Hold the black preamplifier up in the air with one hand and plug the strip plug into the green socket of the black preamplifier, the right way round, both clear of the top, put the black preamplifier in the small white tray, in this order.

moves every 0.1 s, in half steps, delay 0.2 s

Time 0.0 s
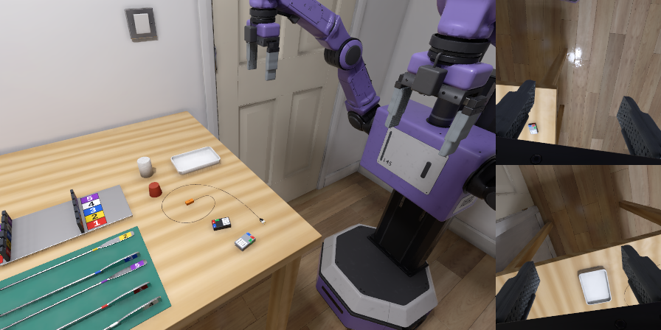C536 R514564448500600500545500411094e579555474 L577561353500600500545500411094e649548366

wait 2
Re504492504
Re507484510
R500500500e513474515 Le512480497
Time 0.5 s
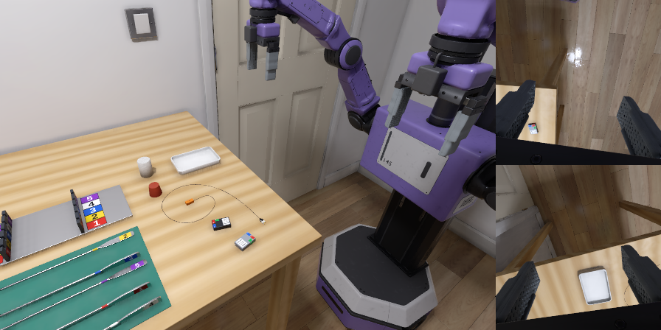C536 R514565448500600500545500411094e579555474 L577561353500600500545500411094e649548366

Re515466517 Le516476497
Re517460521 Le518470495
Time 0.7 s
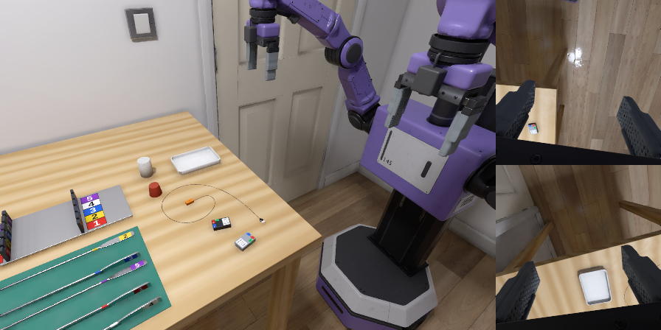C536 R514565448500600500545500411094e579554475 L577561353500600500545500411094e649547366

Re517456523 L500502500e520464495
R500500500e516452525 L500502500e520460493
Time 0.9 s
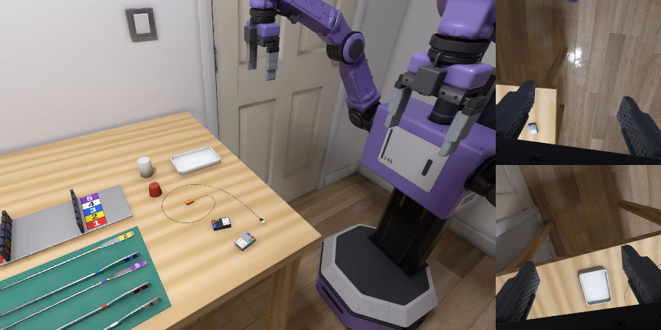C536 R514565448500600500545500411094e581552476 L577561353500600500545500411094e650545366

Re516448525 Le522456493
Re514446525 Le522452493
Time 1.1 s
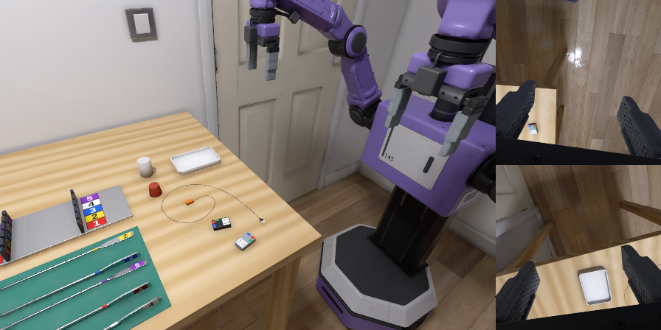C536 R514565448500600500545500411094e582548478 L577561353500600500545500411094e652542366

Re514444525 Le520450493
Re512442525 Le520448493
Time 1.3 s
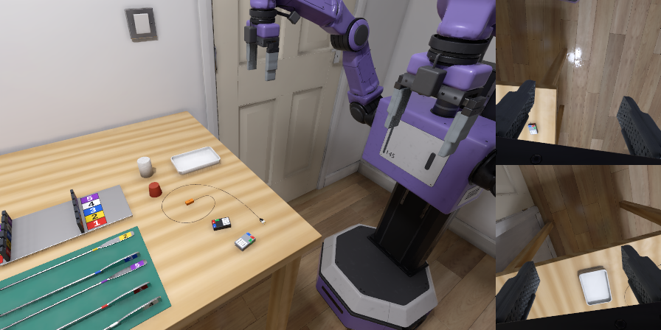C536 R514565448500600500545500411094e583544480 L577561353500600500545500411094e653539365

Re511442523 Le519446491
R500500500e509442523 Le517446491
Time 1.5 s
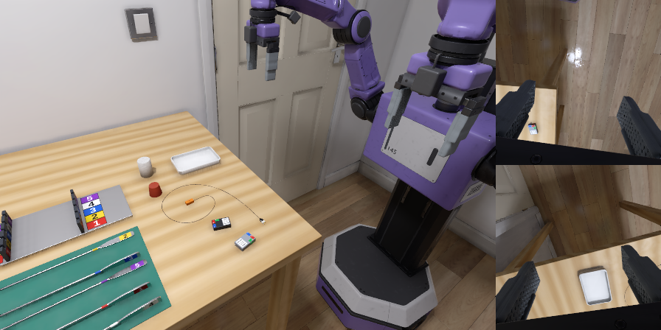C536 R514565448500600500545500411094e584539482 L577561353500600500545500411094e655534364

Re507444520 Le515446491
Re505444520 Le514446493
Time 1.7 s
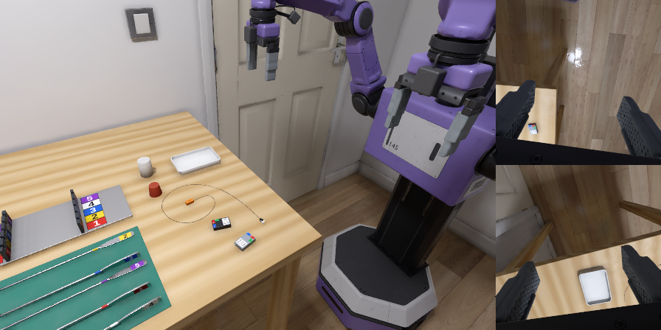C536 R514565448500600500545500411094e585534484 L577561353500600500545500411094e657530364

Re503444518 Le512446493
Re501446518 Le510446493
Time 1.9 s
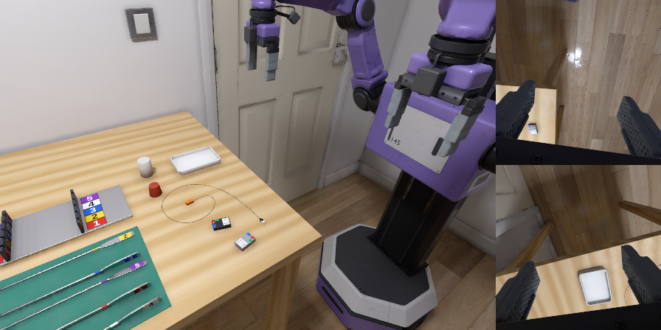C536 R514565448500600500545500411094e586527487 L577561353500600500545500411094e659523363

Re501446516 Le508448493
Re499448514 Le506448492
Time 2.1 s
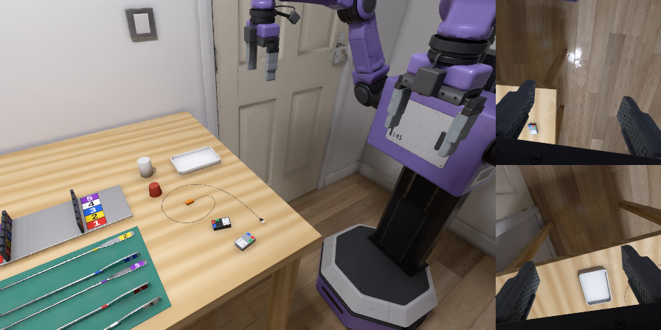C536 R514565448500600500545500411094e586522488 L577561353500600500545500411094e659518362

Re499448514 Le506448492
Re497448512 Le504448492
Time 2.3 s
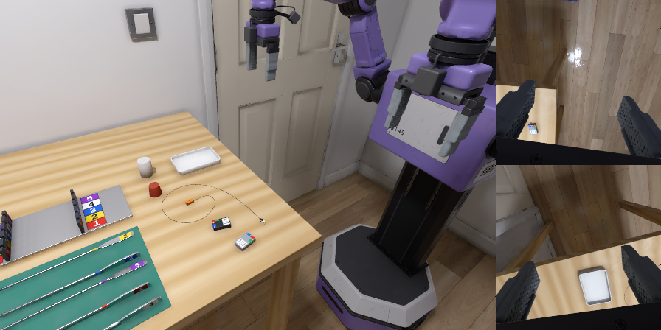C536 R514565448500600500545500411094e586520489 L577561353500600500545500411094e660516362

Re495448512 Le502448492
R500498500e495450512 Le500448492
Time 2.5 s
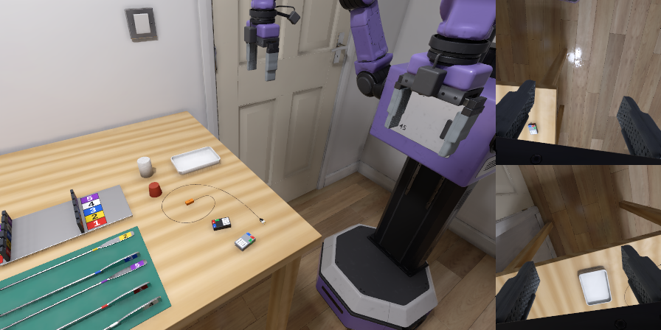C536 R514565448500600500545500411094e586515490 L577561353500600500545500411094e660512361

Re495454510 Le500454492
Re496462508 Le500462494
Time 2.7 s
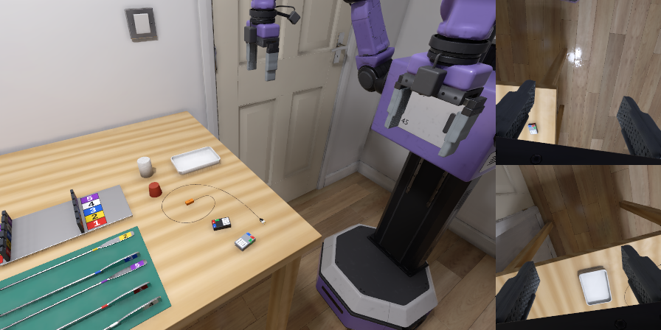C536 R514565448500600500545500411094e585509492 L577561353500600500545500411094e661505360

Re496470506 L500498500e500468494
Re496474504 Le500474496
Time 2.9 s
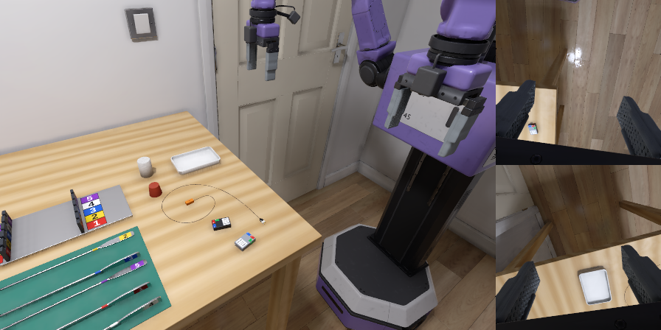C536 R514565448500600500545500411094e585505492 L577561353500600500545500411094e660501359

R500498500
Re498484502 Le500484498
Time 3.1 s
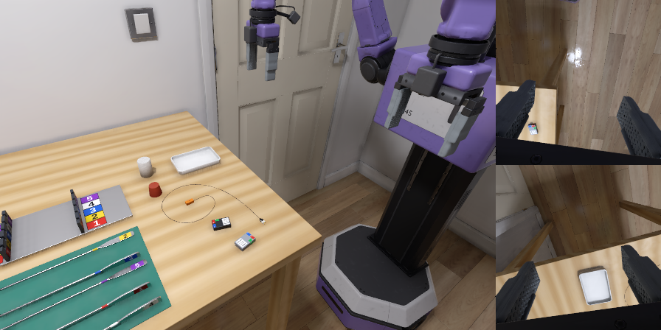C536 R514565448500600500545500411094e585504492 L577561353500600500545500411094e660500359

L500498500
hold
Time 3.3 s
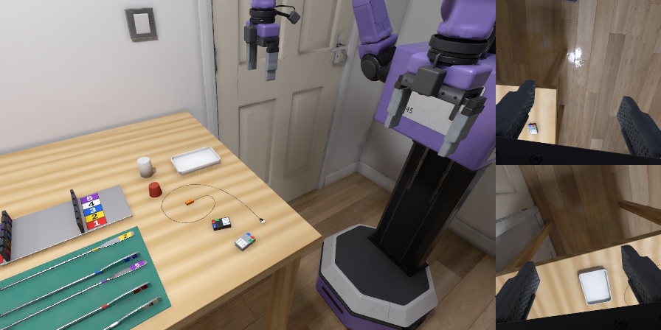C536 R514565448500600500545500411094e584502493 L577561354500600500545500411094e660498359

hold
hold
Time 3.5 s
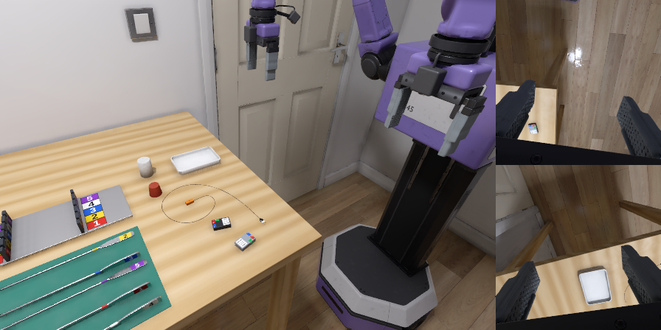C536 R514565448500600500545500411094e584501493 L577561353500600500545500411094e660497359

R500498496500496502491
R499500492500492502482
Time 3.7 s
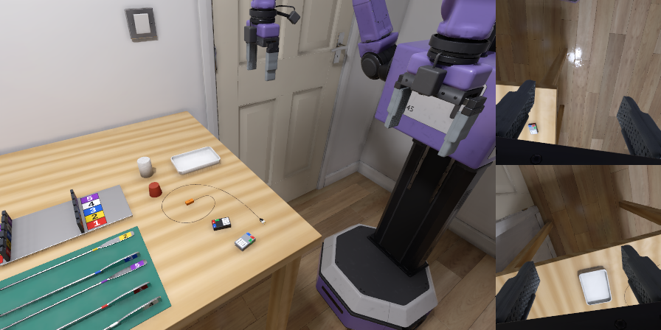C536 R514565448500600500545500411094e584501493 L577561353500600500545500411094e660497359

R497502484500484504500
R494506476500478506491
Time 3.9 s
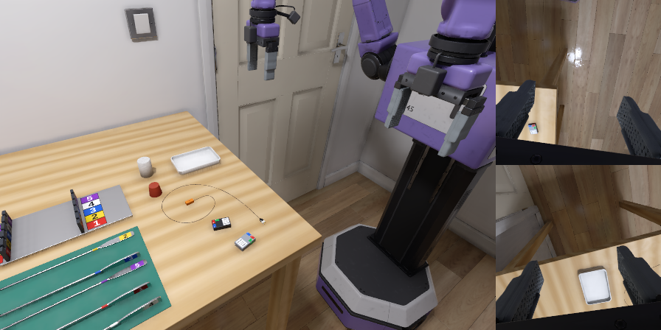C536 R514565447500600500546500411076e584501493 L577561353500600500545500411094e660497359

R490508465500468508500
R489510457497460510491
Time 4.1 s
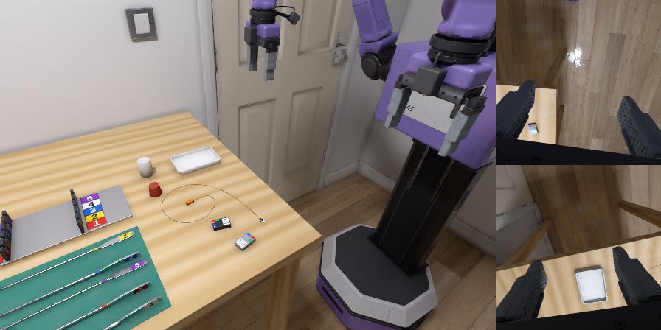C536 R513565446499600500550501414067e584501493 L577561354500600500545500411094e660497359

R489512451499456512500
R489514447499454514491
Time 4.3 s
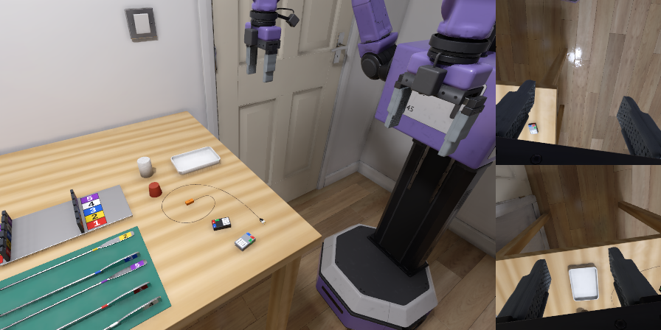C536 R513566443496600500558502419058e583501492 L577561353500600500545500411094e660497359

R487514445501454514500
R488514443501454514500
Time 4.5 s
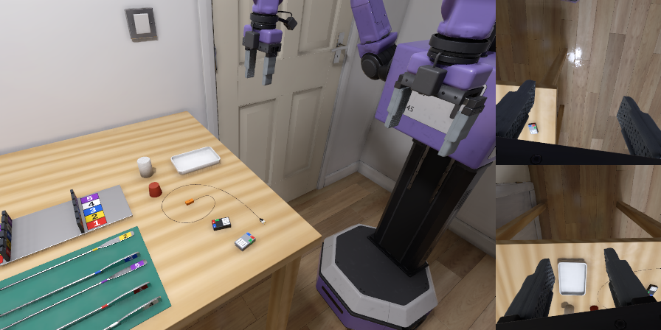C536 R512567439493600498569504427049e582502491 L577561353500600500545500411094e660497359

R488516443501456514500
R488518443501456514500
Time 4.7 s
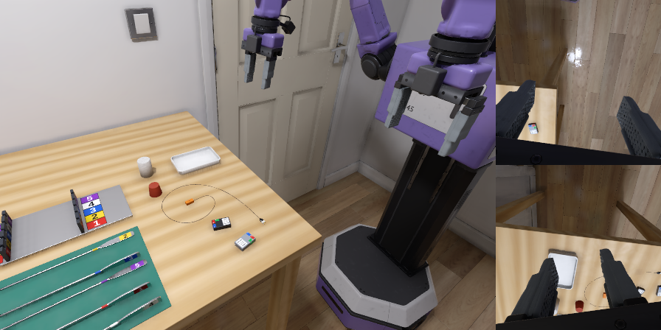C536 R510568433488599497580508440049e580503489 L577561353500600500545500411094e660497359

R488518441503454514500
R488518441505454514500
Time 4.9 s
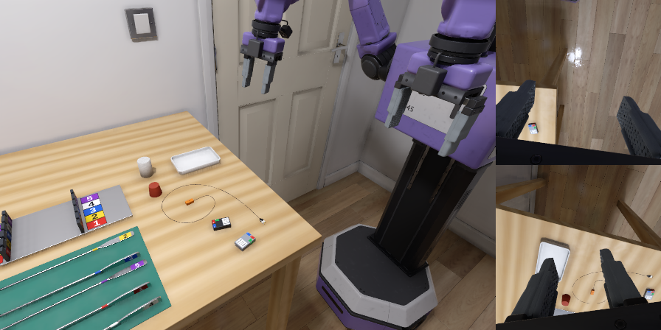C536 R509570428485599496587512451049e578504487 L577561353500600500545500411094e660497359

R486518441505454514500
R486520439505456514500
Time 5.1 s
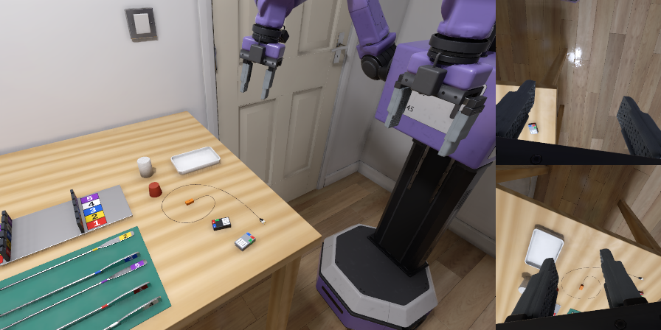C536 R508571424482598495591515461049e577505486 L577561354500600500545500411094e660497359

R486520439507456514500
R488522439507456514500
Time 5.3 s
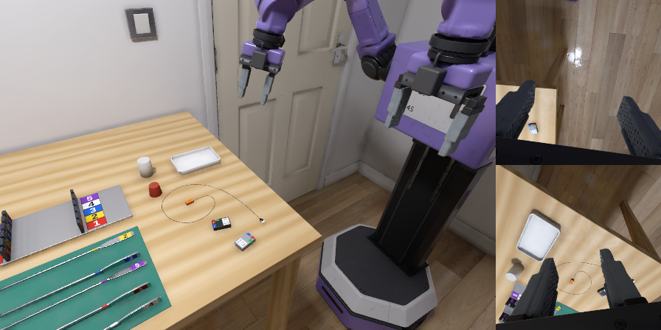C536 R507573419479598494595519474049e576506483 L577561353500600500545500411094e660497359

R488520439507456516500
R488522439509456517500
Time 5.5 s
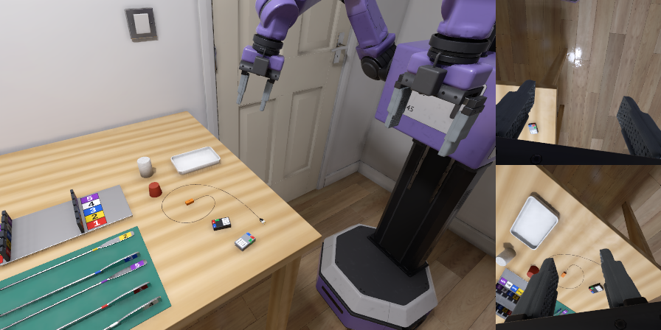C536 R506575414476597494596523487049e574507480 L577561353500600500545500411094e660497359

R486520439509456517500
R488524441511456517500
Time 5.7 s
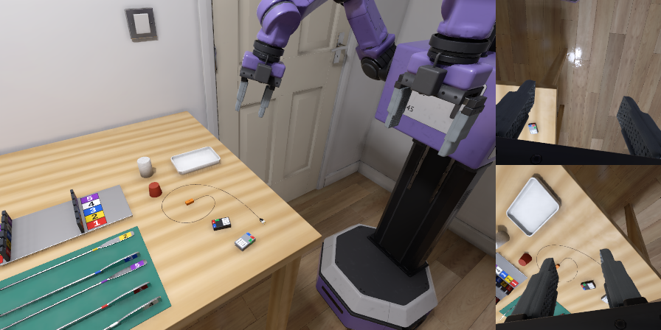C536 R505577408472596492596528500049e573509477 L577561353500600500545500411094e660497359

R488524441511458517500
R488524441511458517500e495520456
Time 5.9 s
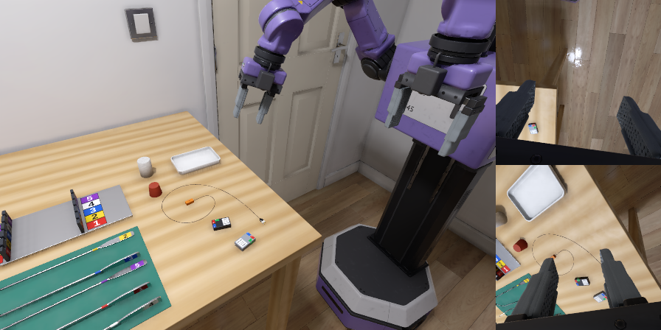C536 R503579402468594491593533517049e571512472 L577561353500600500545500411094e660497359

R488524441513458517500
R488524441513458517500
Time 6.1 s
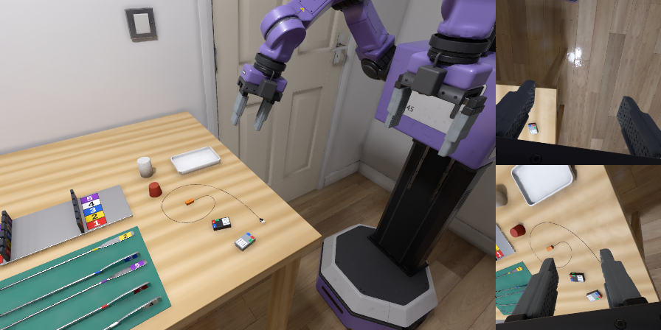C536 R502581397464593490588537530049e571514469 L577561353500600500545500411094e660497359

R488524443515458517500
R487524445515458517500
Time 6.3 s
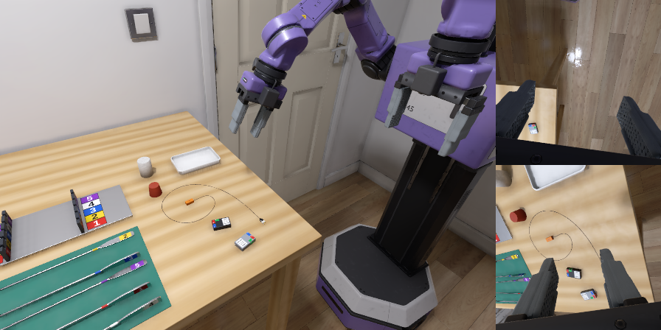C536 R501583393462592490584539539049e571515466 L577561353500600500545500411094e660497359

R487524447515458519500
R487524447515458519500
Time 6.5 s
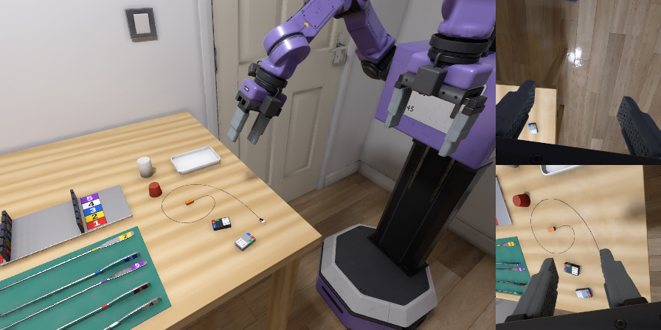C536 R500585388459591489576540551049e570517463 L577561353500600500545500411094e660497359

R487526449517460519500
R487526449519460519500
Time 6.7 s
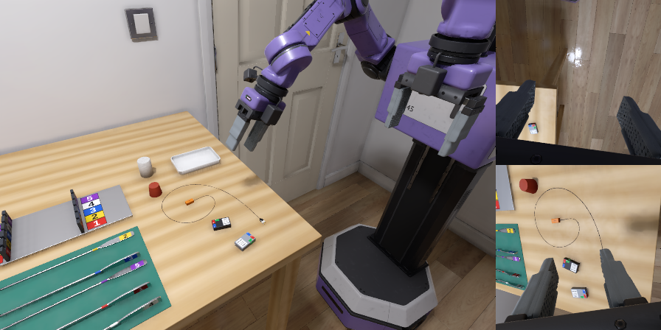C536 R499587382455588487564542564049e569521458 L577561353500600500545500411094e660497359

R489526451519462517500
R489524453519460519500
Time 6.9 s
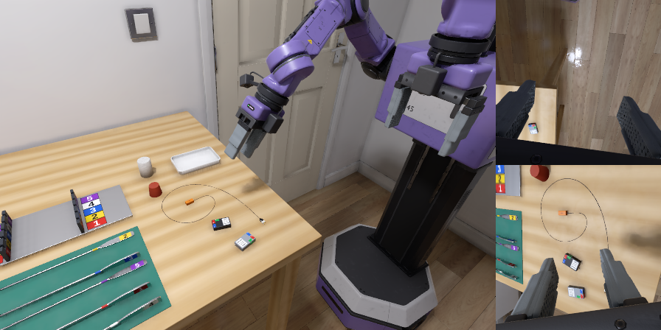C536 R498590378452587487554541574049e569524454 L577561353500600500545500411094e660497359

R489524457519462519500
R489526459521462519500
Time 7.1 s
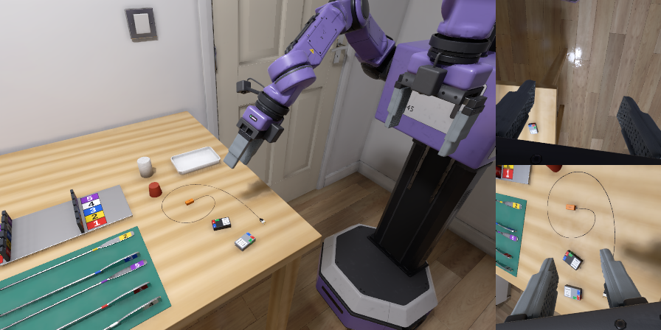C536 R497591375450585486545540580049e569526452 L577561353500600500545500411094e660497359

R488526461521462519500
R488526461521462519500
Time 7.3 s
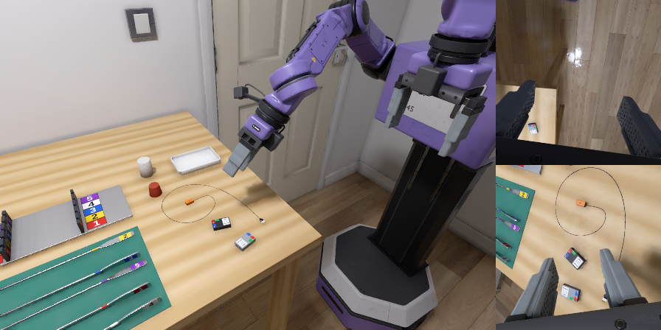C536 R496594371447583485533537587049e569528450 L577561353500600500545500411094e660497359

R488526465523462519500
R490526467523464519500
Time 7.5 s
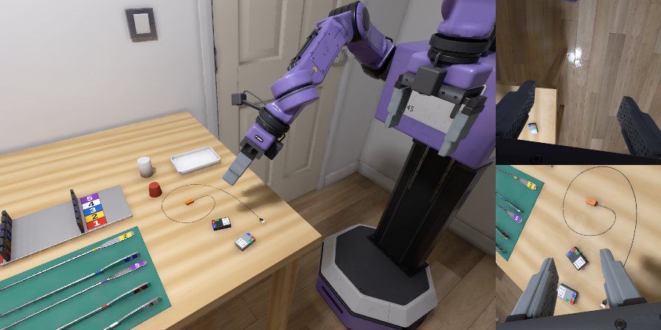C536 R495596367443581484518531593049e569533446 L577561353500600500545500411094e660497359

R490526471525464520500
R490524473525466522500
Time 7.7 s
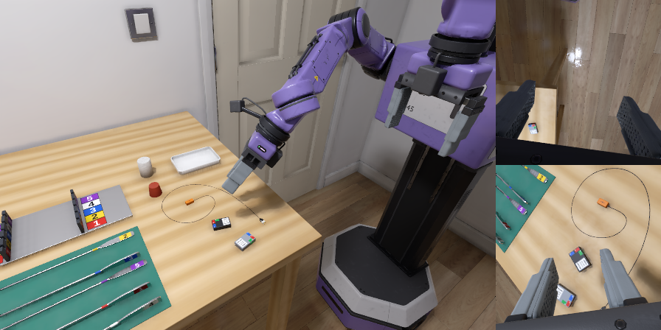C536 R494598365441579483509527596049e569535444 L577561353500600500545500411094e660497359

R489524477525466522500
R491524479525468520500
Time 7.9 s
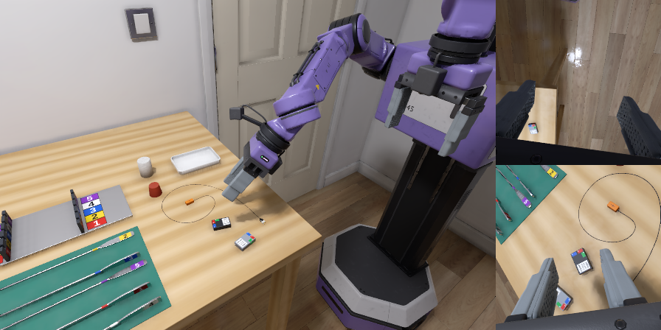C536 R493601362438577483497520598049e569538442 L577561353500600500545500411094e660497359

R493522484521470517500
R493520488519476515500
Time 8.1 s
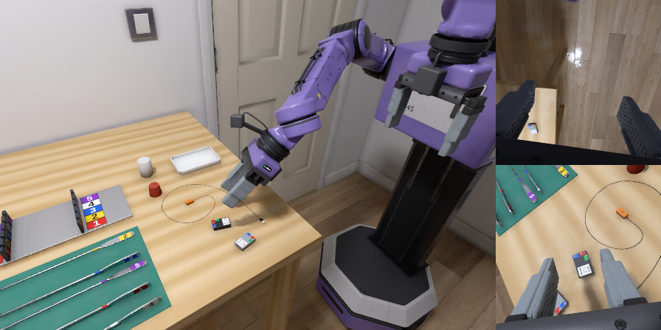C536 R492603360435574482486512598049e570540440 L577561353500600500545500411094e660497359

R493520492511484511500
R494522494
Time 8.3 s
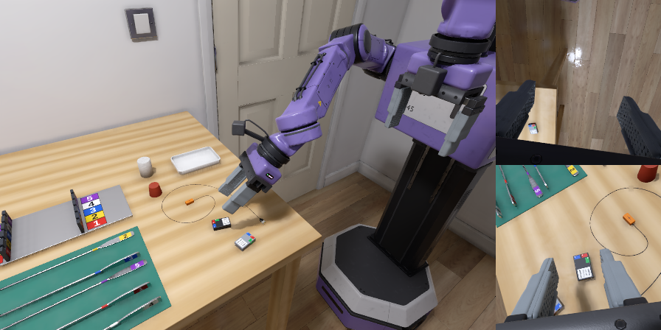C536 R492605359433572481476503597049e570543439 L577561353500600500545500411094e660497359

R496518496
hold
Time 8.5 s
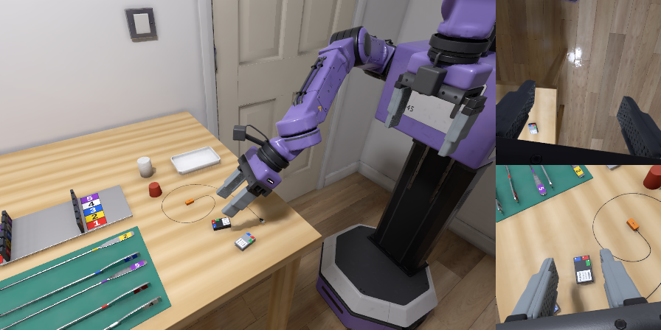C536 R491606358432571481473500596049e570544438 L577561353500600500545500411094e660497359

hold
hold
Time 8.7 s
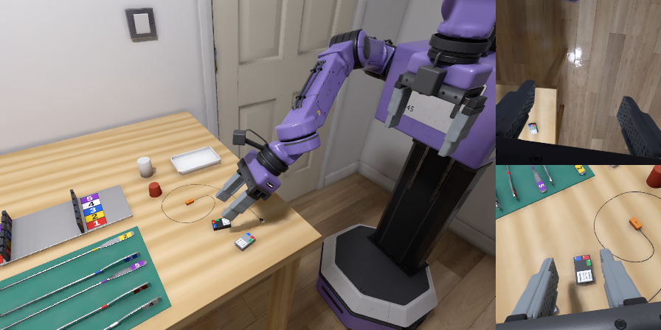C536 R491608358432571481472500596049e570546438 L577561353500600500545500411094e660497359

R498508502
R496518502
R490534501
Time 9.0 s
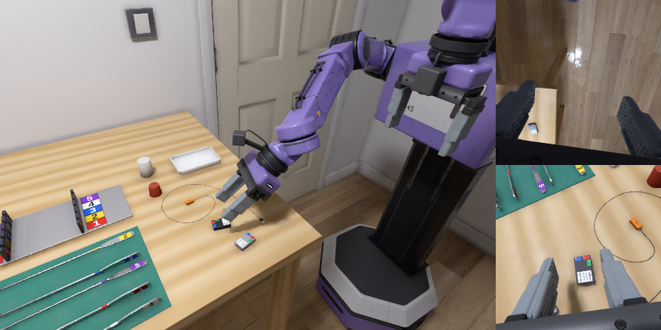C536 R491608358432570480472500596049e570546438 L577561353500600500545500411094e660497359

R488544499500502498500
R488548499
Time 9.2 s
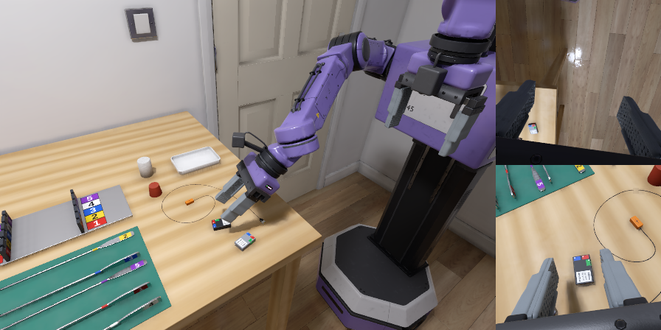C536 R490611358432571481472500596049e569548437 L577561353500600500545500411094e660497359

R490540497
R494526498
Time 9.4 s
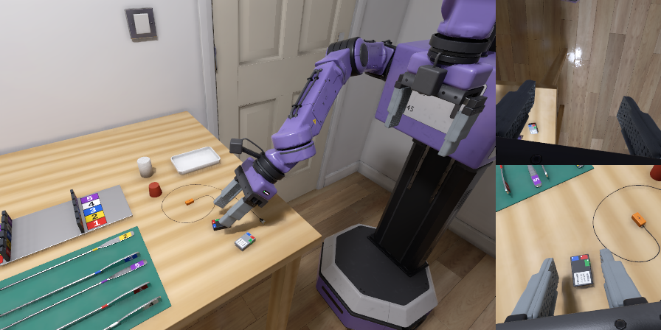C536 R489614358432571481473500596049e569550437 L577561353500600500545500411094e660497359

R498514498
R500506500
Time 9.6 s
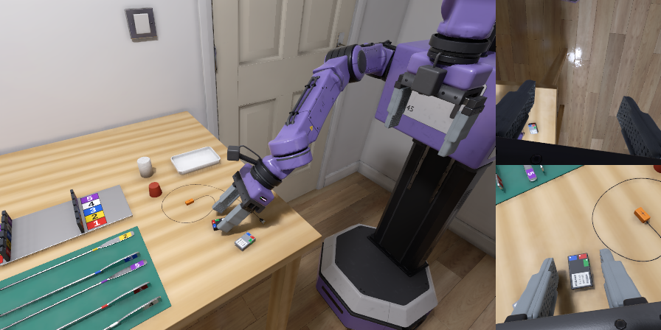C536 R488617358432571481473500596049e569554436 L577561353500600500545500411094e660497359

hold
hold
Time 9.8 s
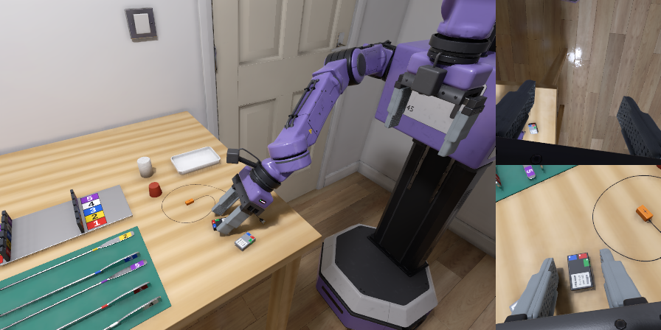C536 R488618357432571481473500596049e569556436 L577561353500600500545500411094e660497359

R500500500500500500483
hold
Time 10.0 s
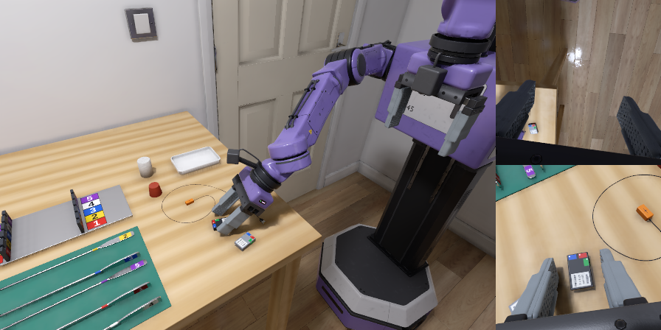C536 R488619358432571481473500596049e569556436 L577561353500600500545500411094e660497359

hold
R500500500
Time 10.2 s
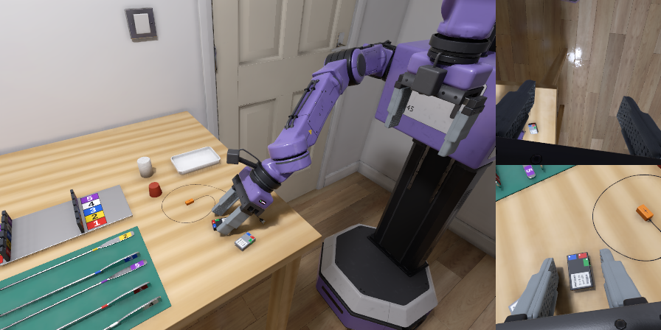C536 R488619358432571481473500596035e569556436 L577561353500600500545500411094e660497359

R500500500500500500468
hold
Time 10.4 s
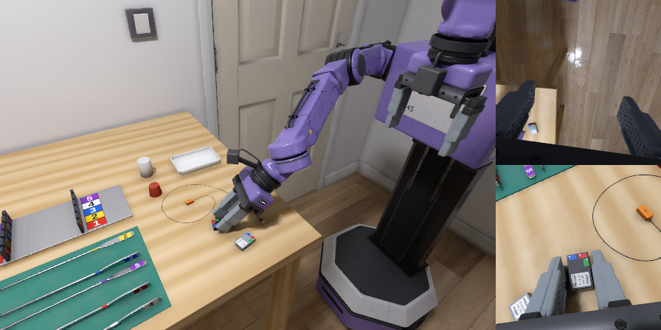C536 R488619358432571481473500596032e569556436 L577561353500600500545500411094e660497359

hold
hold
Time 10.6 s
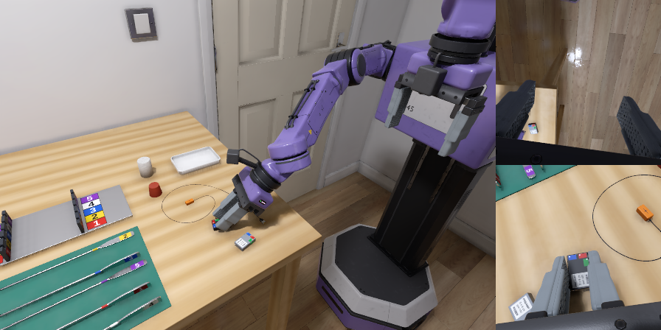C536 R488619358432571481473500596024e569556436 L577561353500600500545500411094e660497359

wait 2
R500492502
R502486504500498500500
R501480510500492500500
R503480512500482500500
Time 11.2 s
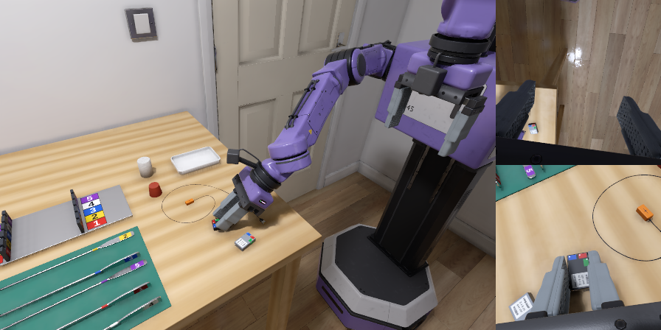C536 R488618358432571481473500596024e569555436 L577561353500600500545500411094e660497359

R503482518500470500500
R507484518500460500500
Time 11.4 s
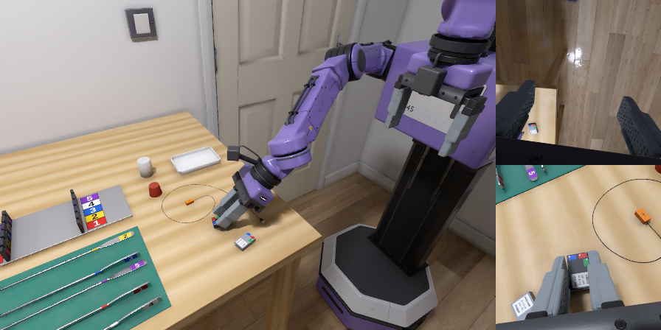C536 R488616359433571478469500595024e568551438 L577561353500600500545500411094e660497359

R509484523500456500500
R512486527498452500500
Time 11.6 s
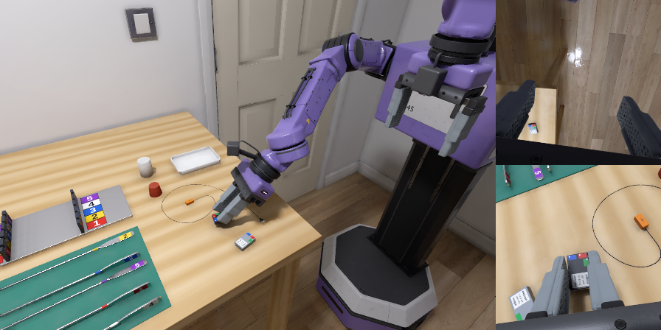C536 R489615360435571472459499591024e565545443 L577561353500600500545500411094e660497359

R512488531498452500500
R514490535500452498500
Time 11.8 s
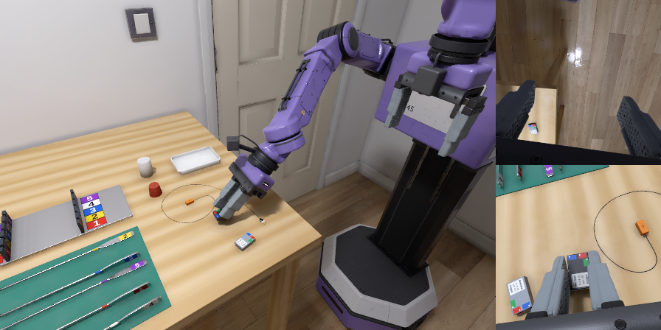C536 R490614362440571463447499585024e563541448 L577561353500600500545500411094e660497359

R514492537500452498500
R513494541500452500500
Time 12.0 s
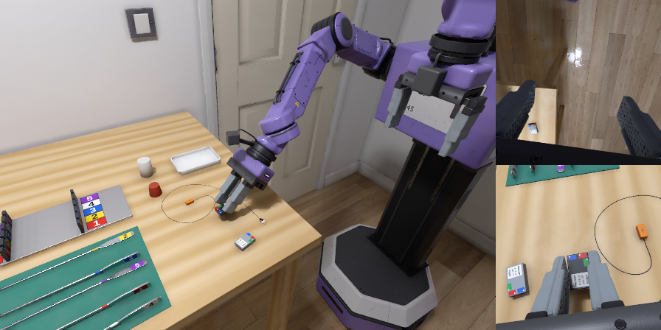C536 R491613364444570456438500579024e561539452 L577561353500600500545500411094e660497359

R515496543500452500500
R515498545500452500500
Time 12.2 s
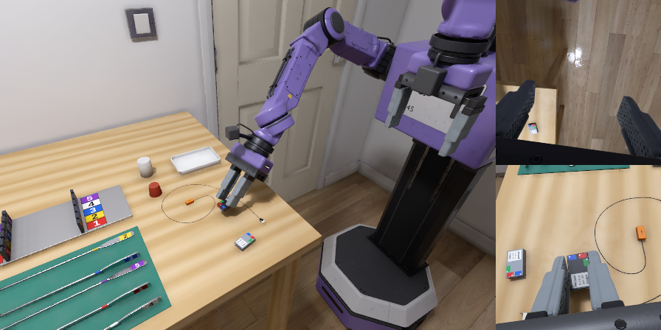C536 R492612367451571449428500569024e557537459 L577561353500600500545500411094e660497359

R515500545500450500500
R515502545500450500500
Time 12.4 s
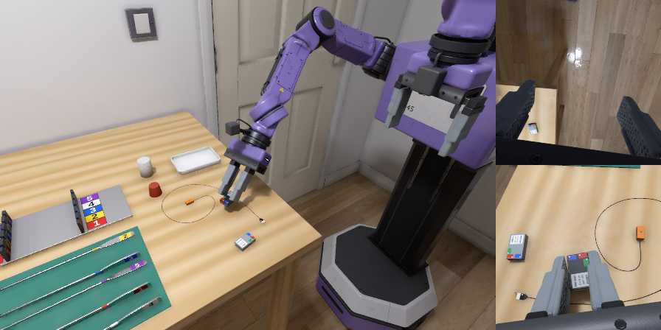C536 R493612371458571443419500558024e553538468 L577561353500600500545500411094e660497359

R515504547498450500500
R515504547498452500500
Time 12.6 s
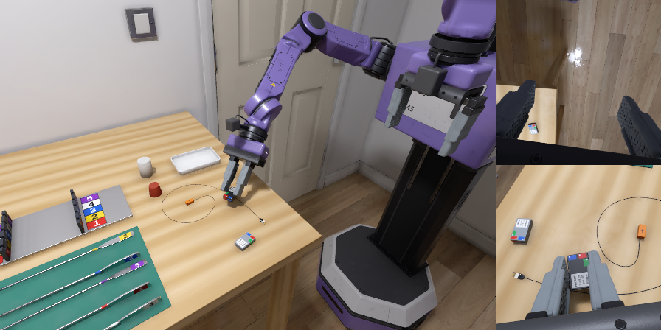C536 R495612375467571438411499546024e550542477 L577561353500600500545500411094e660497359

R515506547500452498500
R515508545500452498500
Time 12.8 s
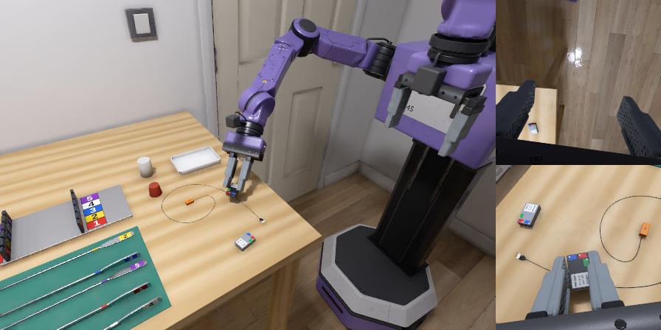C536 R496612379478570432404499530024e546550488 L577561353500600500545500411094e660497359

R515512541500450498500
R516514539500450500500
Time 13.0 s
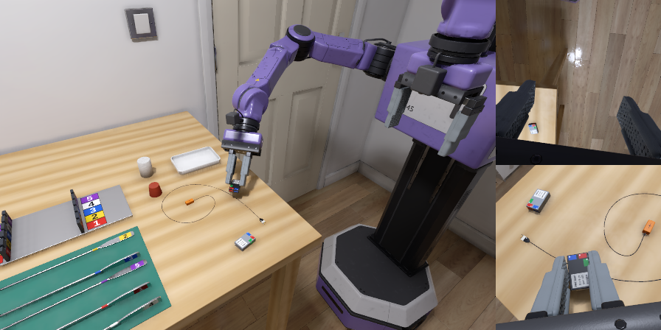C536 R498612383488571430401499516024e546555492 L577561354500600500545500411094e660497359

R516514537500452500500
R516516533500452500500
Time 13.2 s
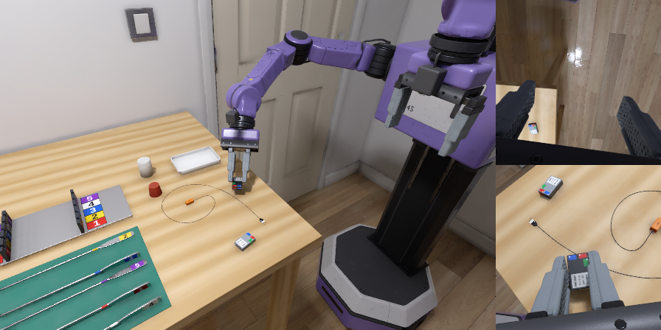C536 R499613386496571429400499505024e545557494 L577561353500600500545500411094e660497359

R514518529500458498500
R510520525500464498500
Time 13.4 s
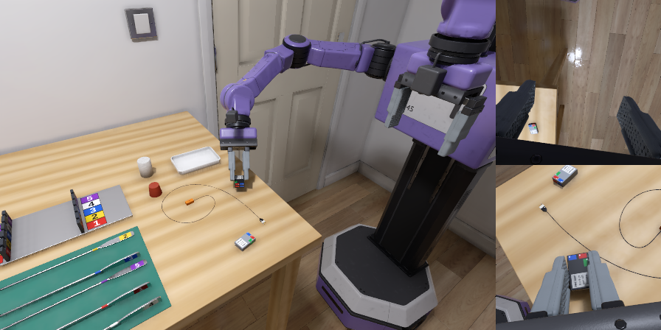C536 R500614390508571430401499487024e545561495 L577561354500600500545500411094e660497359

R507518518500476500500
R505518512
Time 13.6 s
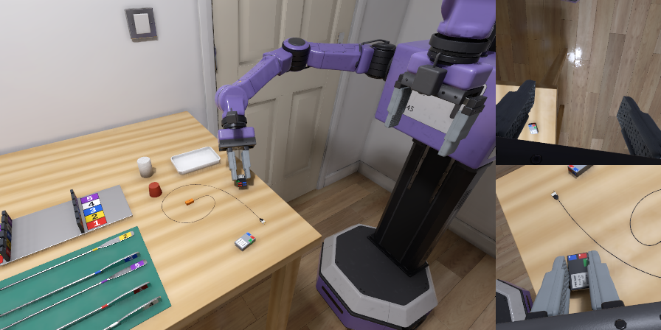C536 R501616392517570431403500476024e545563494 L577561353500600500545500411094e660497359

R502512506
R502508502
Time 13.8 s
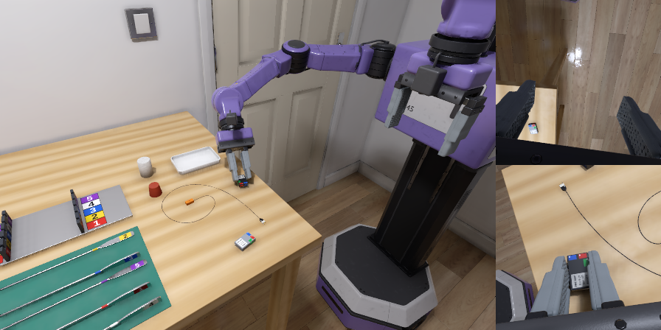C536 R502618393520570432404500471024e545564493 L577561353500600500545500411094e660497359

R500504500
hold
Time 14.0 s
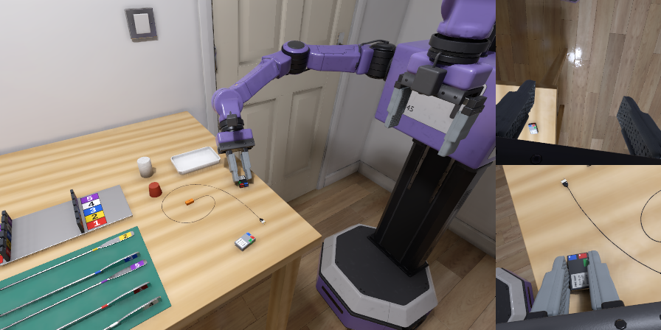C536 R502618394520570432404499471024e545565493 L577561353500600500545500411094e660497359

hold
R500502500500500500515
hold
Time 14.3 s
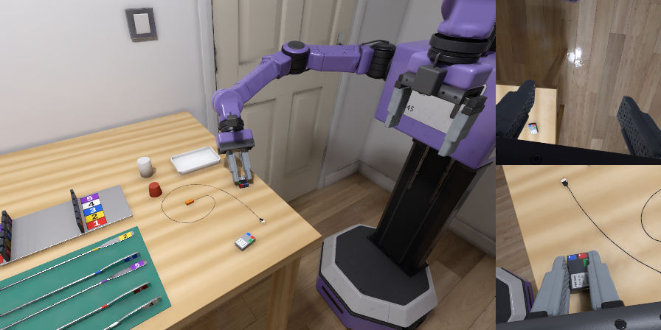C536 R502619394520571432404500471024e545565493 L577561353500600500545500411094e660497359

hold
hold
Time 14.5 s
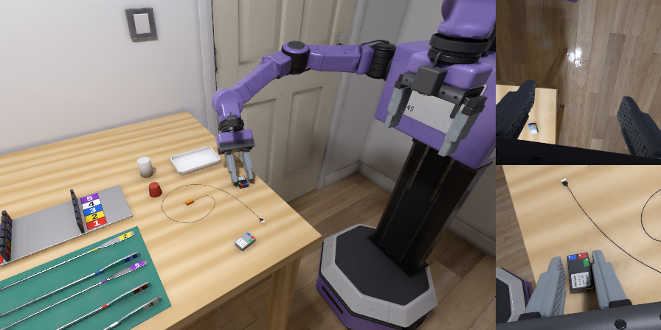C536 R502619394520571432404500471039e545565493 L577561353500600500545500411094e660497359

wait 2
R500490500500500500508 L498502500500496500492
R500478500500502500517 L492504501500492500484
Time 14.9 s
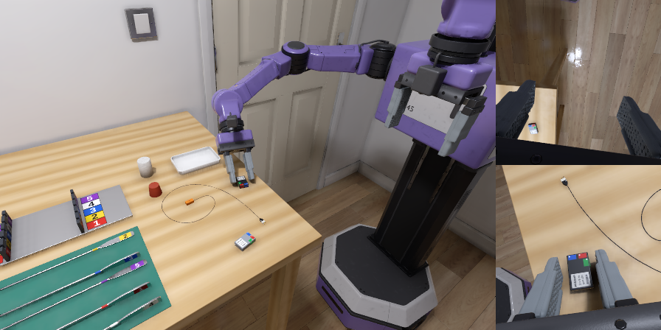C536 R502619394520571432404500471039e545565493 L577561353500600500545500411094e660497359

R502464498498506500500 L482508503500484498500
R504456498498514500508 L470510506502476498492
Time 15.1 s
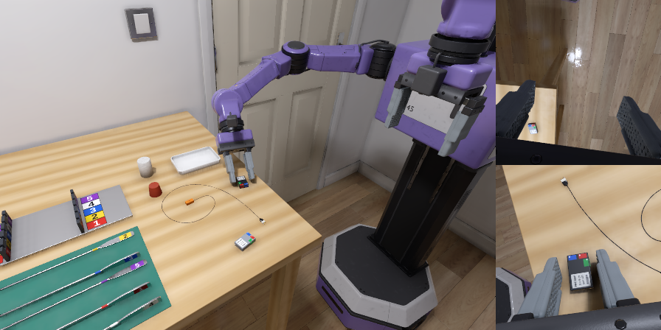C536 R502618394520571432404500471055e545565493 L577561353500600500546500411080e660497359

R502458498496526500500 L457518507502468496500
R500466498494536498500 L445522509502460496492
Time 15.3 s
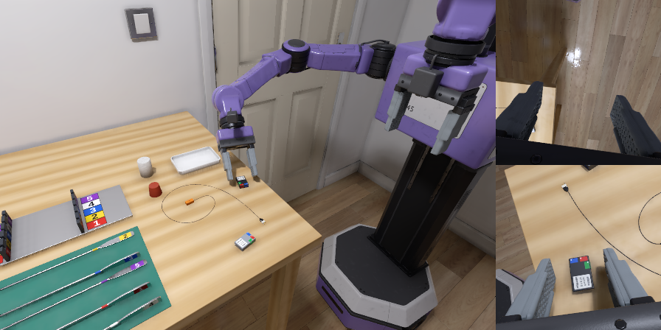C536 R502615393519570431404500473064e545564494 L575562354501600500550500414070e659497360

R502472498492544498500 L437530510504456496500
R502476498490546497500e511470547 L433532512504454496492
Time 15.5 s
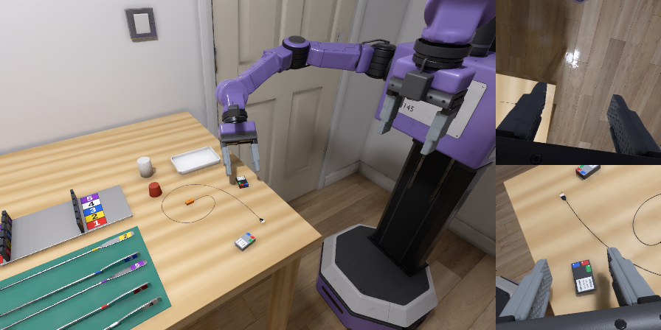C536 R502611393513570430402499480064e545561497 L571563354502600501559500419062e655497361

R502480498490546499500 L431536512504454498500
R502484498492546501500 L431536512504454498492
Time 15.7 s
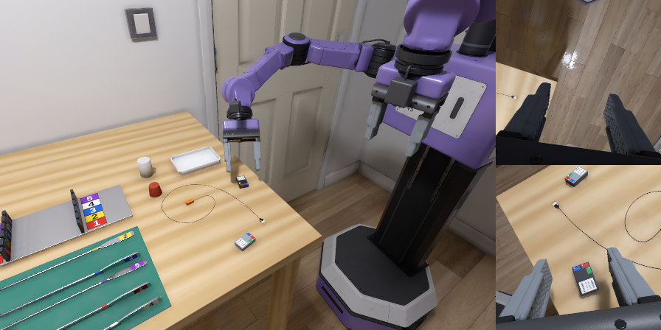C536 R502609393502567426400500497064e546559503 L564567355503600503572500430054e645500364

R504488498492548501500 L429538512504452498500
R504488498492546501500 L429540510504454498492
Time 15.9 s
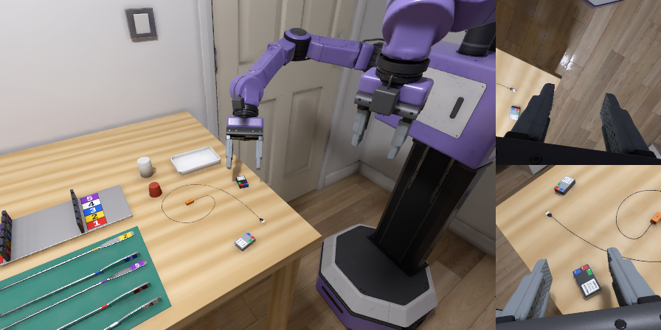C536 R502608393494566425400500507064e547557505 L560569356504600504578500438046e642501365

R506492498492542501500 L435538510504458498500
R504494500494536502500 L443534508504464500500
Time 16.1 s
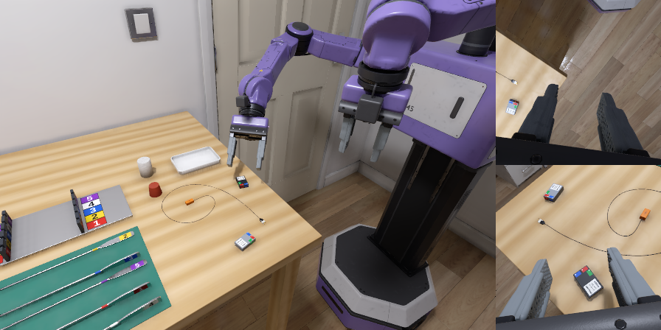C536 R502607393483564425402499522064e548553507 L554572357504600506586499450038e635505366

R504496502496532502500e520424469 L449532507504468500500
R506498502496532500500 L449532507504468500500
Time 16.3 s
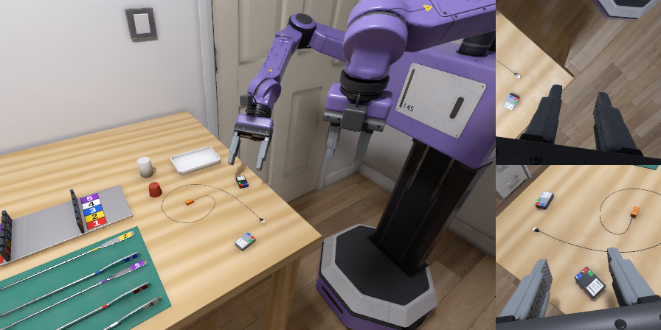C536 R503606393472562427407499535064e550542505 L547576358504600508593499463038e627510367

R506500502494534500500 L447534509504466500500
R504502502494538502500 L443538508504462500500
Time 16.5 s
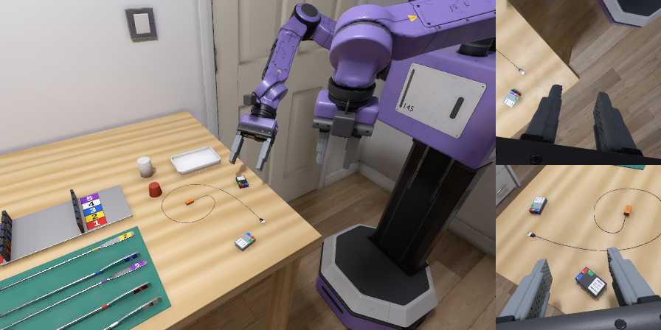C536 R503606393466561428409499542064e551539504 L544578359504600509595499470038e625512367

R500500504492542503500 L439542510504458500500
R500500504492546505500 L437548510504456500500
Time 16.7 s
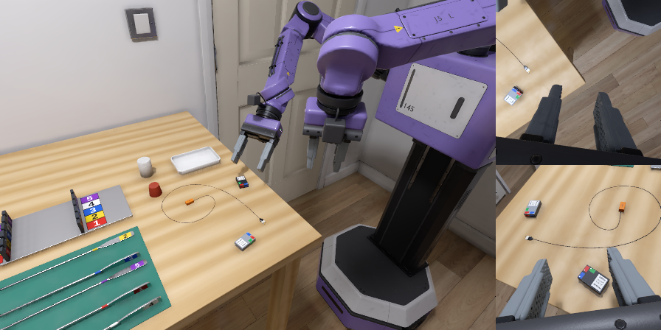C536 R504606393458560432415500553064e551540504 L538582359503599511598499483038e619518367

R500500502492548507500 L437550508506454502500
R502502502494548508500 L439552508506454502500
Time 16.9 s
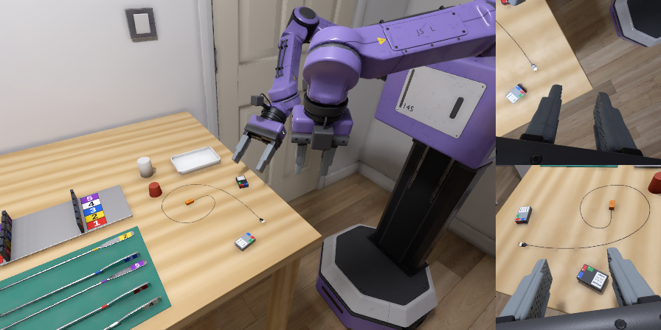C536 R504606394451558435421500561064e550542504 L534585360502599512600499492038e617521367

R502504504496548508500 L441550508506454502500
R502506504496548508500 L445552509504452502500
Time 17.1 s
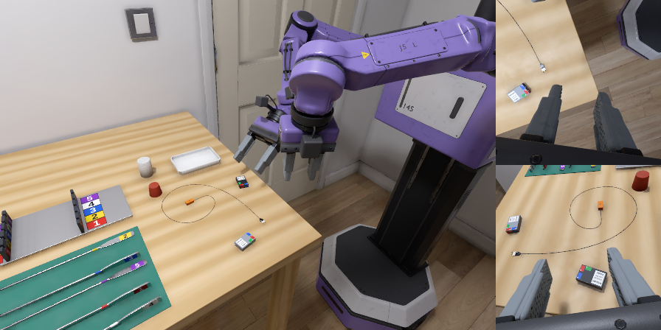C536 R504606394441556442430500572064e549544503 L529589361500599514600499506038e612527367

R500508506496546508500 L449550509504452504500
R500510506496544508500 L455550507504452504500
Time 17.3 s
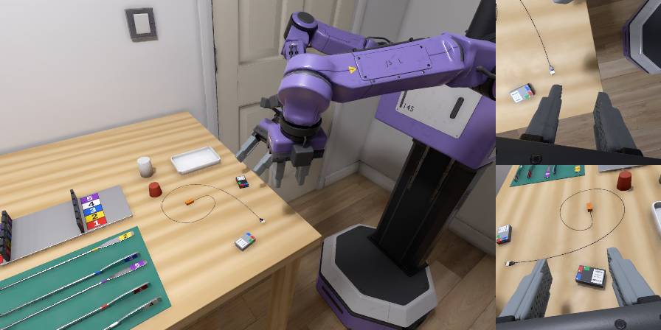C536 R504607394432554450441500581064e549544500 L524594362498599516598499519038e609534367

R500508508498540506500 L462550506506454504500
R500508506500532506500 L468548504506456504500
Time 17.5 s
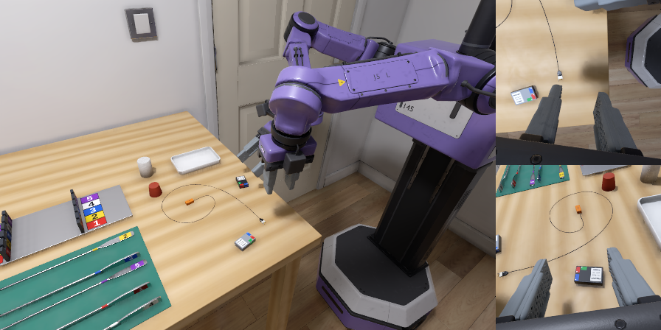C536 R504607395425552459452500588064e548544495 L520598362495599516594500533038e606541367

R500506504500522504500 L476542503504462504500
R500506502500514502500 L482536503502470502500
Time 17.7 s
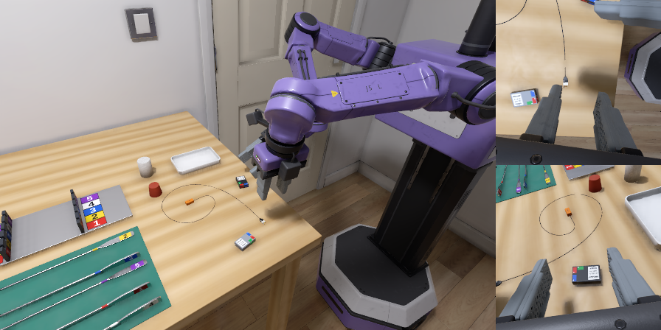C536 R504608395420550468463501593064e548544489 L517602363492598517589500546038e604546367

L490530503
R500502500 L494526502
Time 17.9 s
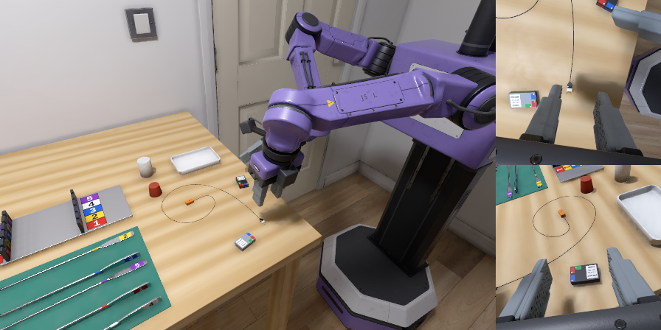C536 R504609395417549473470500595064e548543485 L514607363488598517582500557038e603549368

L496514500500498502500
L498508500
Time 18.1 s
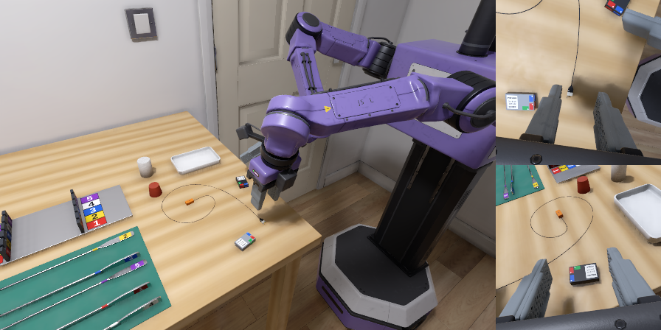C536 R504609396417549474471500596064e548543484 L514609364488598516580500560038e603550368

hold
hold
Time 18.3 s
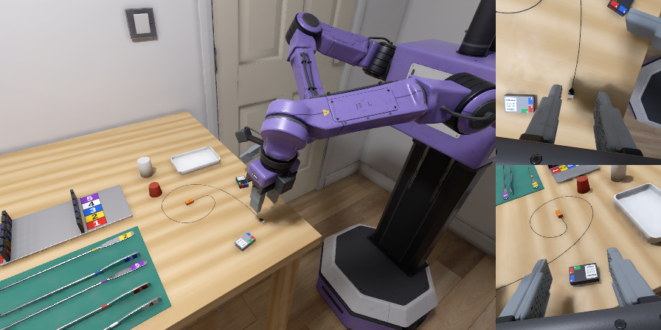C536 R504609395417549474471500596064e548543484 L513610364488598516580500560038e603551368

hold
R498506500 L500508500
R494516500 L500518500
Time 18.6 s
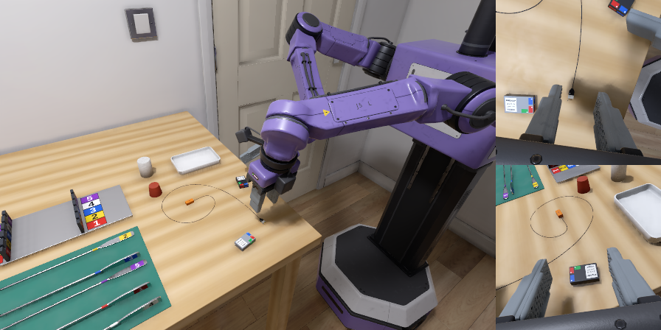C536 R504609395417549474471500596064e548543484 L513610364487598516580500560038e603550368

R490530499500498502500 L500536502
R486542497 L500548502
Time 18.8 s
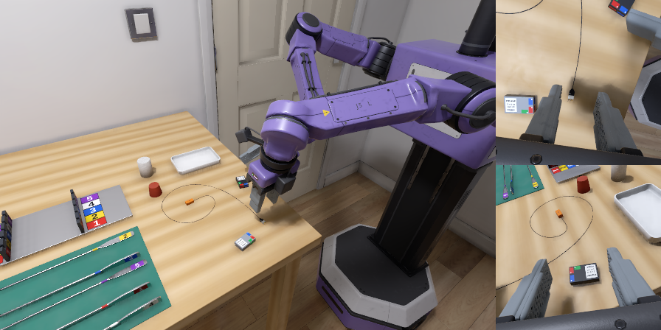C536 R504610395417549474471500596064e548544484 L513611364487598516580500560038e603551368

R486544497 L498550502
R488536497 L498542502
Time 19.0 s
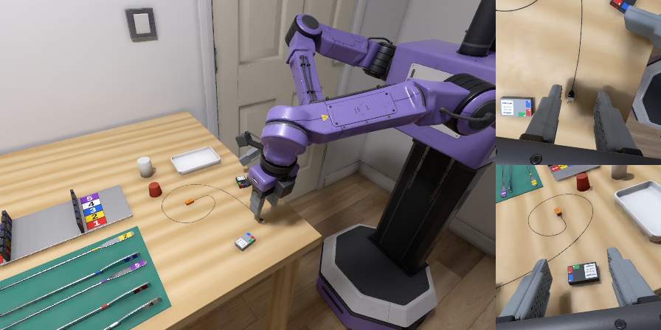C536 R502613395416548474470500595064e548546483 L513615364487598516580500560038e603552368

R494522498 L498528502
R498512498 L500514500500500500500
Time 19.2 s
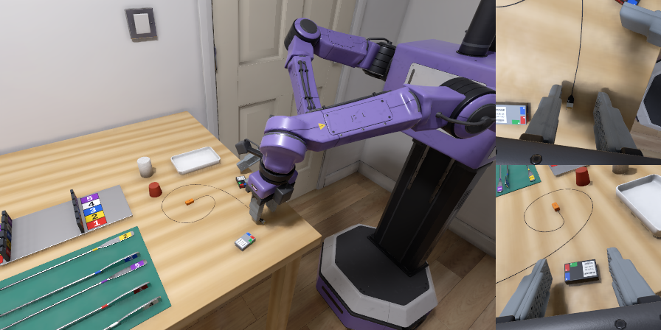C536 R501616395416548474470500595064e547547482 L513618364487598517580500560038e602553368

R500506500 L500506500
hold
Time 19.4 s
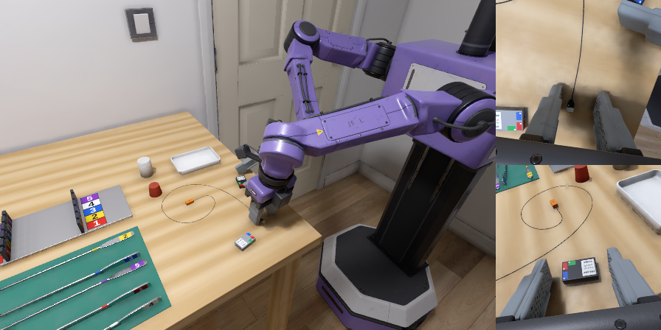C536 R501618395416548474470500595064e547549482 L513621364487598516580500560038e602556368

hold
hold
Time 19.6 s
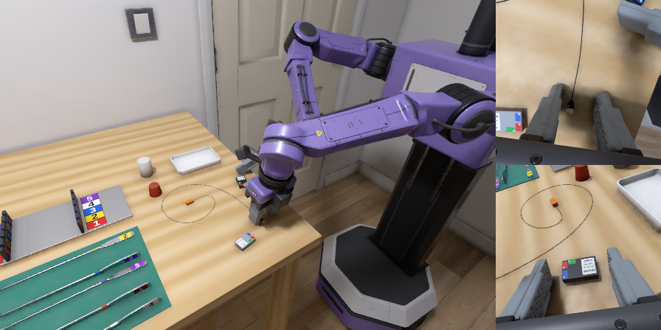C536 R501618395416548473470500595064e547549481 L513621364487598517580500560038e602556368

R500500500500500500460 L500502500500500500462
R500500500500500500460
R500500500500500500460
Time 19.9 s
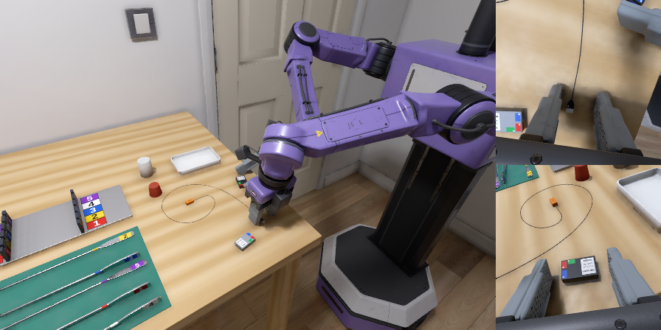C536 R501619395416548473470500595064e547549482 L513621364487598517580500560038e602556368

R500500500500500500490
R500500500500500500490
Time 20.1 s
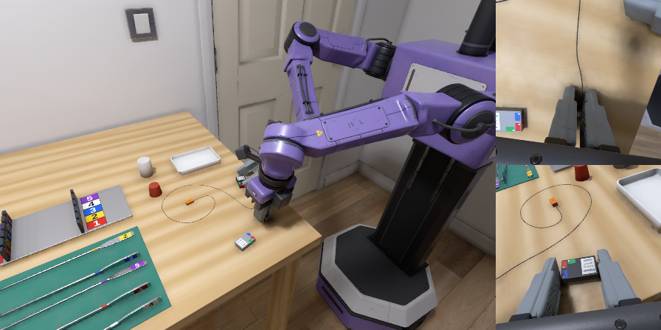C536 R501619395416548473470500595040e547549482 L513621364487598517580500560007e602556368

R500500498500500500490
hold
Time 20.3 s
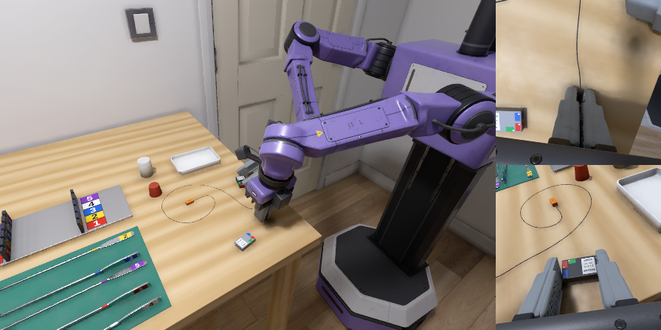C536 R501619395416548473470500595040e547549482 L513621364488598517580500560007e602556368

hold
hold
hold
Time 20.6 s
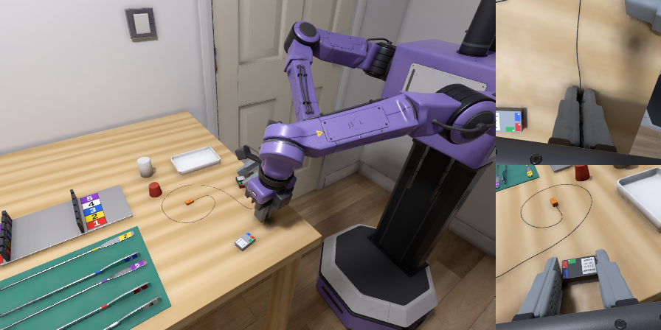C536 R501619395416548473470500595040e547549481 L513621364488598517580500560007e602556368

L500492500
L500480500
L500460496502498500500
R500498502 L500448494504492498500
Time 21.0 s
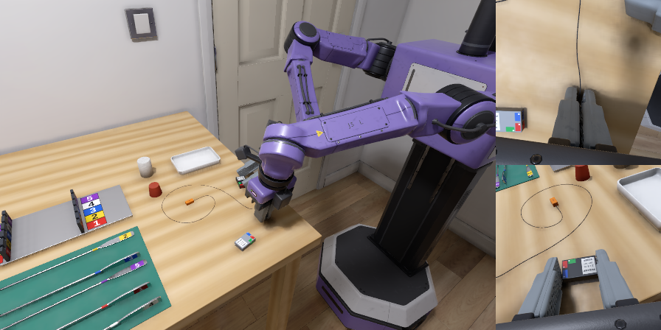C536 R501619395416548473470500595040e547549481 L513621364488598517580500560007e602555368

R500496502 L500448494510482497500
R500490500 L500458496514470495500
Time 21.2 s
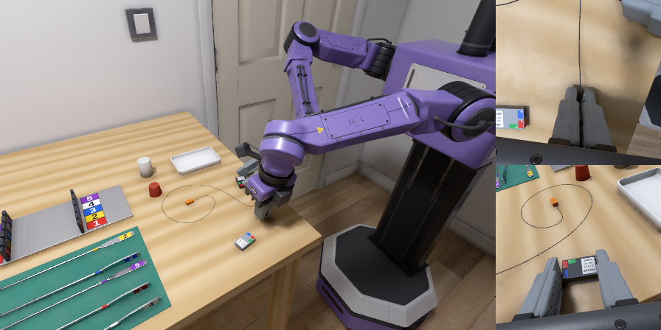C536 R501619395416548473470500595040e547549481 L513617364487598517580500561007e602554368

R502482498 L502468498518462493500
R506472496 L500472498520460495500
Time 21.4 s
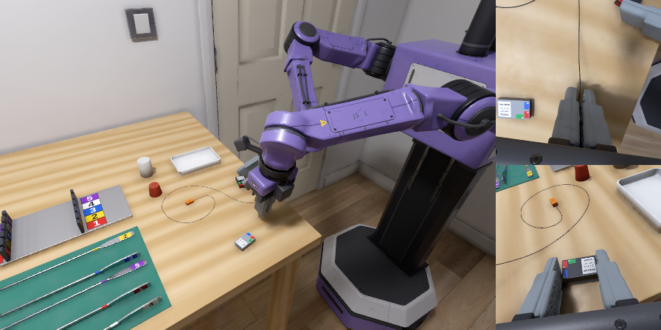C536 R501618395416548473470500595040e547549482 L513613363487598518577498563007e602554367

R512464493502500502500 L500472496520458495500
R519458487506498504500 L500472496520458497500
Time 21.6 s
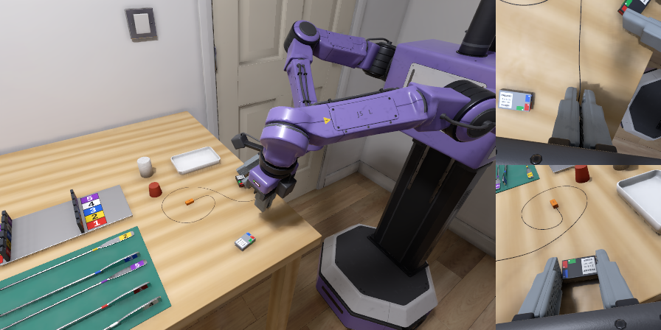C536 R501617395416548473470500595040e547548482 L513610363487596523568492573007e603553365

R525458482511494511500 L500474496522458499500
R529460478517490519500 L500474496522460501500
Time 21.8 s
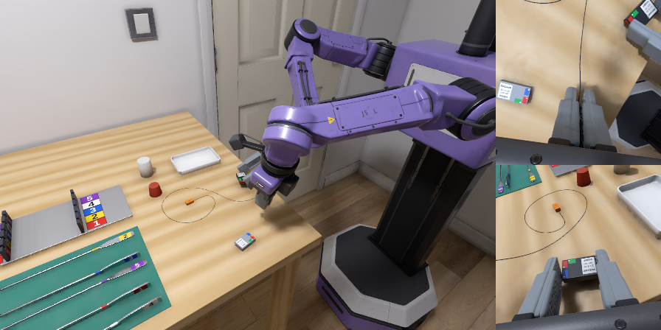C536 R501614394416548473470500595040e547547482 L513608363485595526561488579007e603552365

R532464474521488523500 L500476494522460501500
R536468470520488525500 L500478494520458503500
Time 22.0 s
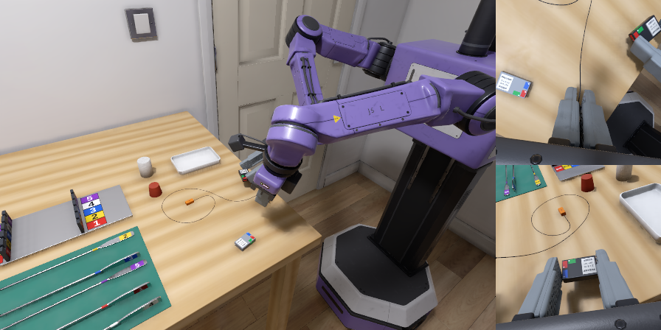C536 R504610393415546474468495595040e549543480 L513605362481593531548481586007e605545363

R538474468520488525500 L498480494520458503500
R538476466520488525500 L498480494520458505500
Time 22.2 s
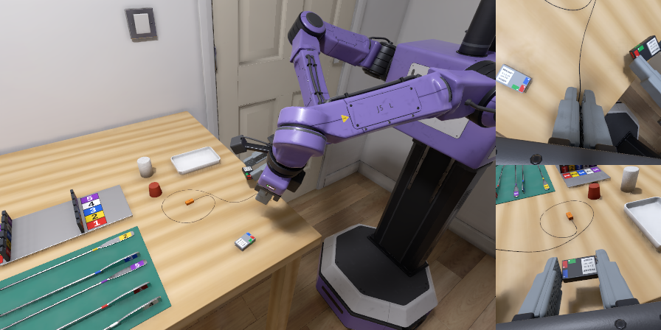C536 R506607391414542473466489593040e550541478 L513604362478592534540477589007e606543362

R540478466518488525500 L498480494520458507500
R538480464518488525500 L500482494519458509500
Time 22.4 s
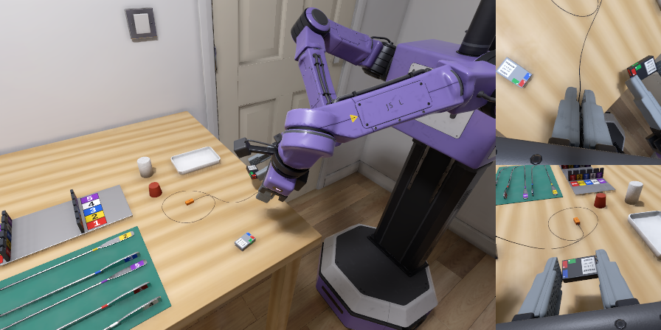C536 R509605388412538472463481591040e552539474 L513602362473589536529472592007e608538361

R540482462518488527500 L500484494517458509500
R539484460518488527500 L500484494517458509500
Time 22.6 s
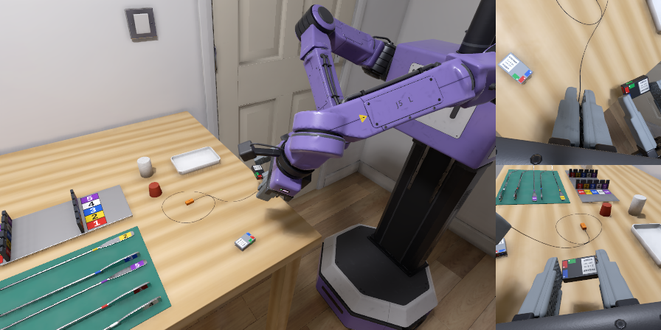C536 R513603385410531471462471588040e555536467 L512600361465586537515466593007e611532361

R537484458518488529500 L500486494517460511500
R535486458518486529500 L500486496517460513500
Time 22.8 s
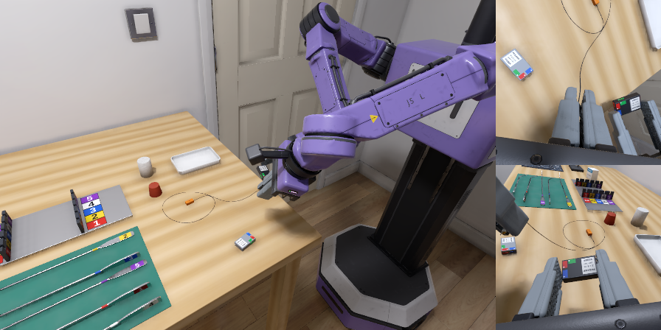C536 R516602382409527469461465585040e556535464 L512599361459583537507462592007e613530360

R531484456520484533500 L500488496517460513500
R525484455518484533500 L502488496515458515500
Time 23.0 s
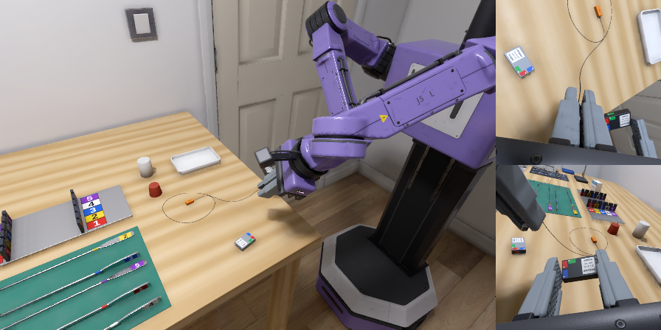C536 R519600379408521468461457582040e559534459 L512598360452580536497457590007e615526360

R515484459514488527500 L502490496513458515500
R504488466507494516500 L504492496513458517500
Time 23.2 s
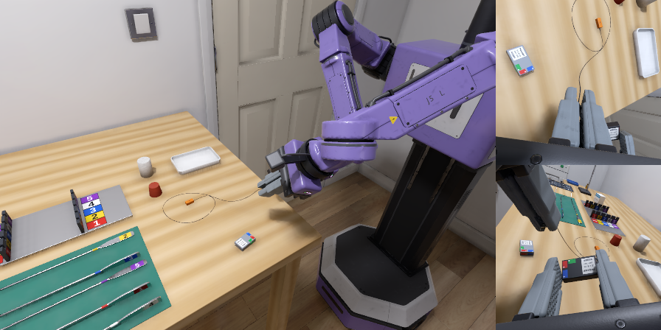C536 R522599375408514464462449577040e562533454 L512597360445576534488452587007e618522360

R497490478 L504494496511458517500
R495494486502498502500 L506496498511460515500
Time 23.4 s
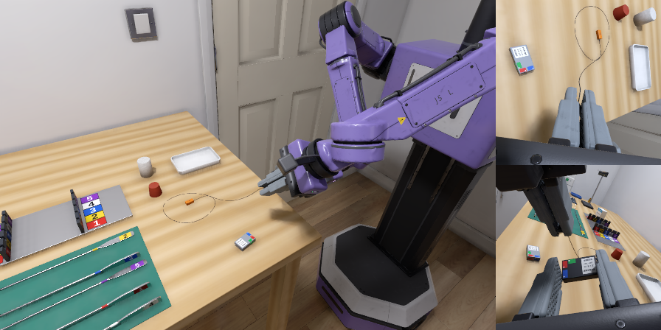C536 R524598371408507461464442573040e565533450 L513596359438572530479448583007e620519360

L512500503507472510500
L515502509504484506500
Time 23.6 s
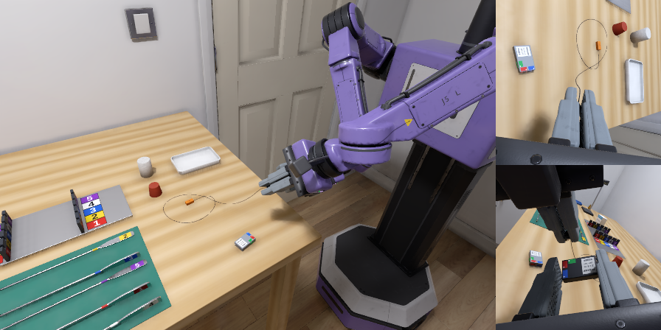C536 R523597369408505460466440572040e566533448 L513595359431568524472443578007e623517359

L515504509
L509502509
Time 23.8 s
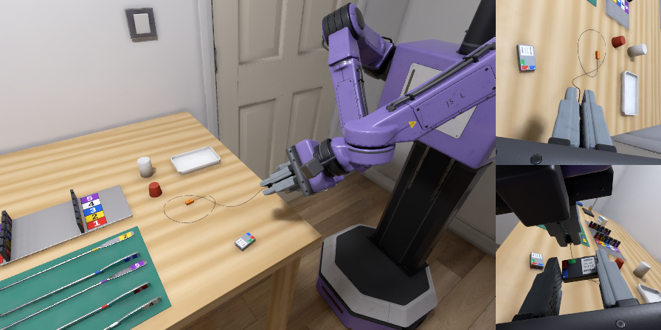C536 R523596368409505460465439571040e566534448 L514595359426564518466440573007e625515357

L506502504
hold
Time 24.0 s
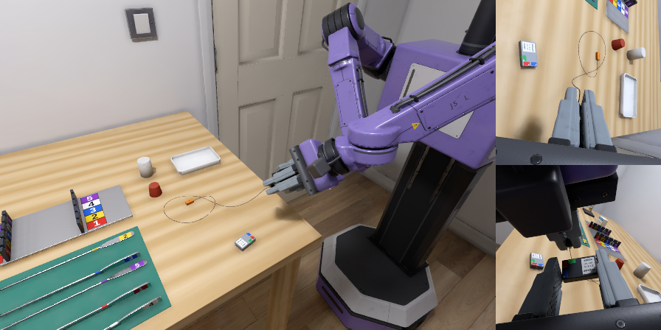C536 R523596368409505460465439571040e566533448 L515595360425563517465440572007e627515355

R500500500
hold
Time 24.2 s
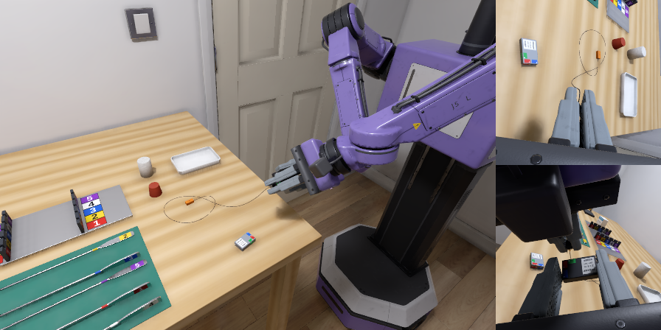C536 R523596368409505460465439571040e566533448 L516596360425564517465440572007e627515355

hold
R500500500498498504500 L500500500502502498500
R500500498496494508500 L500500502
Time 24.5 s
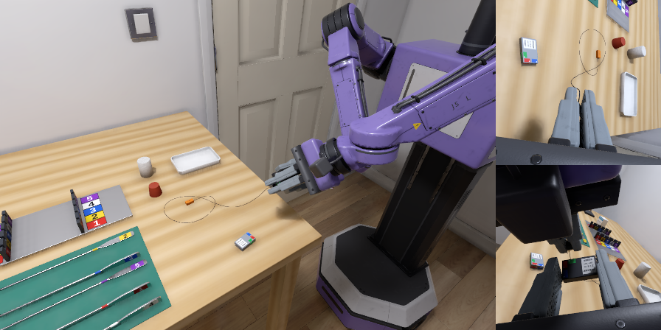C536 R523596368409505460465439571040e566534448 L516596360425564517465440572007e627515354

R498500498495490512500 L500502502502504494500
R498498496495488514500 L500502502502506494500
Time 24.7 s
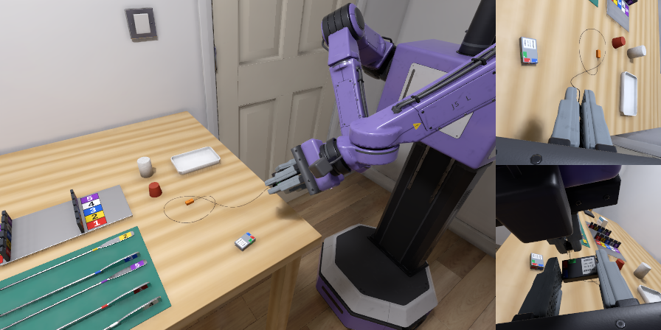C536 R523596368409503459465439572040e566534448 L516596361425564518465439571007e627515355

R500498498495488514500 L500502502502506494500
R500498498495490512500
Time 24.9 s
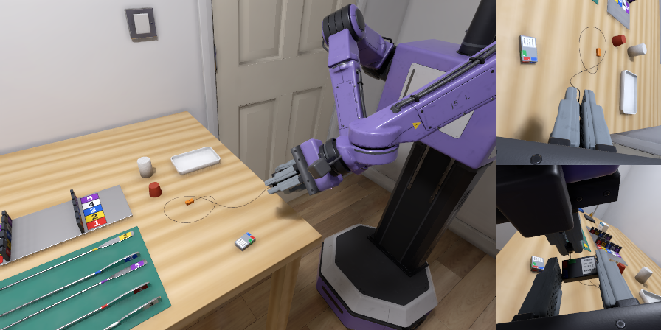C536 R523596367410499456465439571040e567534448 L516596361427565519465440572007e626515357

L500500502500502498500
R500498498498496504500 L500500502
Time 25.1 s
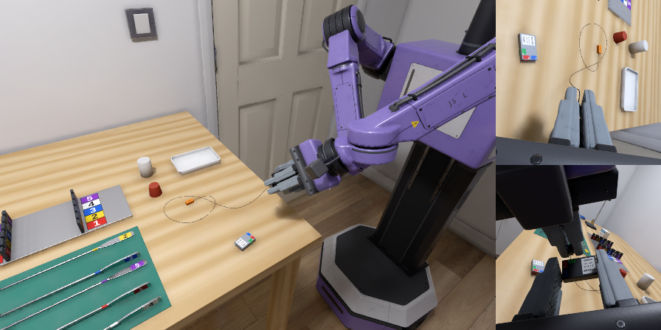C536 R523596367412496453465439571040e567534447 L516596361428566521465440572007e626515357

hold
hold
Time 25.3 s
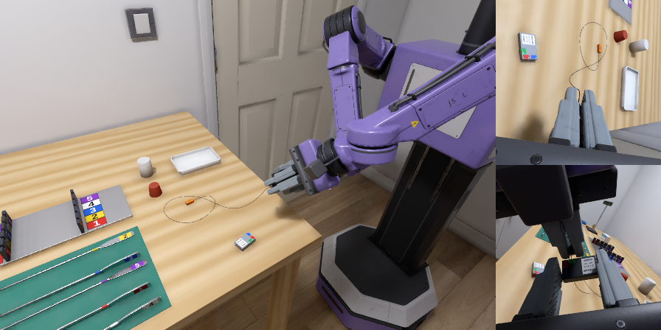C536 R523596367413494452465439571040e567534447 L516596361428566521465440572007e626515358

hold
L502500500498498500500
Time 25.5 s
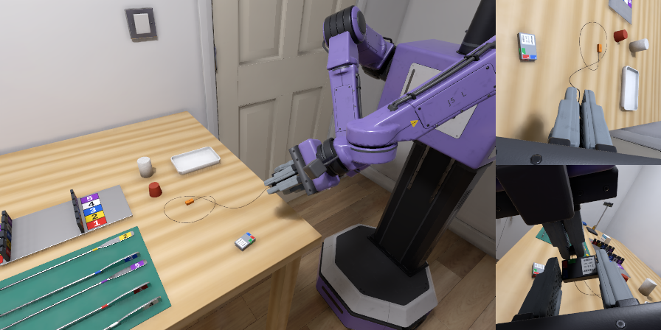C536 R523596367413493451465439571040e567535447 L516596361428566521466440572007e626515358

L502500498498496502500
hold
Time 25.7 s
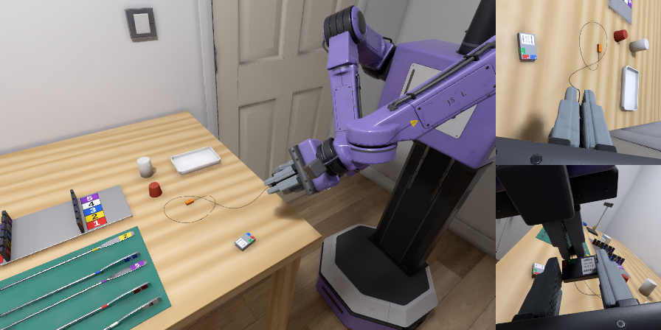C536 R523596367413493451465439571040e567535447 L516596361428566521466440572007e626515358

hold
hold
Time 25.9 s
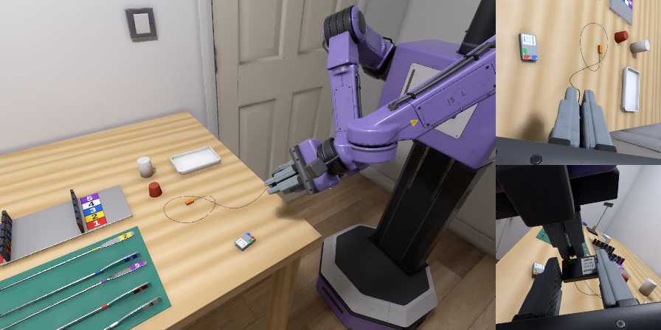C536 R523596367413493451465439571040e567535447 L516596361428566519465440572007e626514358

hold
hold
hold
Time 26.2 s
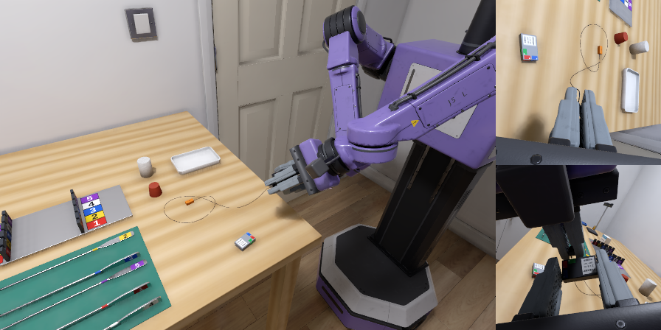C536 R523596367413493451465439571040e567535447 L516596361427566519465440572007e626514358

L502502502
L504504504
L506504506
L506504506
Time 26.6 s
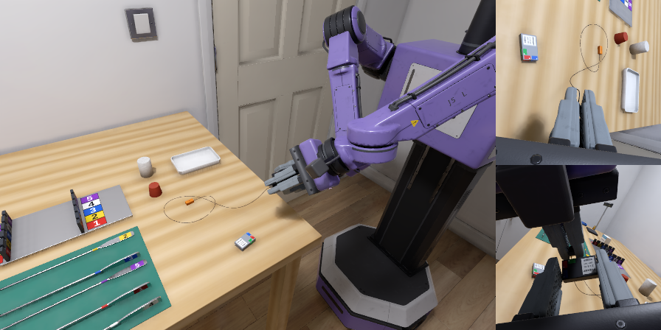C536 R523596367413493451465439571040e567535447 L516596361427566519465440572007e626514358

R500498500
hold
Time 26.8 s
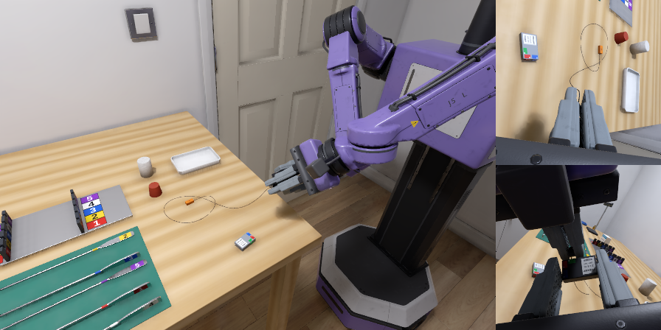C536 R523596367413494451465439571040e567535447 L516596361427566519465440572007e626514357

hold
hold
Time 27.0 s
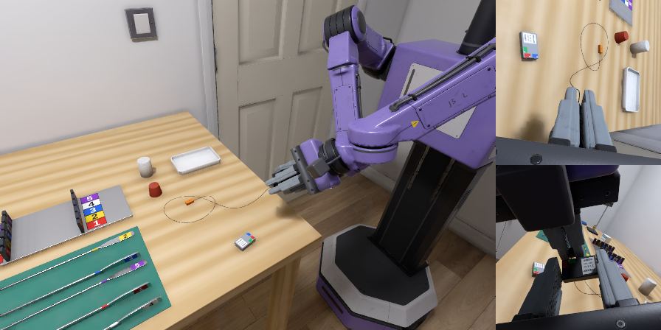C536 R523596367413494451465439571040e567534447 L516597361427566519465440572007e626514357

L504502504
L506504506
L507506508
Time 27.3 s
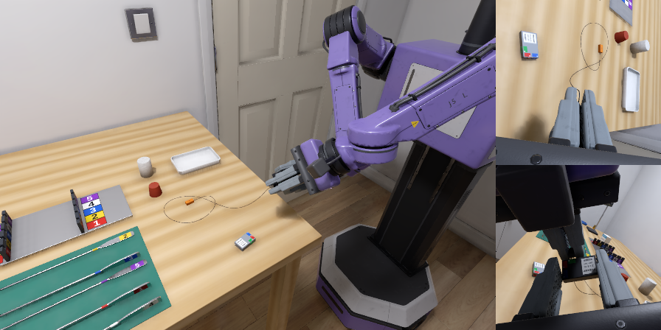C536 R523596367413494451465439571040e567534447 L516597362427566519465440572007e626514357

L507506510500500498500
L507506510
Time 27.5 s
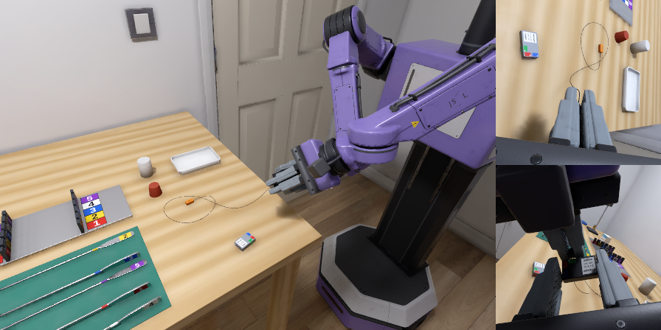C536 R523596367413494451465439571040e567534447 L517597362427566519465440572007e627514357

L507506510
L507506508
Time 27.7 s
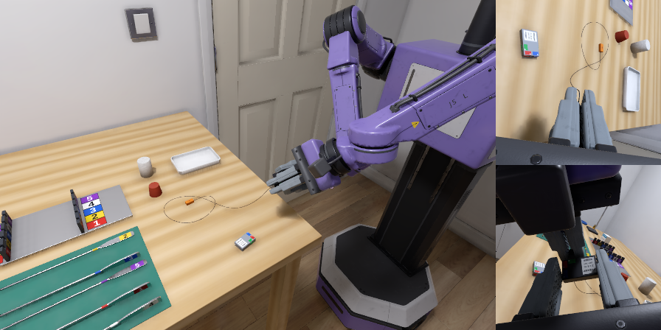C536 R523596367413494451465439571040e567534447 L517597362427566518464441572007e627514357

hold
hold
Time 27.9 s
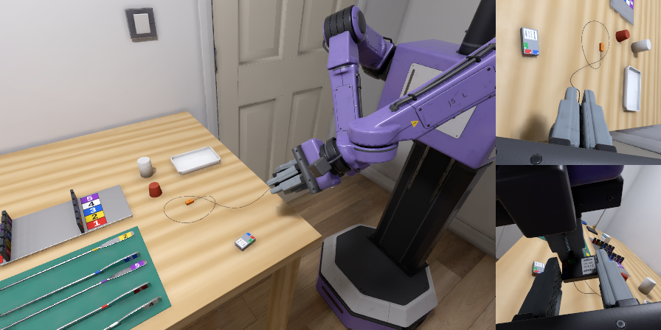C536 R523596368413494451465439571040e567534447 L517597363427566518464441572007e627514357

hold
hold
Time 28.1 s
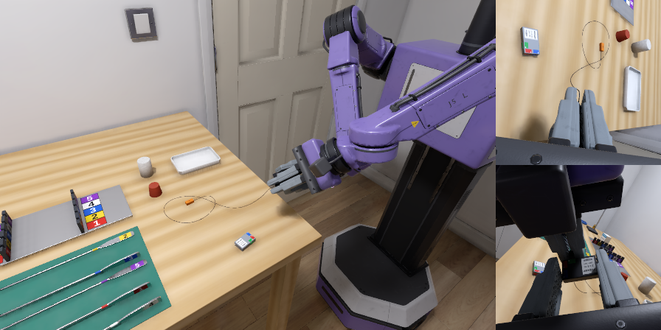C536 R523597368413494451465439571040e567534447 L517597363427566518464441572007e627514357

L502502504
L498500500
L496498498
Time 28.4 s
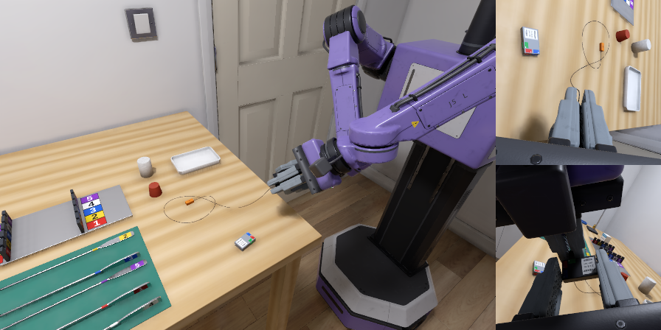C536 R523597368413494451465439571040e567534447 L517597363427566518464441572007e627514357

L494498496
L496498498
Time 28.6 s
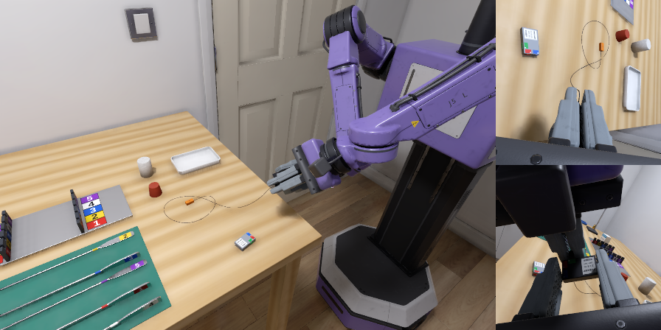C536 R523596367413494451465439571040e567534447 L517597362427566518464440572007e627514358

L498498498
hold
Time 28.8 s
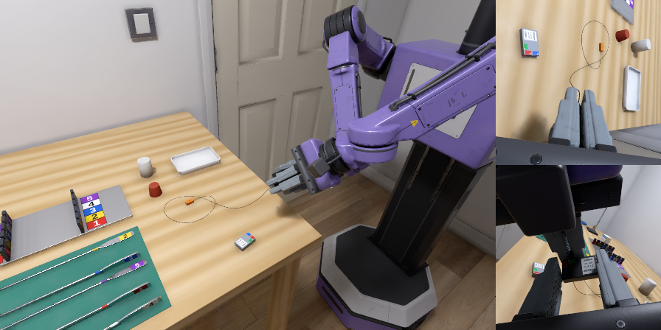C536 R523596367413494451465439571040e567534447 L517597362428566519464440572007e626514358

hold
L500500498500500500513
hold
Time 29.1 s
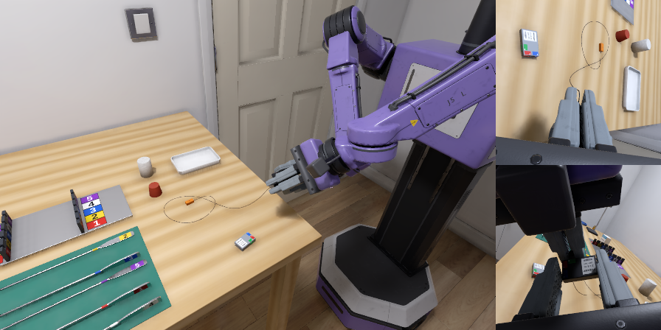C536 R523596367413493451465439571040e567535447 L517597362428566519464440572007e626514358

L500500500
hold
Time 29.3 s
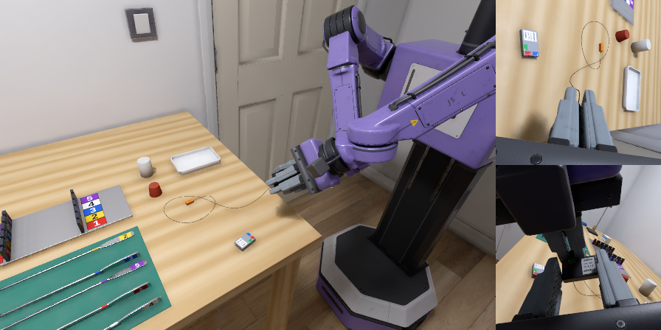C536 R523596367413493451465439571040e567535447 L517597362428566519464440572020e626514358

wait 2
L502494498
L506486492
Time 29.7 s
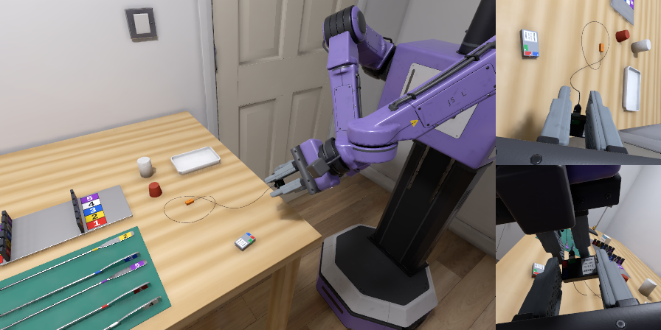C536 R523596367413493451465439571040e567534447 L517597362428566519464440572020e626514358

R500500500 L511468485
R498500502 L515454477
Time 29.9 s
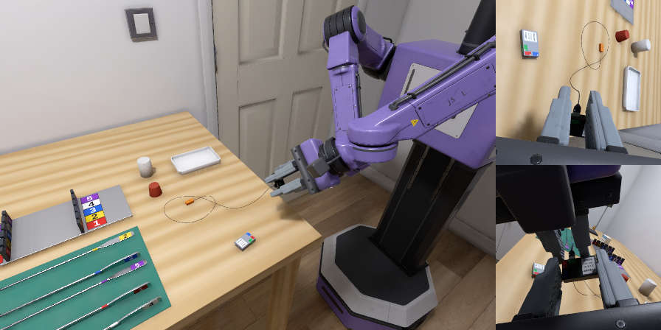C536 R523596367413493451465439571040e567534447 L517596362428566519464440572020e626514358

R494500508500502496500e500494504 L515442477
R485500515499502492500 L515442479
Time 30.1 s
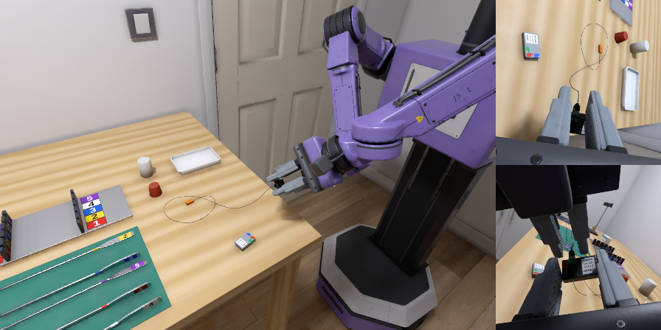C536 R523596367413493451465439571040e567534447 L518594360428566519464440572020e627513359

R470502530497502486500 L511450487
R453504547493504480500 L507464490
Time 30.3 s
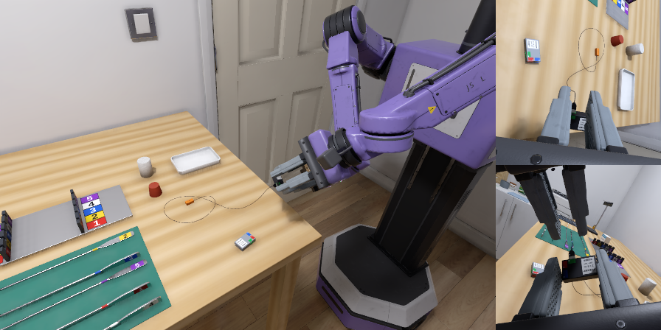C536 R522596368413495452464440571040e567534447 L519587358427566519464440572020e631509361

R434506566492504473500
R419504579490506469500
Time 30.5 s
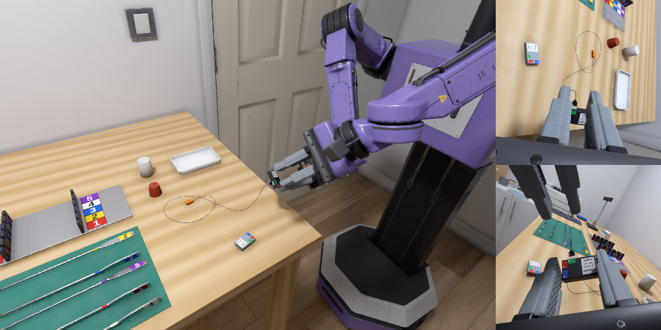C536 R520596370412497452463441572040e566533449 L520584357428566519464440572020e632508362

R410506587490506467500
R408506590490506467500
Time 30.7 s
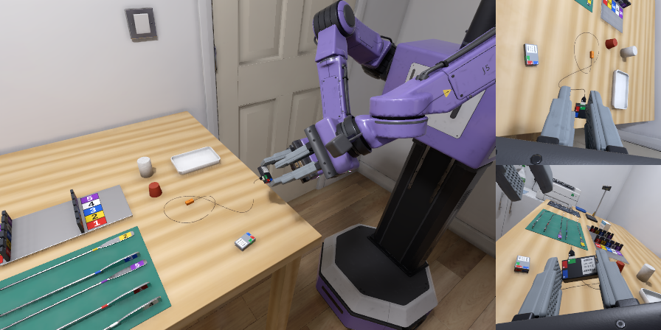C536 R512597378411505454458448575040e560532460 L520583356428566519464440572020e633507363

R408508592490506467500
R408508592488506467500e475508617
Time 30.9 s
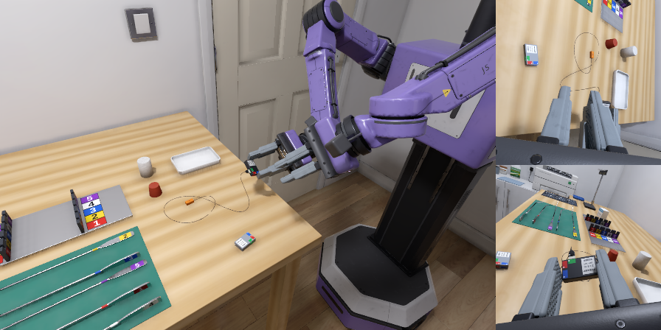C536 R506597383411511455456453576040e557532465 L520583356428566519464440572020e633507362

R408512592488506467500
R408514592488506467500
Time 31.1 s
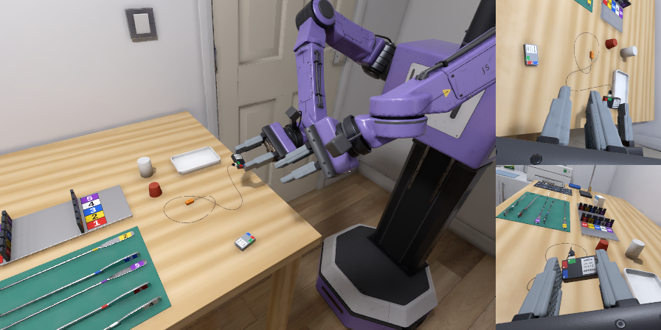C536 R498598391412518456453460578040e554533475 L520583356428566519464440572020e633507362

R410520591486506465500
R412524589484506463500
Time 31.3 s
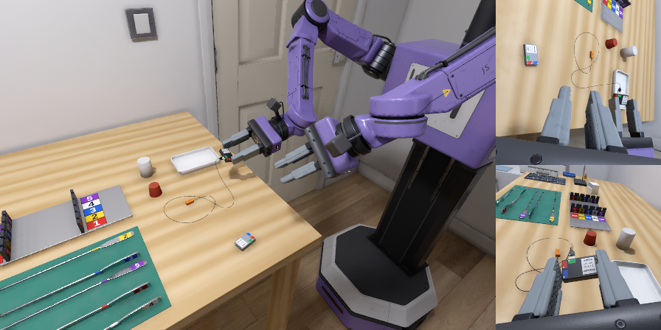C536 R488599401414527457450469581040e552534490 L520583356428566519464440572020e633507362

R421532581484508461500
R431536572484508461500
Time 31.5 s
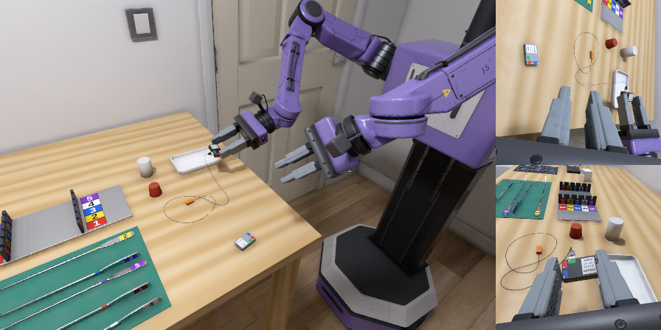C536 R482601407415532457449476583040e551536494 L520583357428566519464440572020e633507362

R448538555486506465500
R466538538488504471500
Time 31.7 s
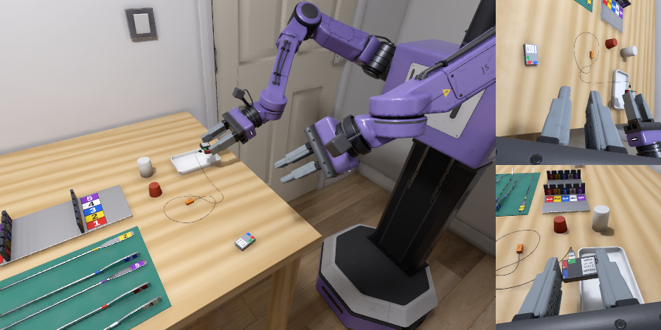C536 R475604414419540458449486585040e551538501 L520583357428566519464440572020e633507362

R481534523
R489530511497502492500
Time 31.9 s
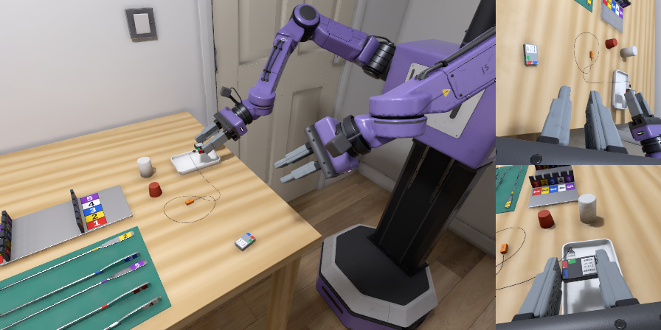C536 R470608419423547457450497586040e551541505 L520583357428566519464440572020e633507363

R496518506
hold
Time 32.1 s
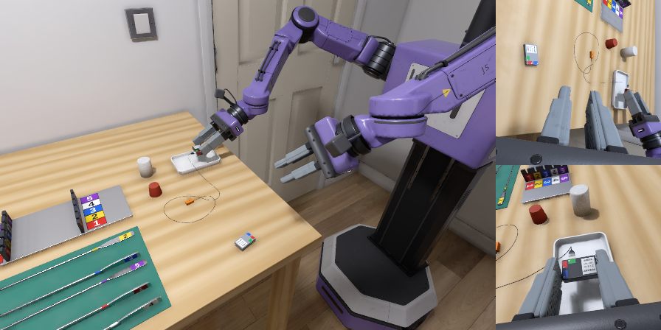C536 R469610420425549457450499587040e551542505 L520583357428566519464440572020e633507363

hold
hold
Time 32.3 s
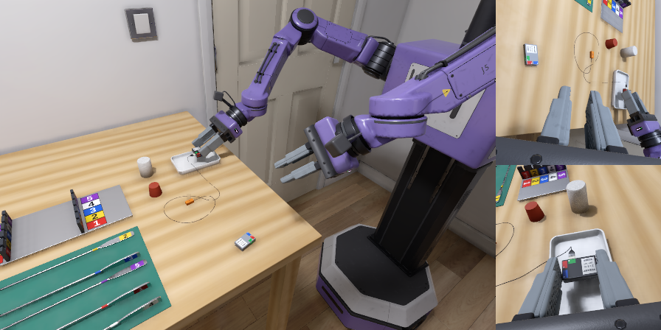C536 R469612421425550457450500587040e550543505 L520583356428566519464440572020e633507363

R500504500
R500510498
R500518498
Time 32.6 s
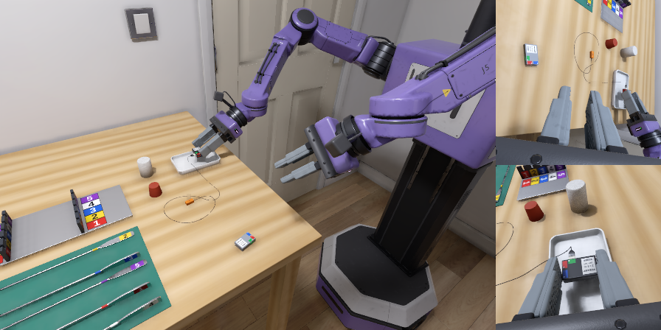C536 R469612421425550457450500587040e550543505 L520583357428566519464440572020e633507363

R500524498
R500524498
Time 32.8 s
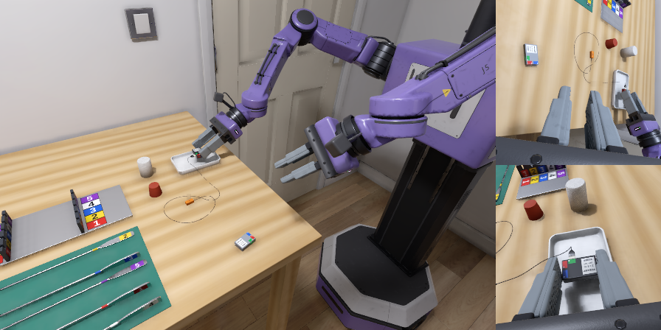C536 R469613420425550457450500587040e550544505 L520583357428566519464440572020e633507363

R500520498
R500514498
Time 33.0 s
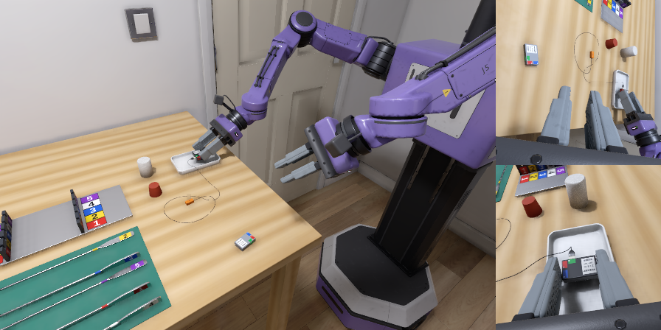C536 R469615420425550457450500587040e549545505 L520583356428566519464440572020e633507363

hold
R500504500
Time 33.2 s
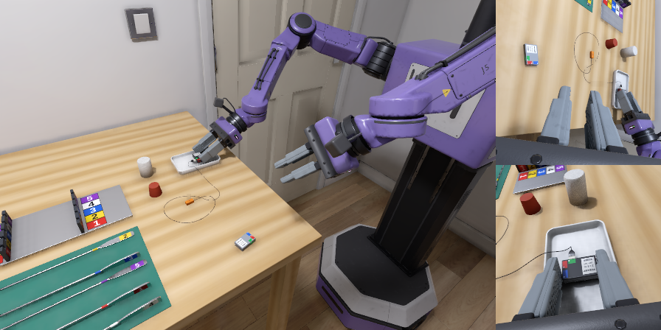C536 R469617420425550457450500587040e549546505 L520583357428566519464440572020e633507363

hold
hold
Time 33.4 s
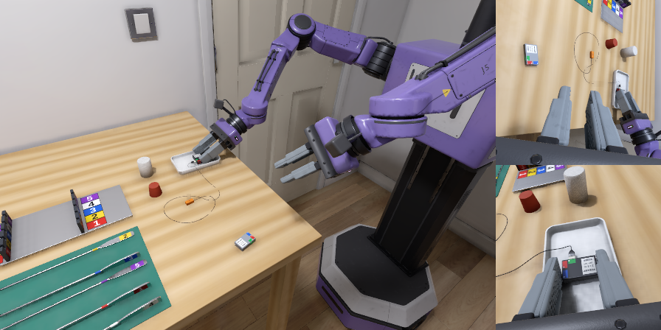C536 R469618420425550457450500587040e549547504 L520583357428566519464440572020e633507363

R500500500500500500510
R500500500500500500506
hold
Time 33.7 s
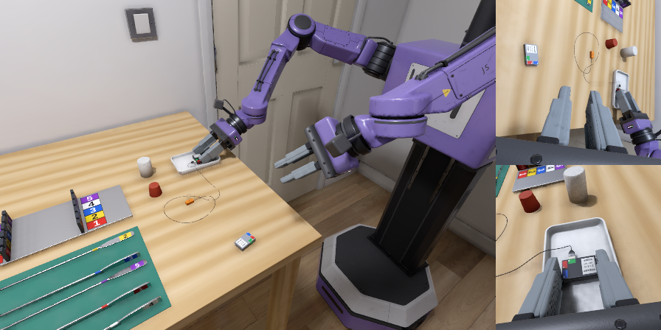C536 R468618420425550457450500587040e549547504 L520583357428566519464440572020e633507363

hold
R500498500
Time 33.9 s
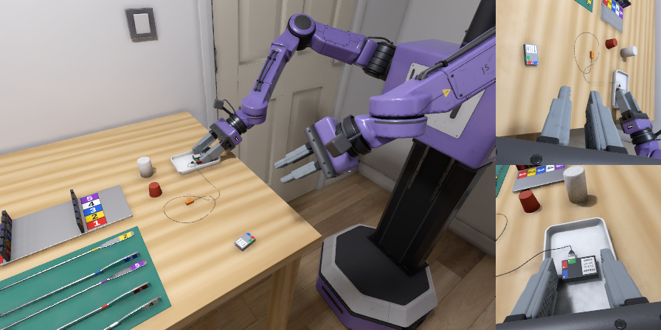C536 R468618420425550457450500587046e549547504 L520583357428566519464440572020e633507363

R500496500
R502492500
R502486500
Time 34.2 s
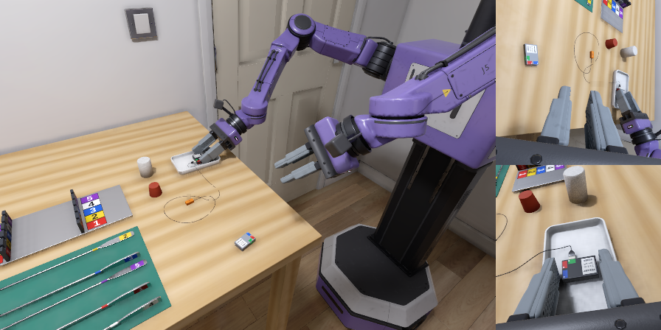C536 R468618420425550457450500587046e549547504 L520583357428566519464440572020e633507363

R504476502
R506462504
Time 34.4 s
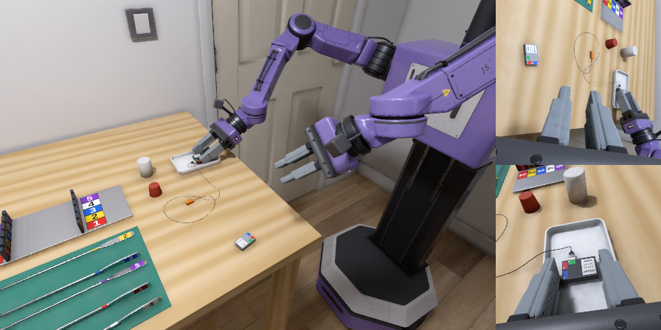C536 R468617420425550457450500587046e549547505 L520583357428566519464440572020e633507363

R512446507e517458513
R521428511e525446520
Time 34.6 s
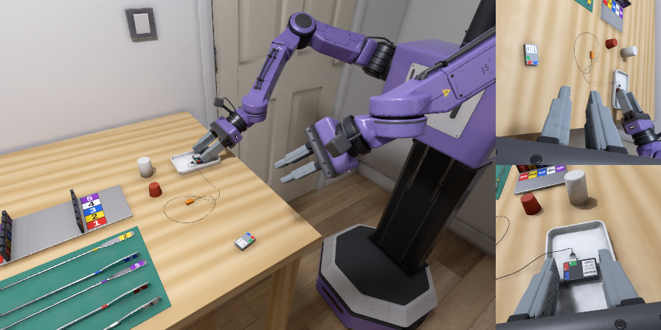C536 R469615420425550457450500587046e550545505 L520583356428566519464440572020e633507363

R527424516e531442524
R529426516
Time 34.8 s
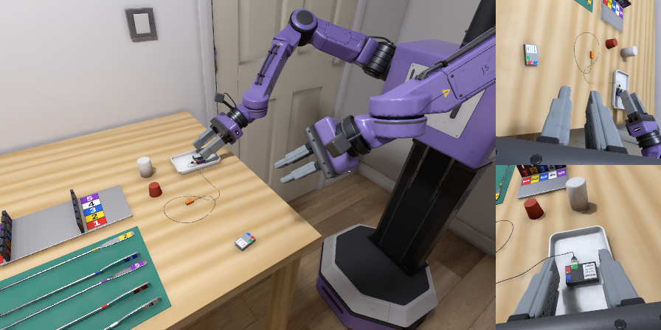C536 R470610421425549457450500587046e551540507 L520583357428566519464440572020e633507362

R523440513
R517456509
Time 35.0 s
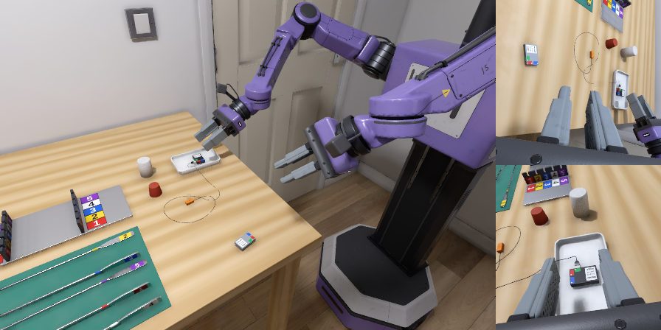C536 R472603422425549457450500587046e554536509 L520583356428566519464440572020e633507363

R510474505
hold
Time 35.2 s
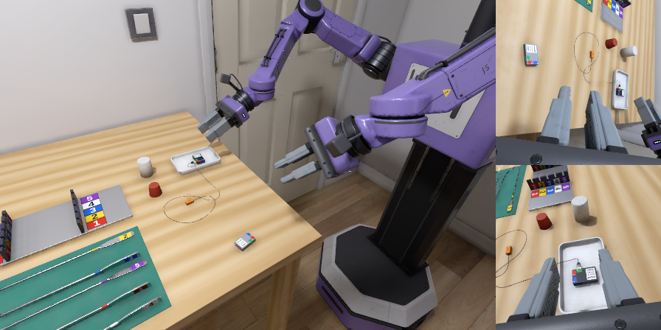C536 R474598424425549457450500587046e556533511 L520583357428566519464440572020e633507363

hold
hold
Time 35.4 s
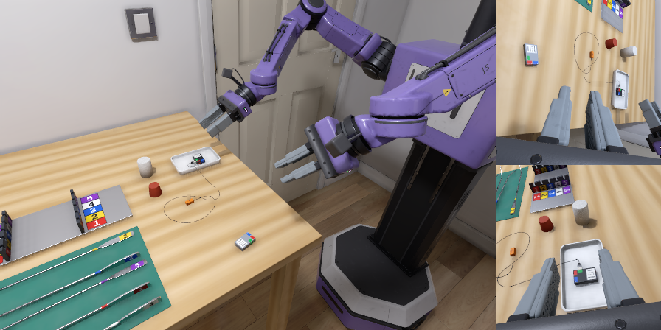C536 R475596424425549457450500587046e557532511 L520583357428566519464440572020e633507363

hold
hold
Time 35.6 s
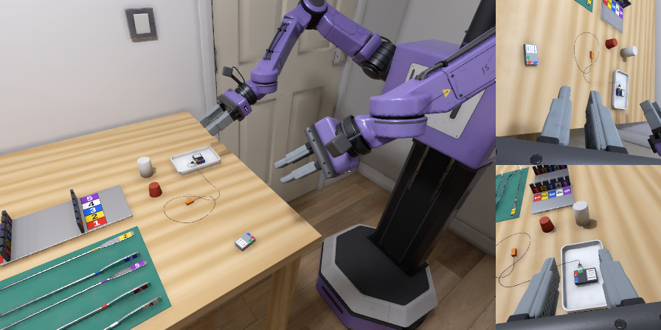C536 R475596424425550457450500587046e557532511 L520583356428566519464440572020e633507363

hold
hold
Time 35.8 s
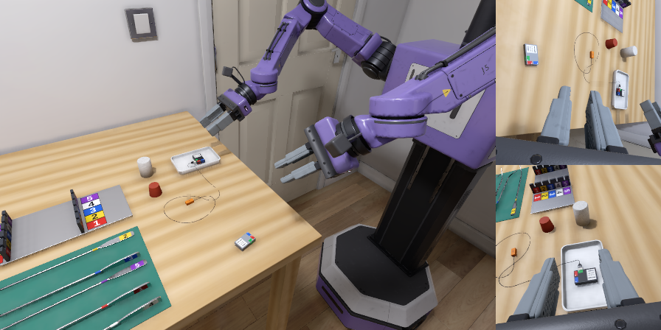C536 R475596424425550457450500587046e557531511 L520583357428566519464440572020e633507363

hold
hold
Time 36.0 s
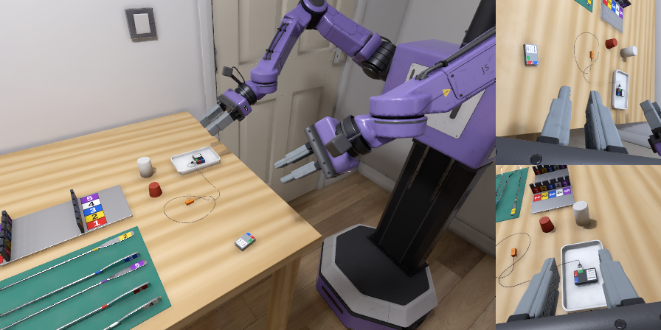C536 R475596424425550457450500587046e557531511 L520583357428566519464440572020e633507363

hold
hold
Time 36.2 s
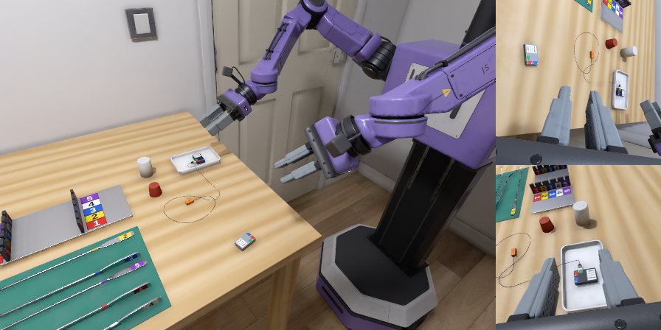C536 R475596424425550457450500587046e557531511 L520583357428566519464440572020e633507363

done
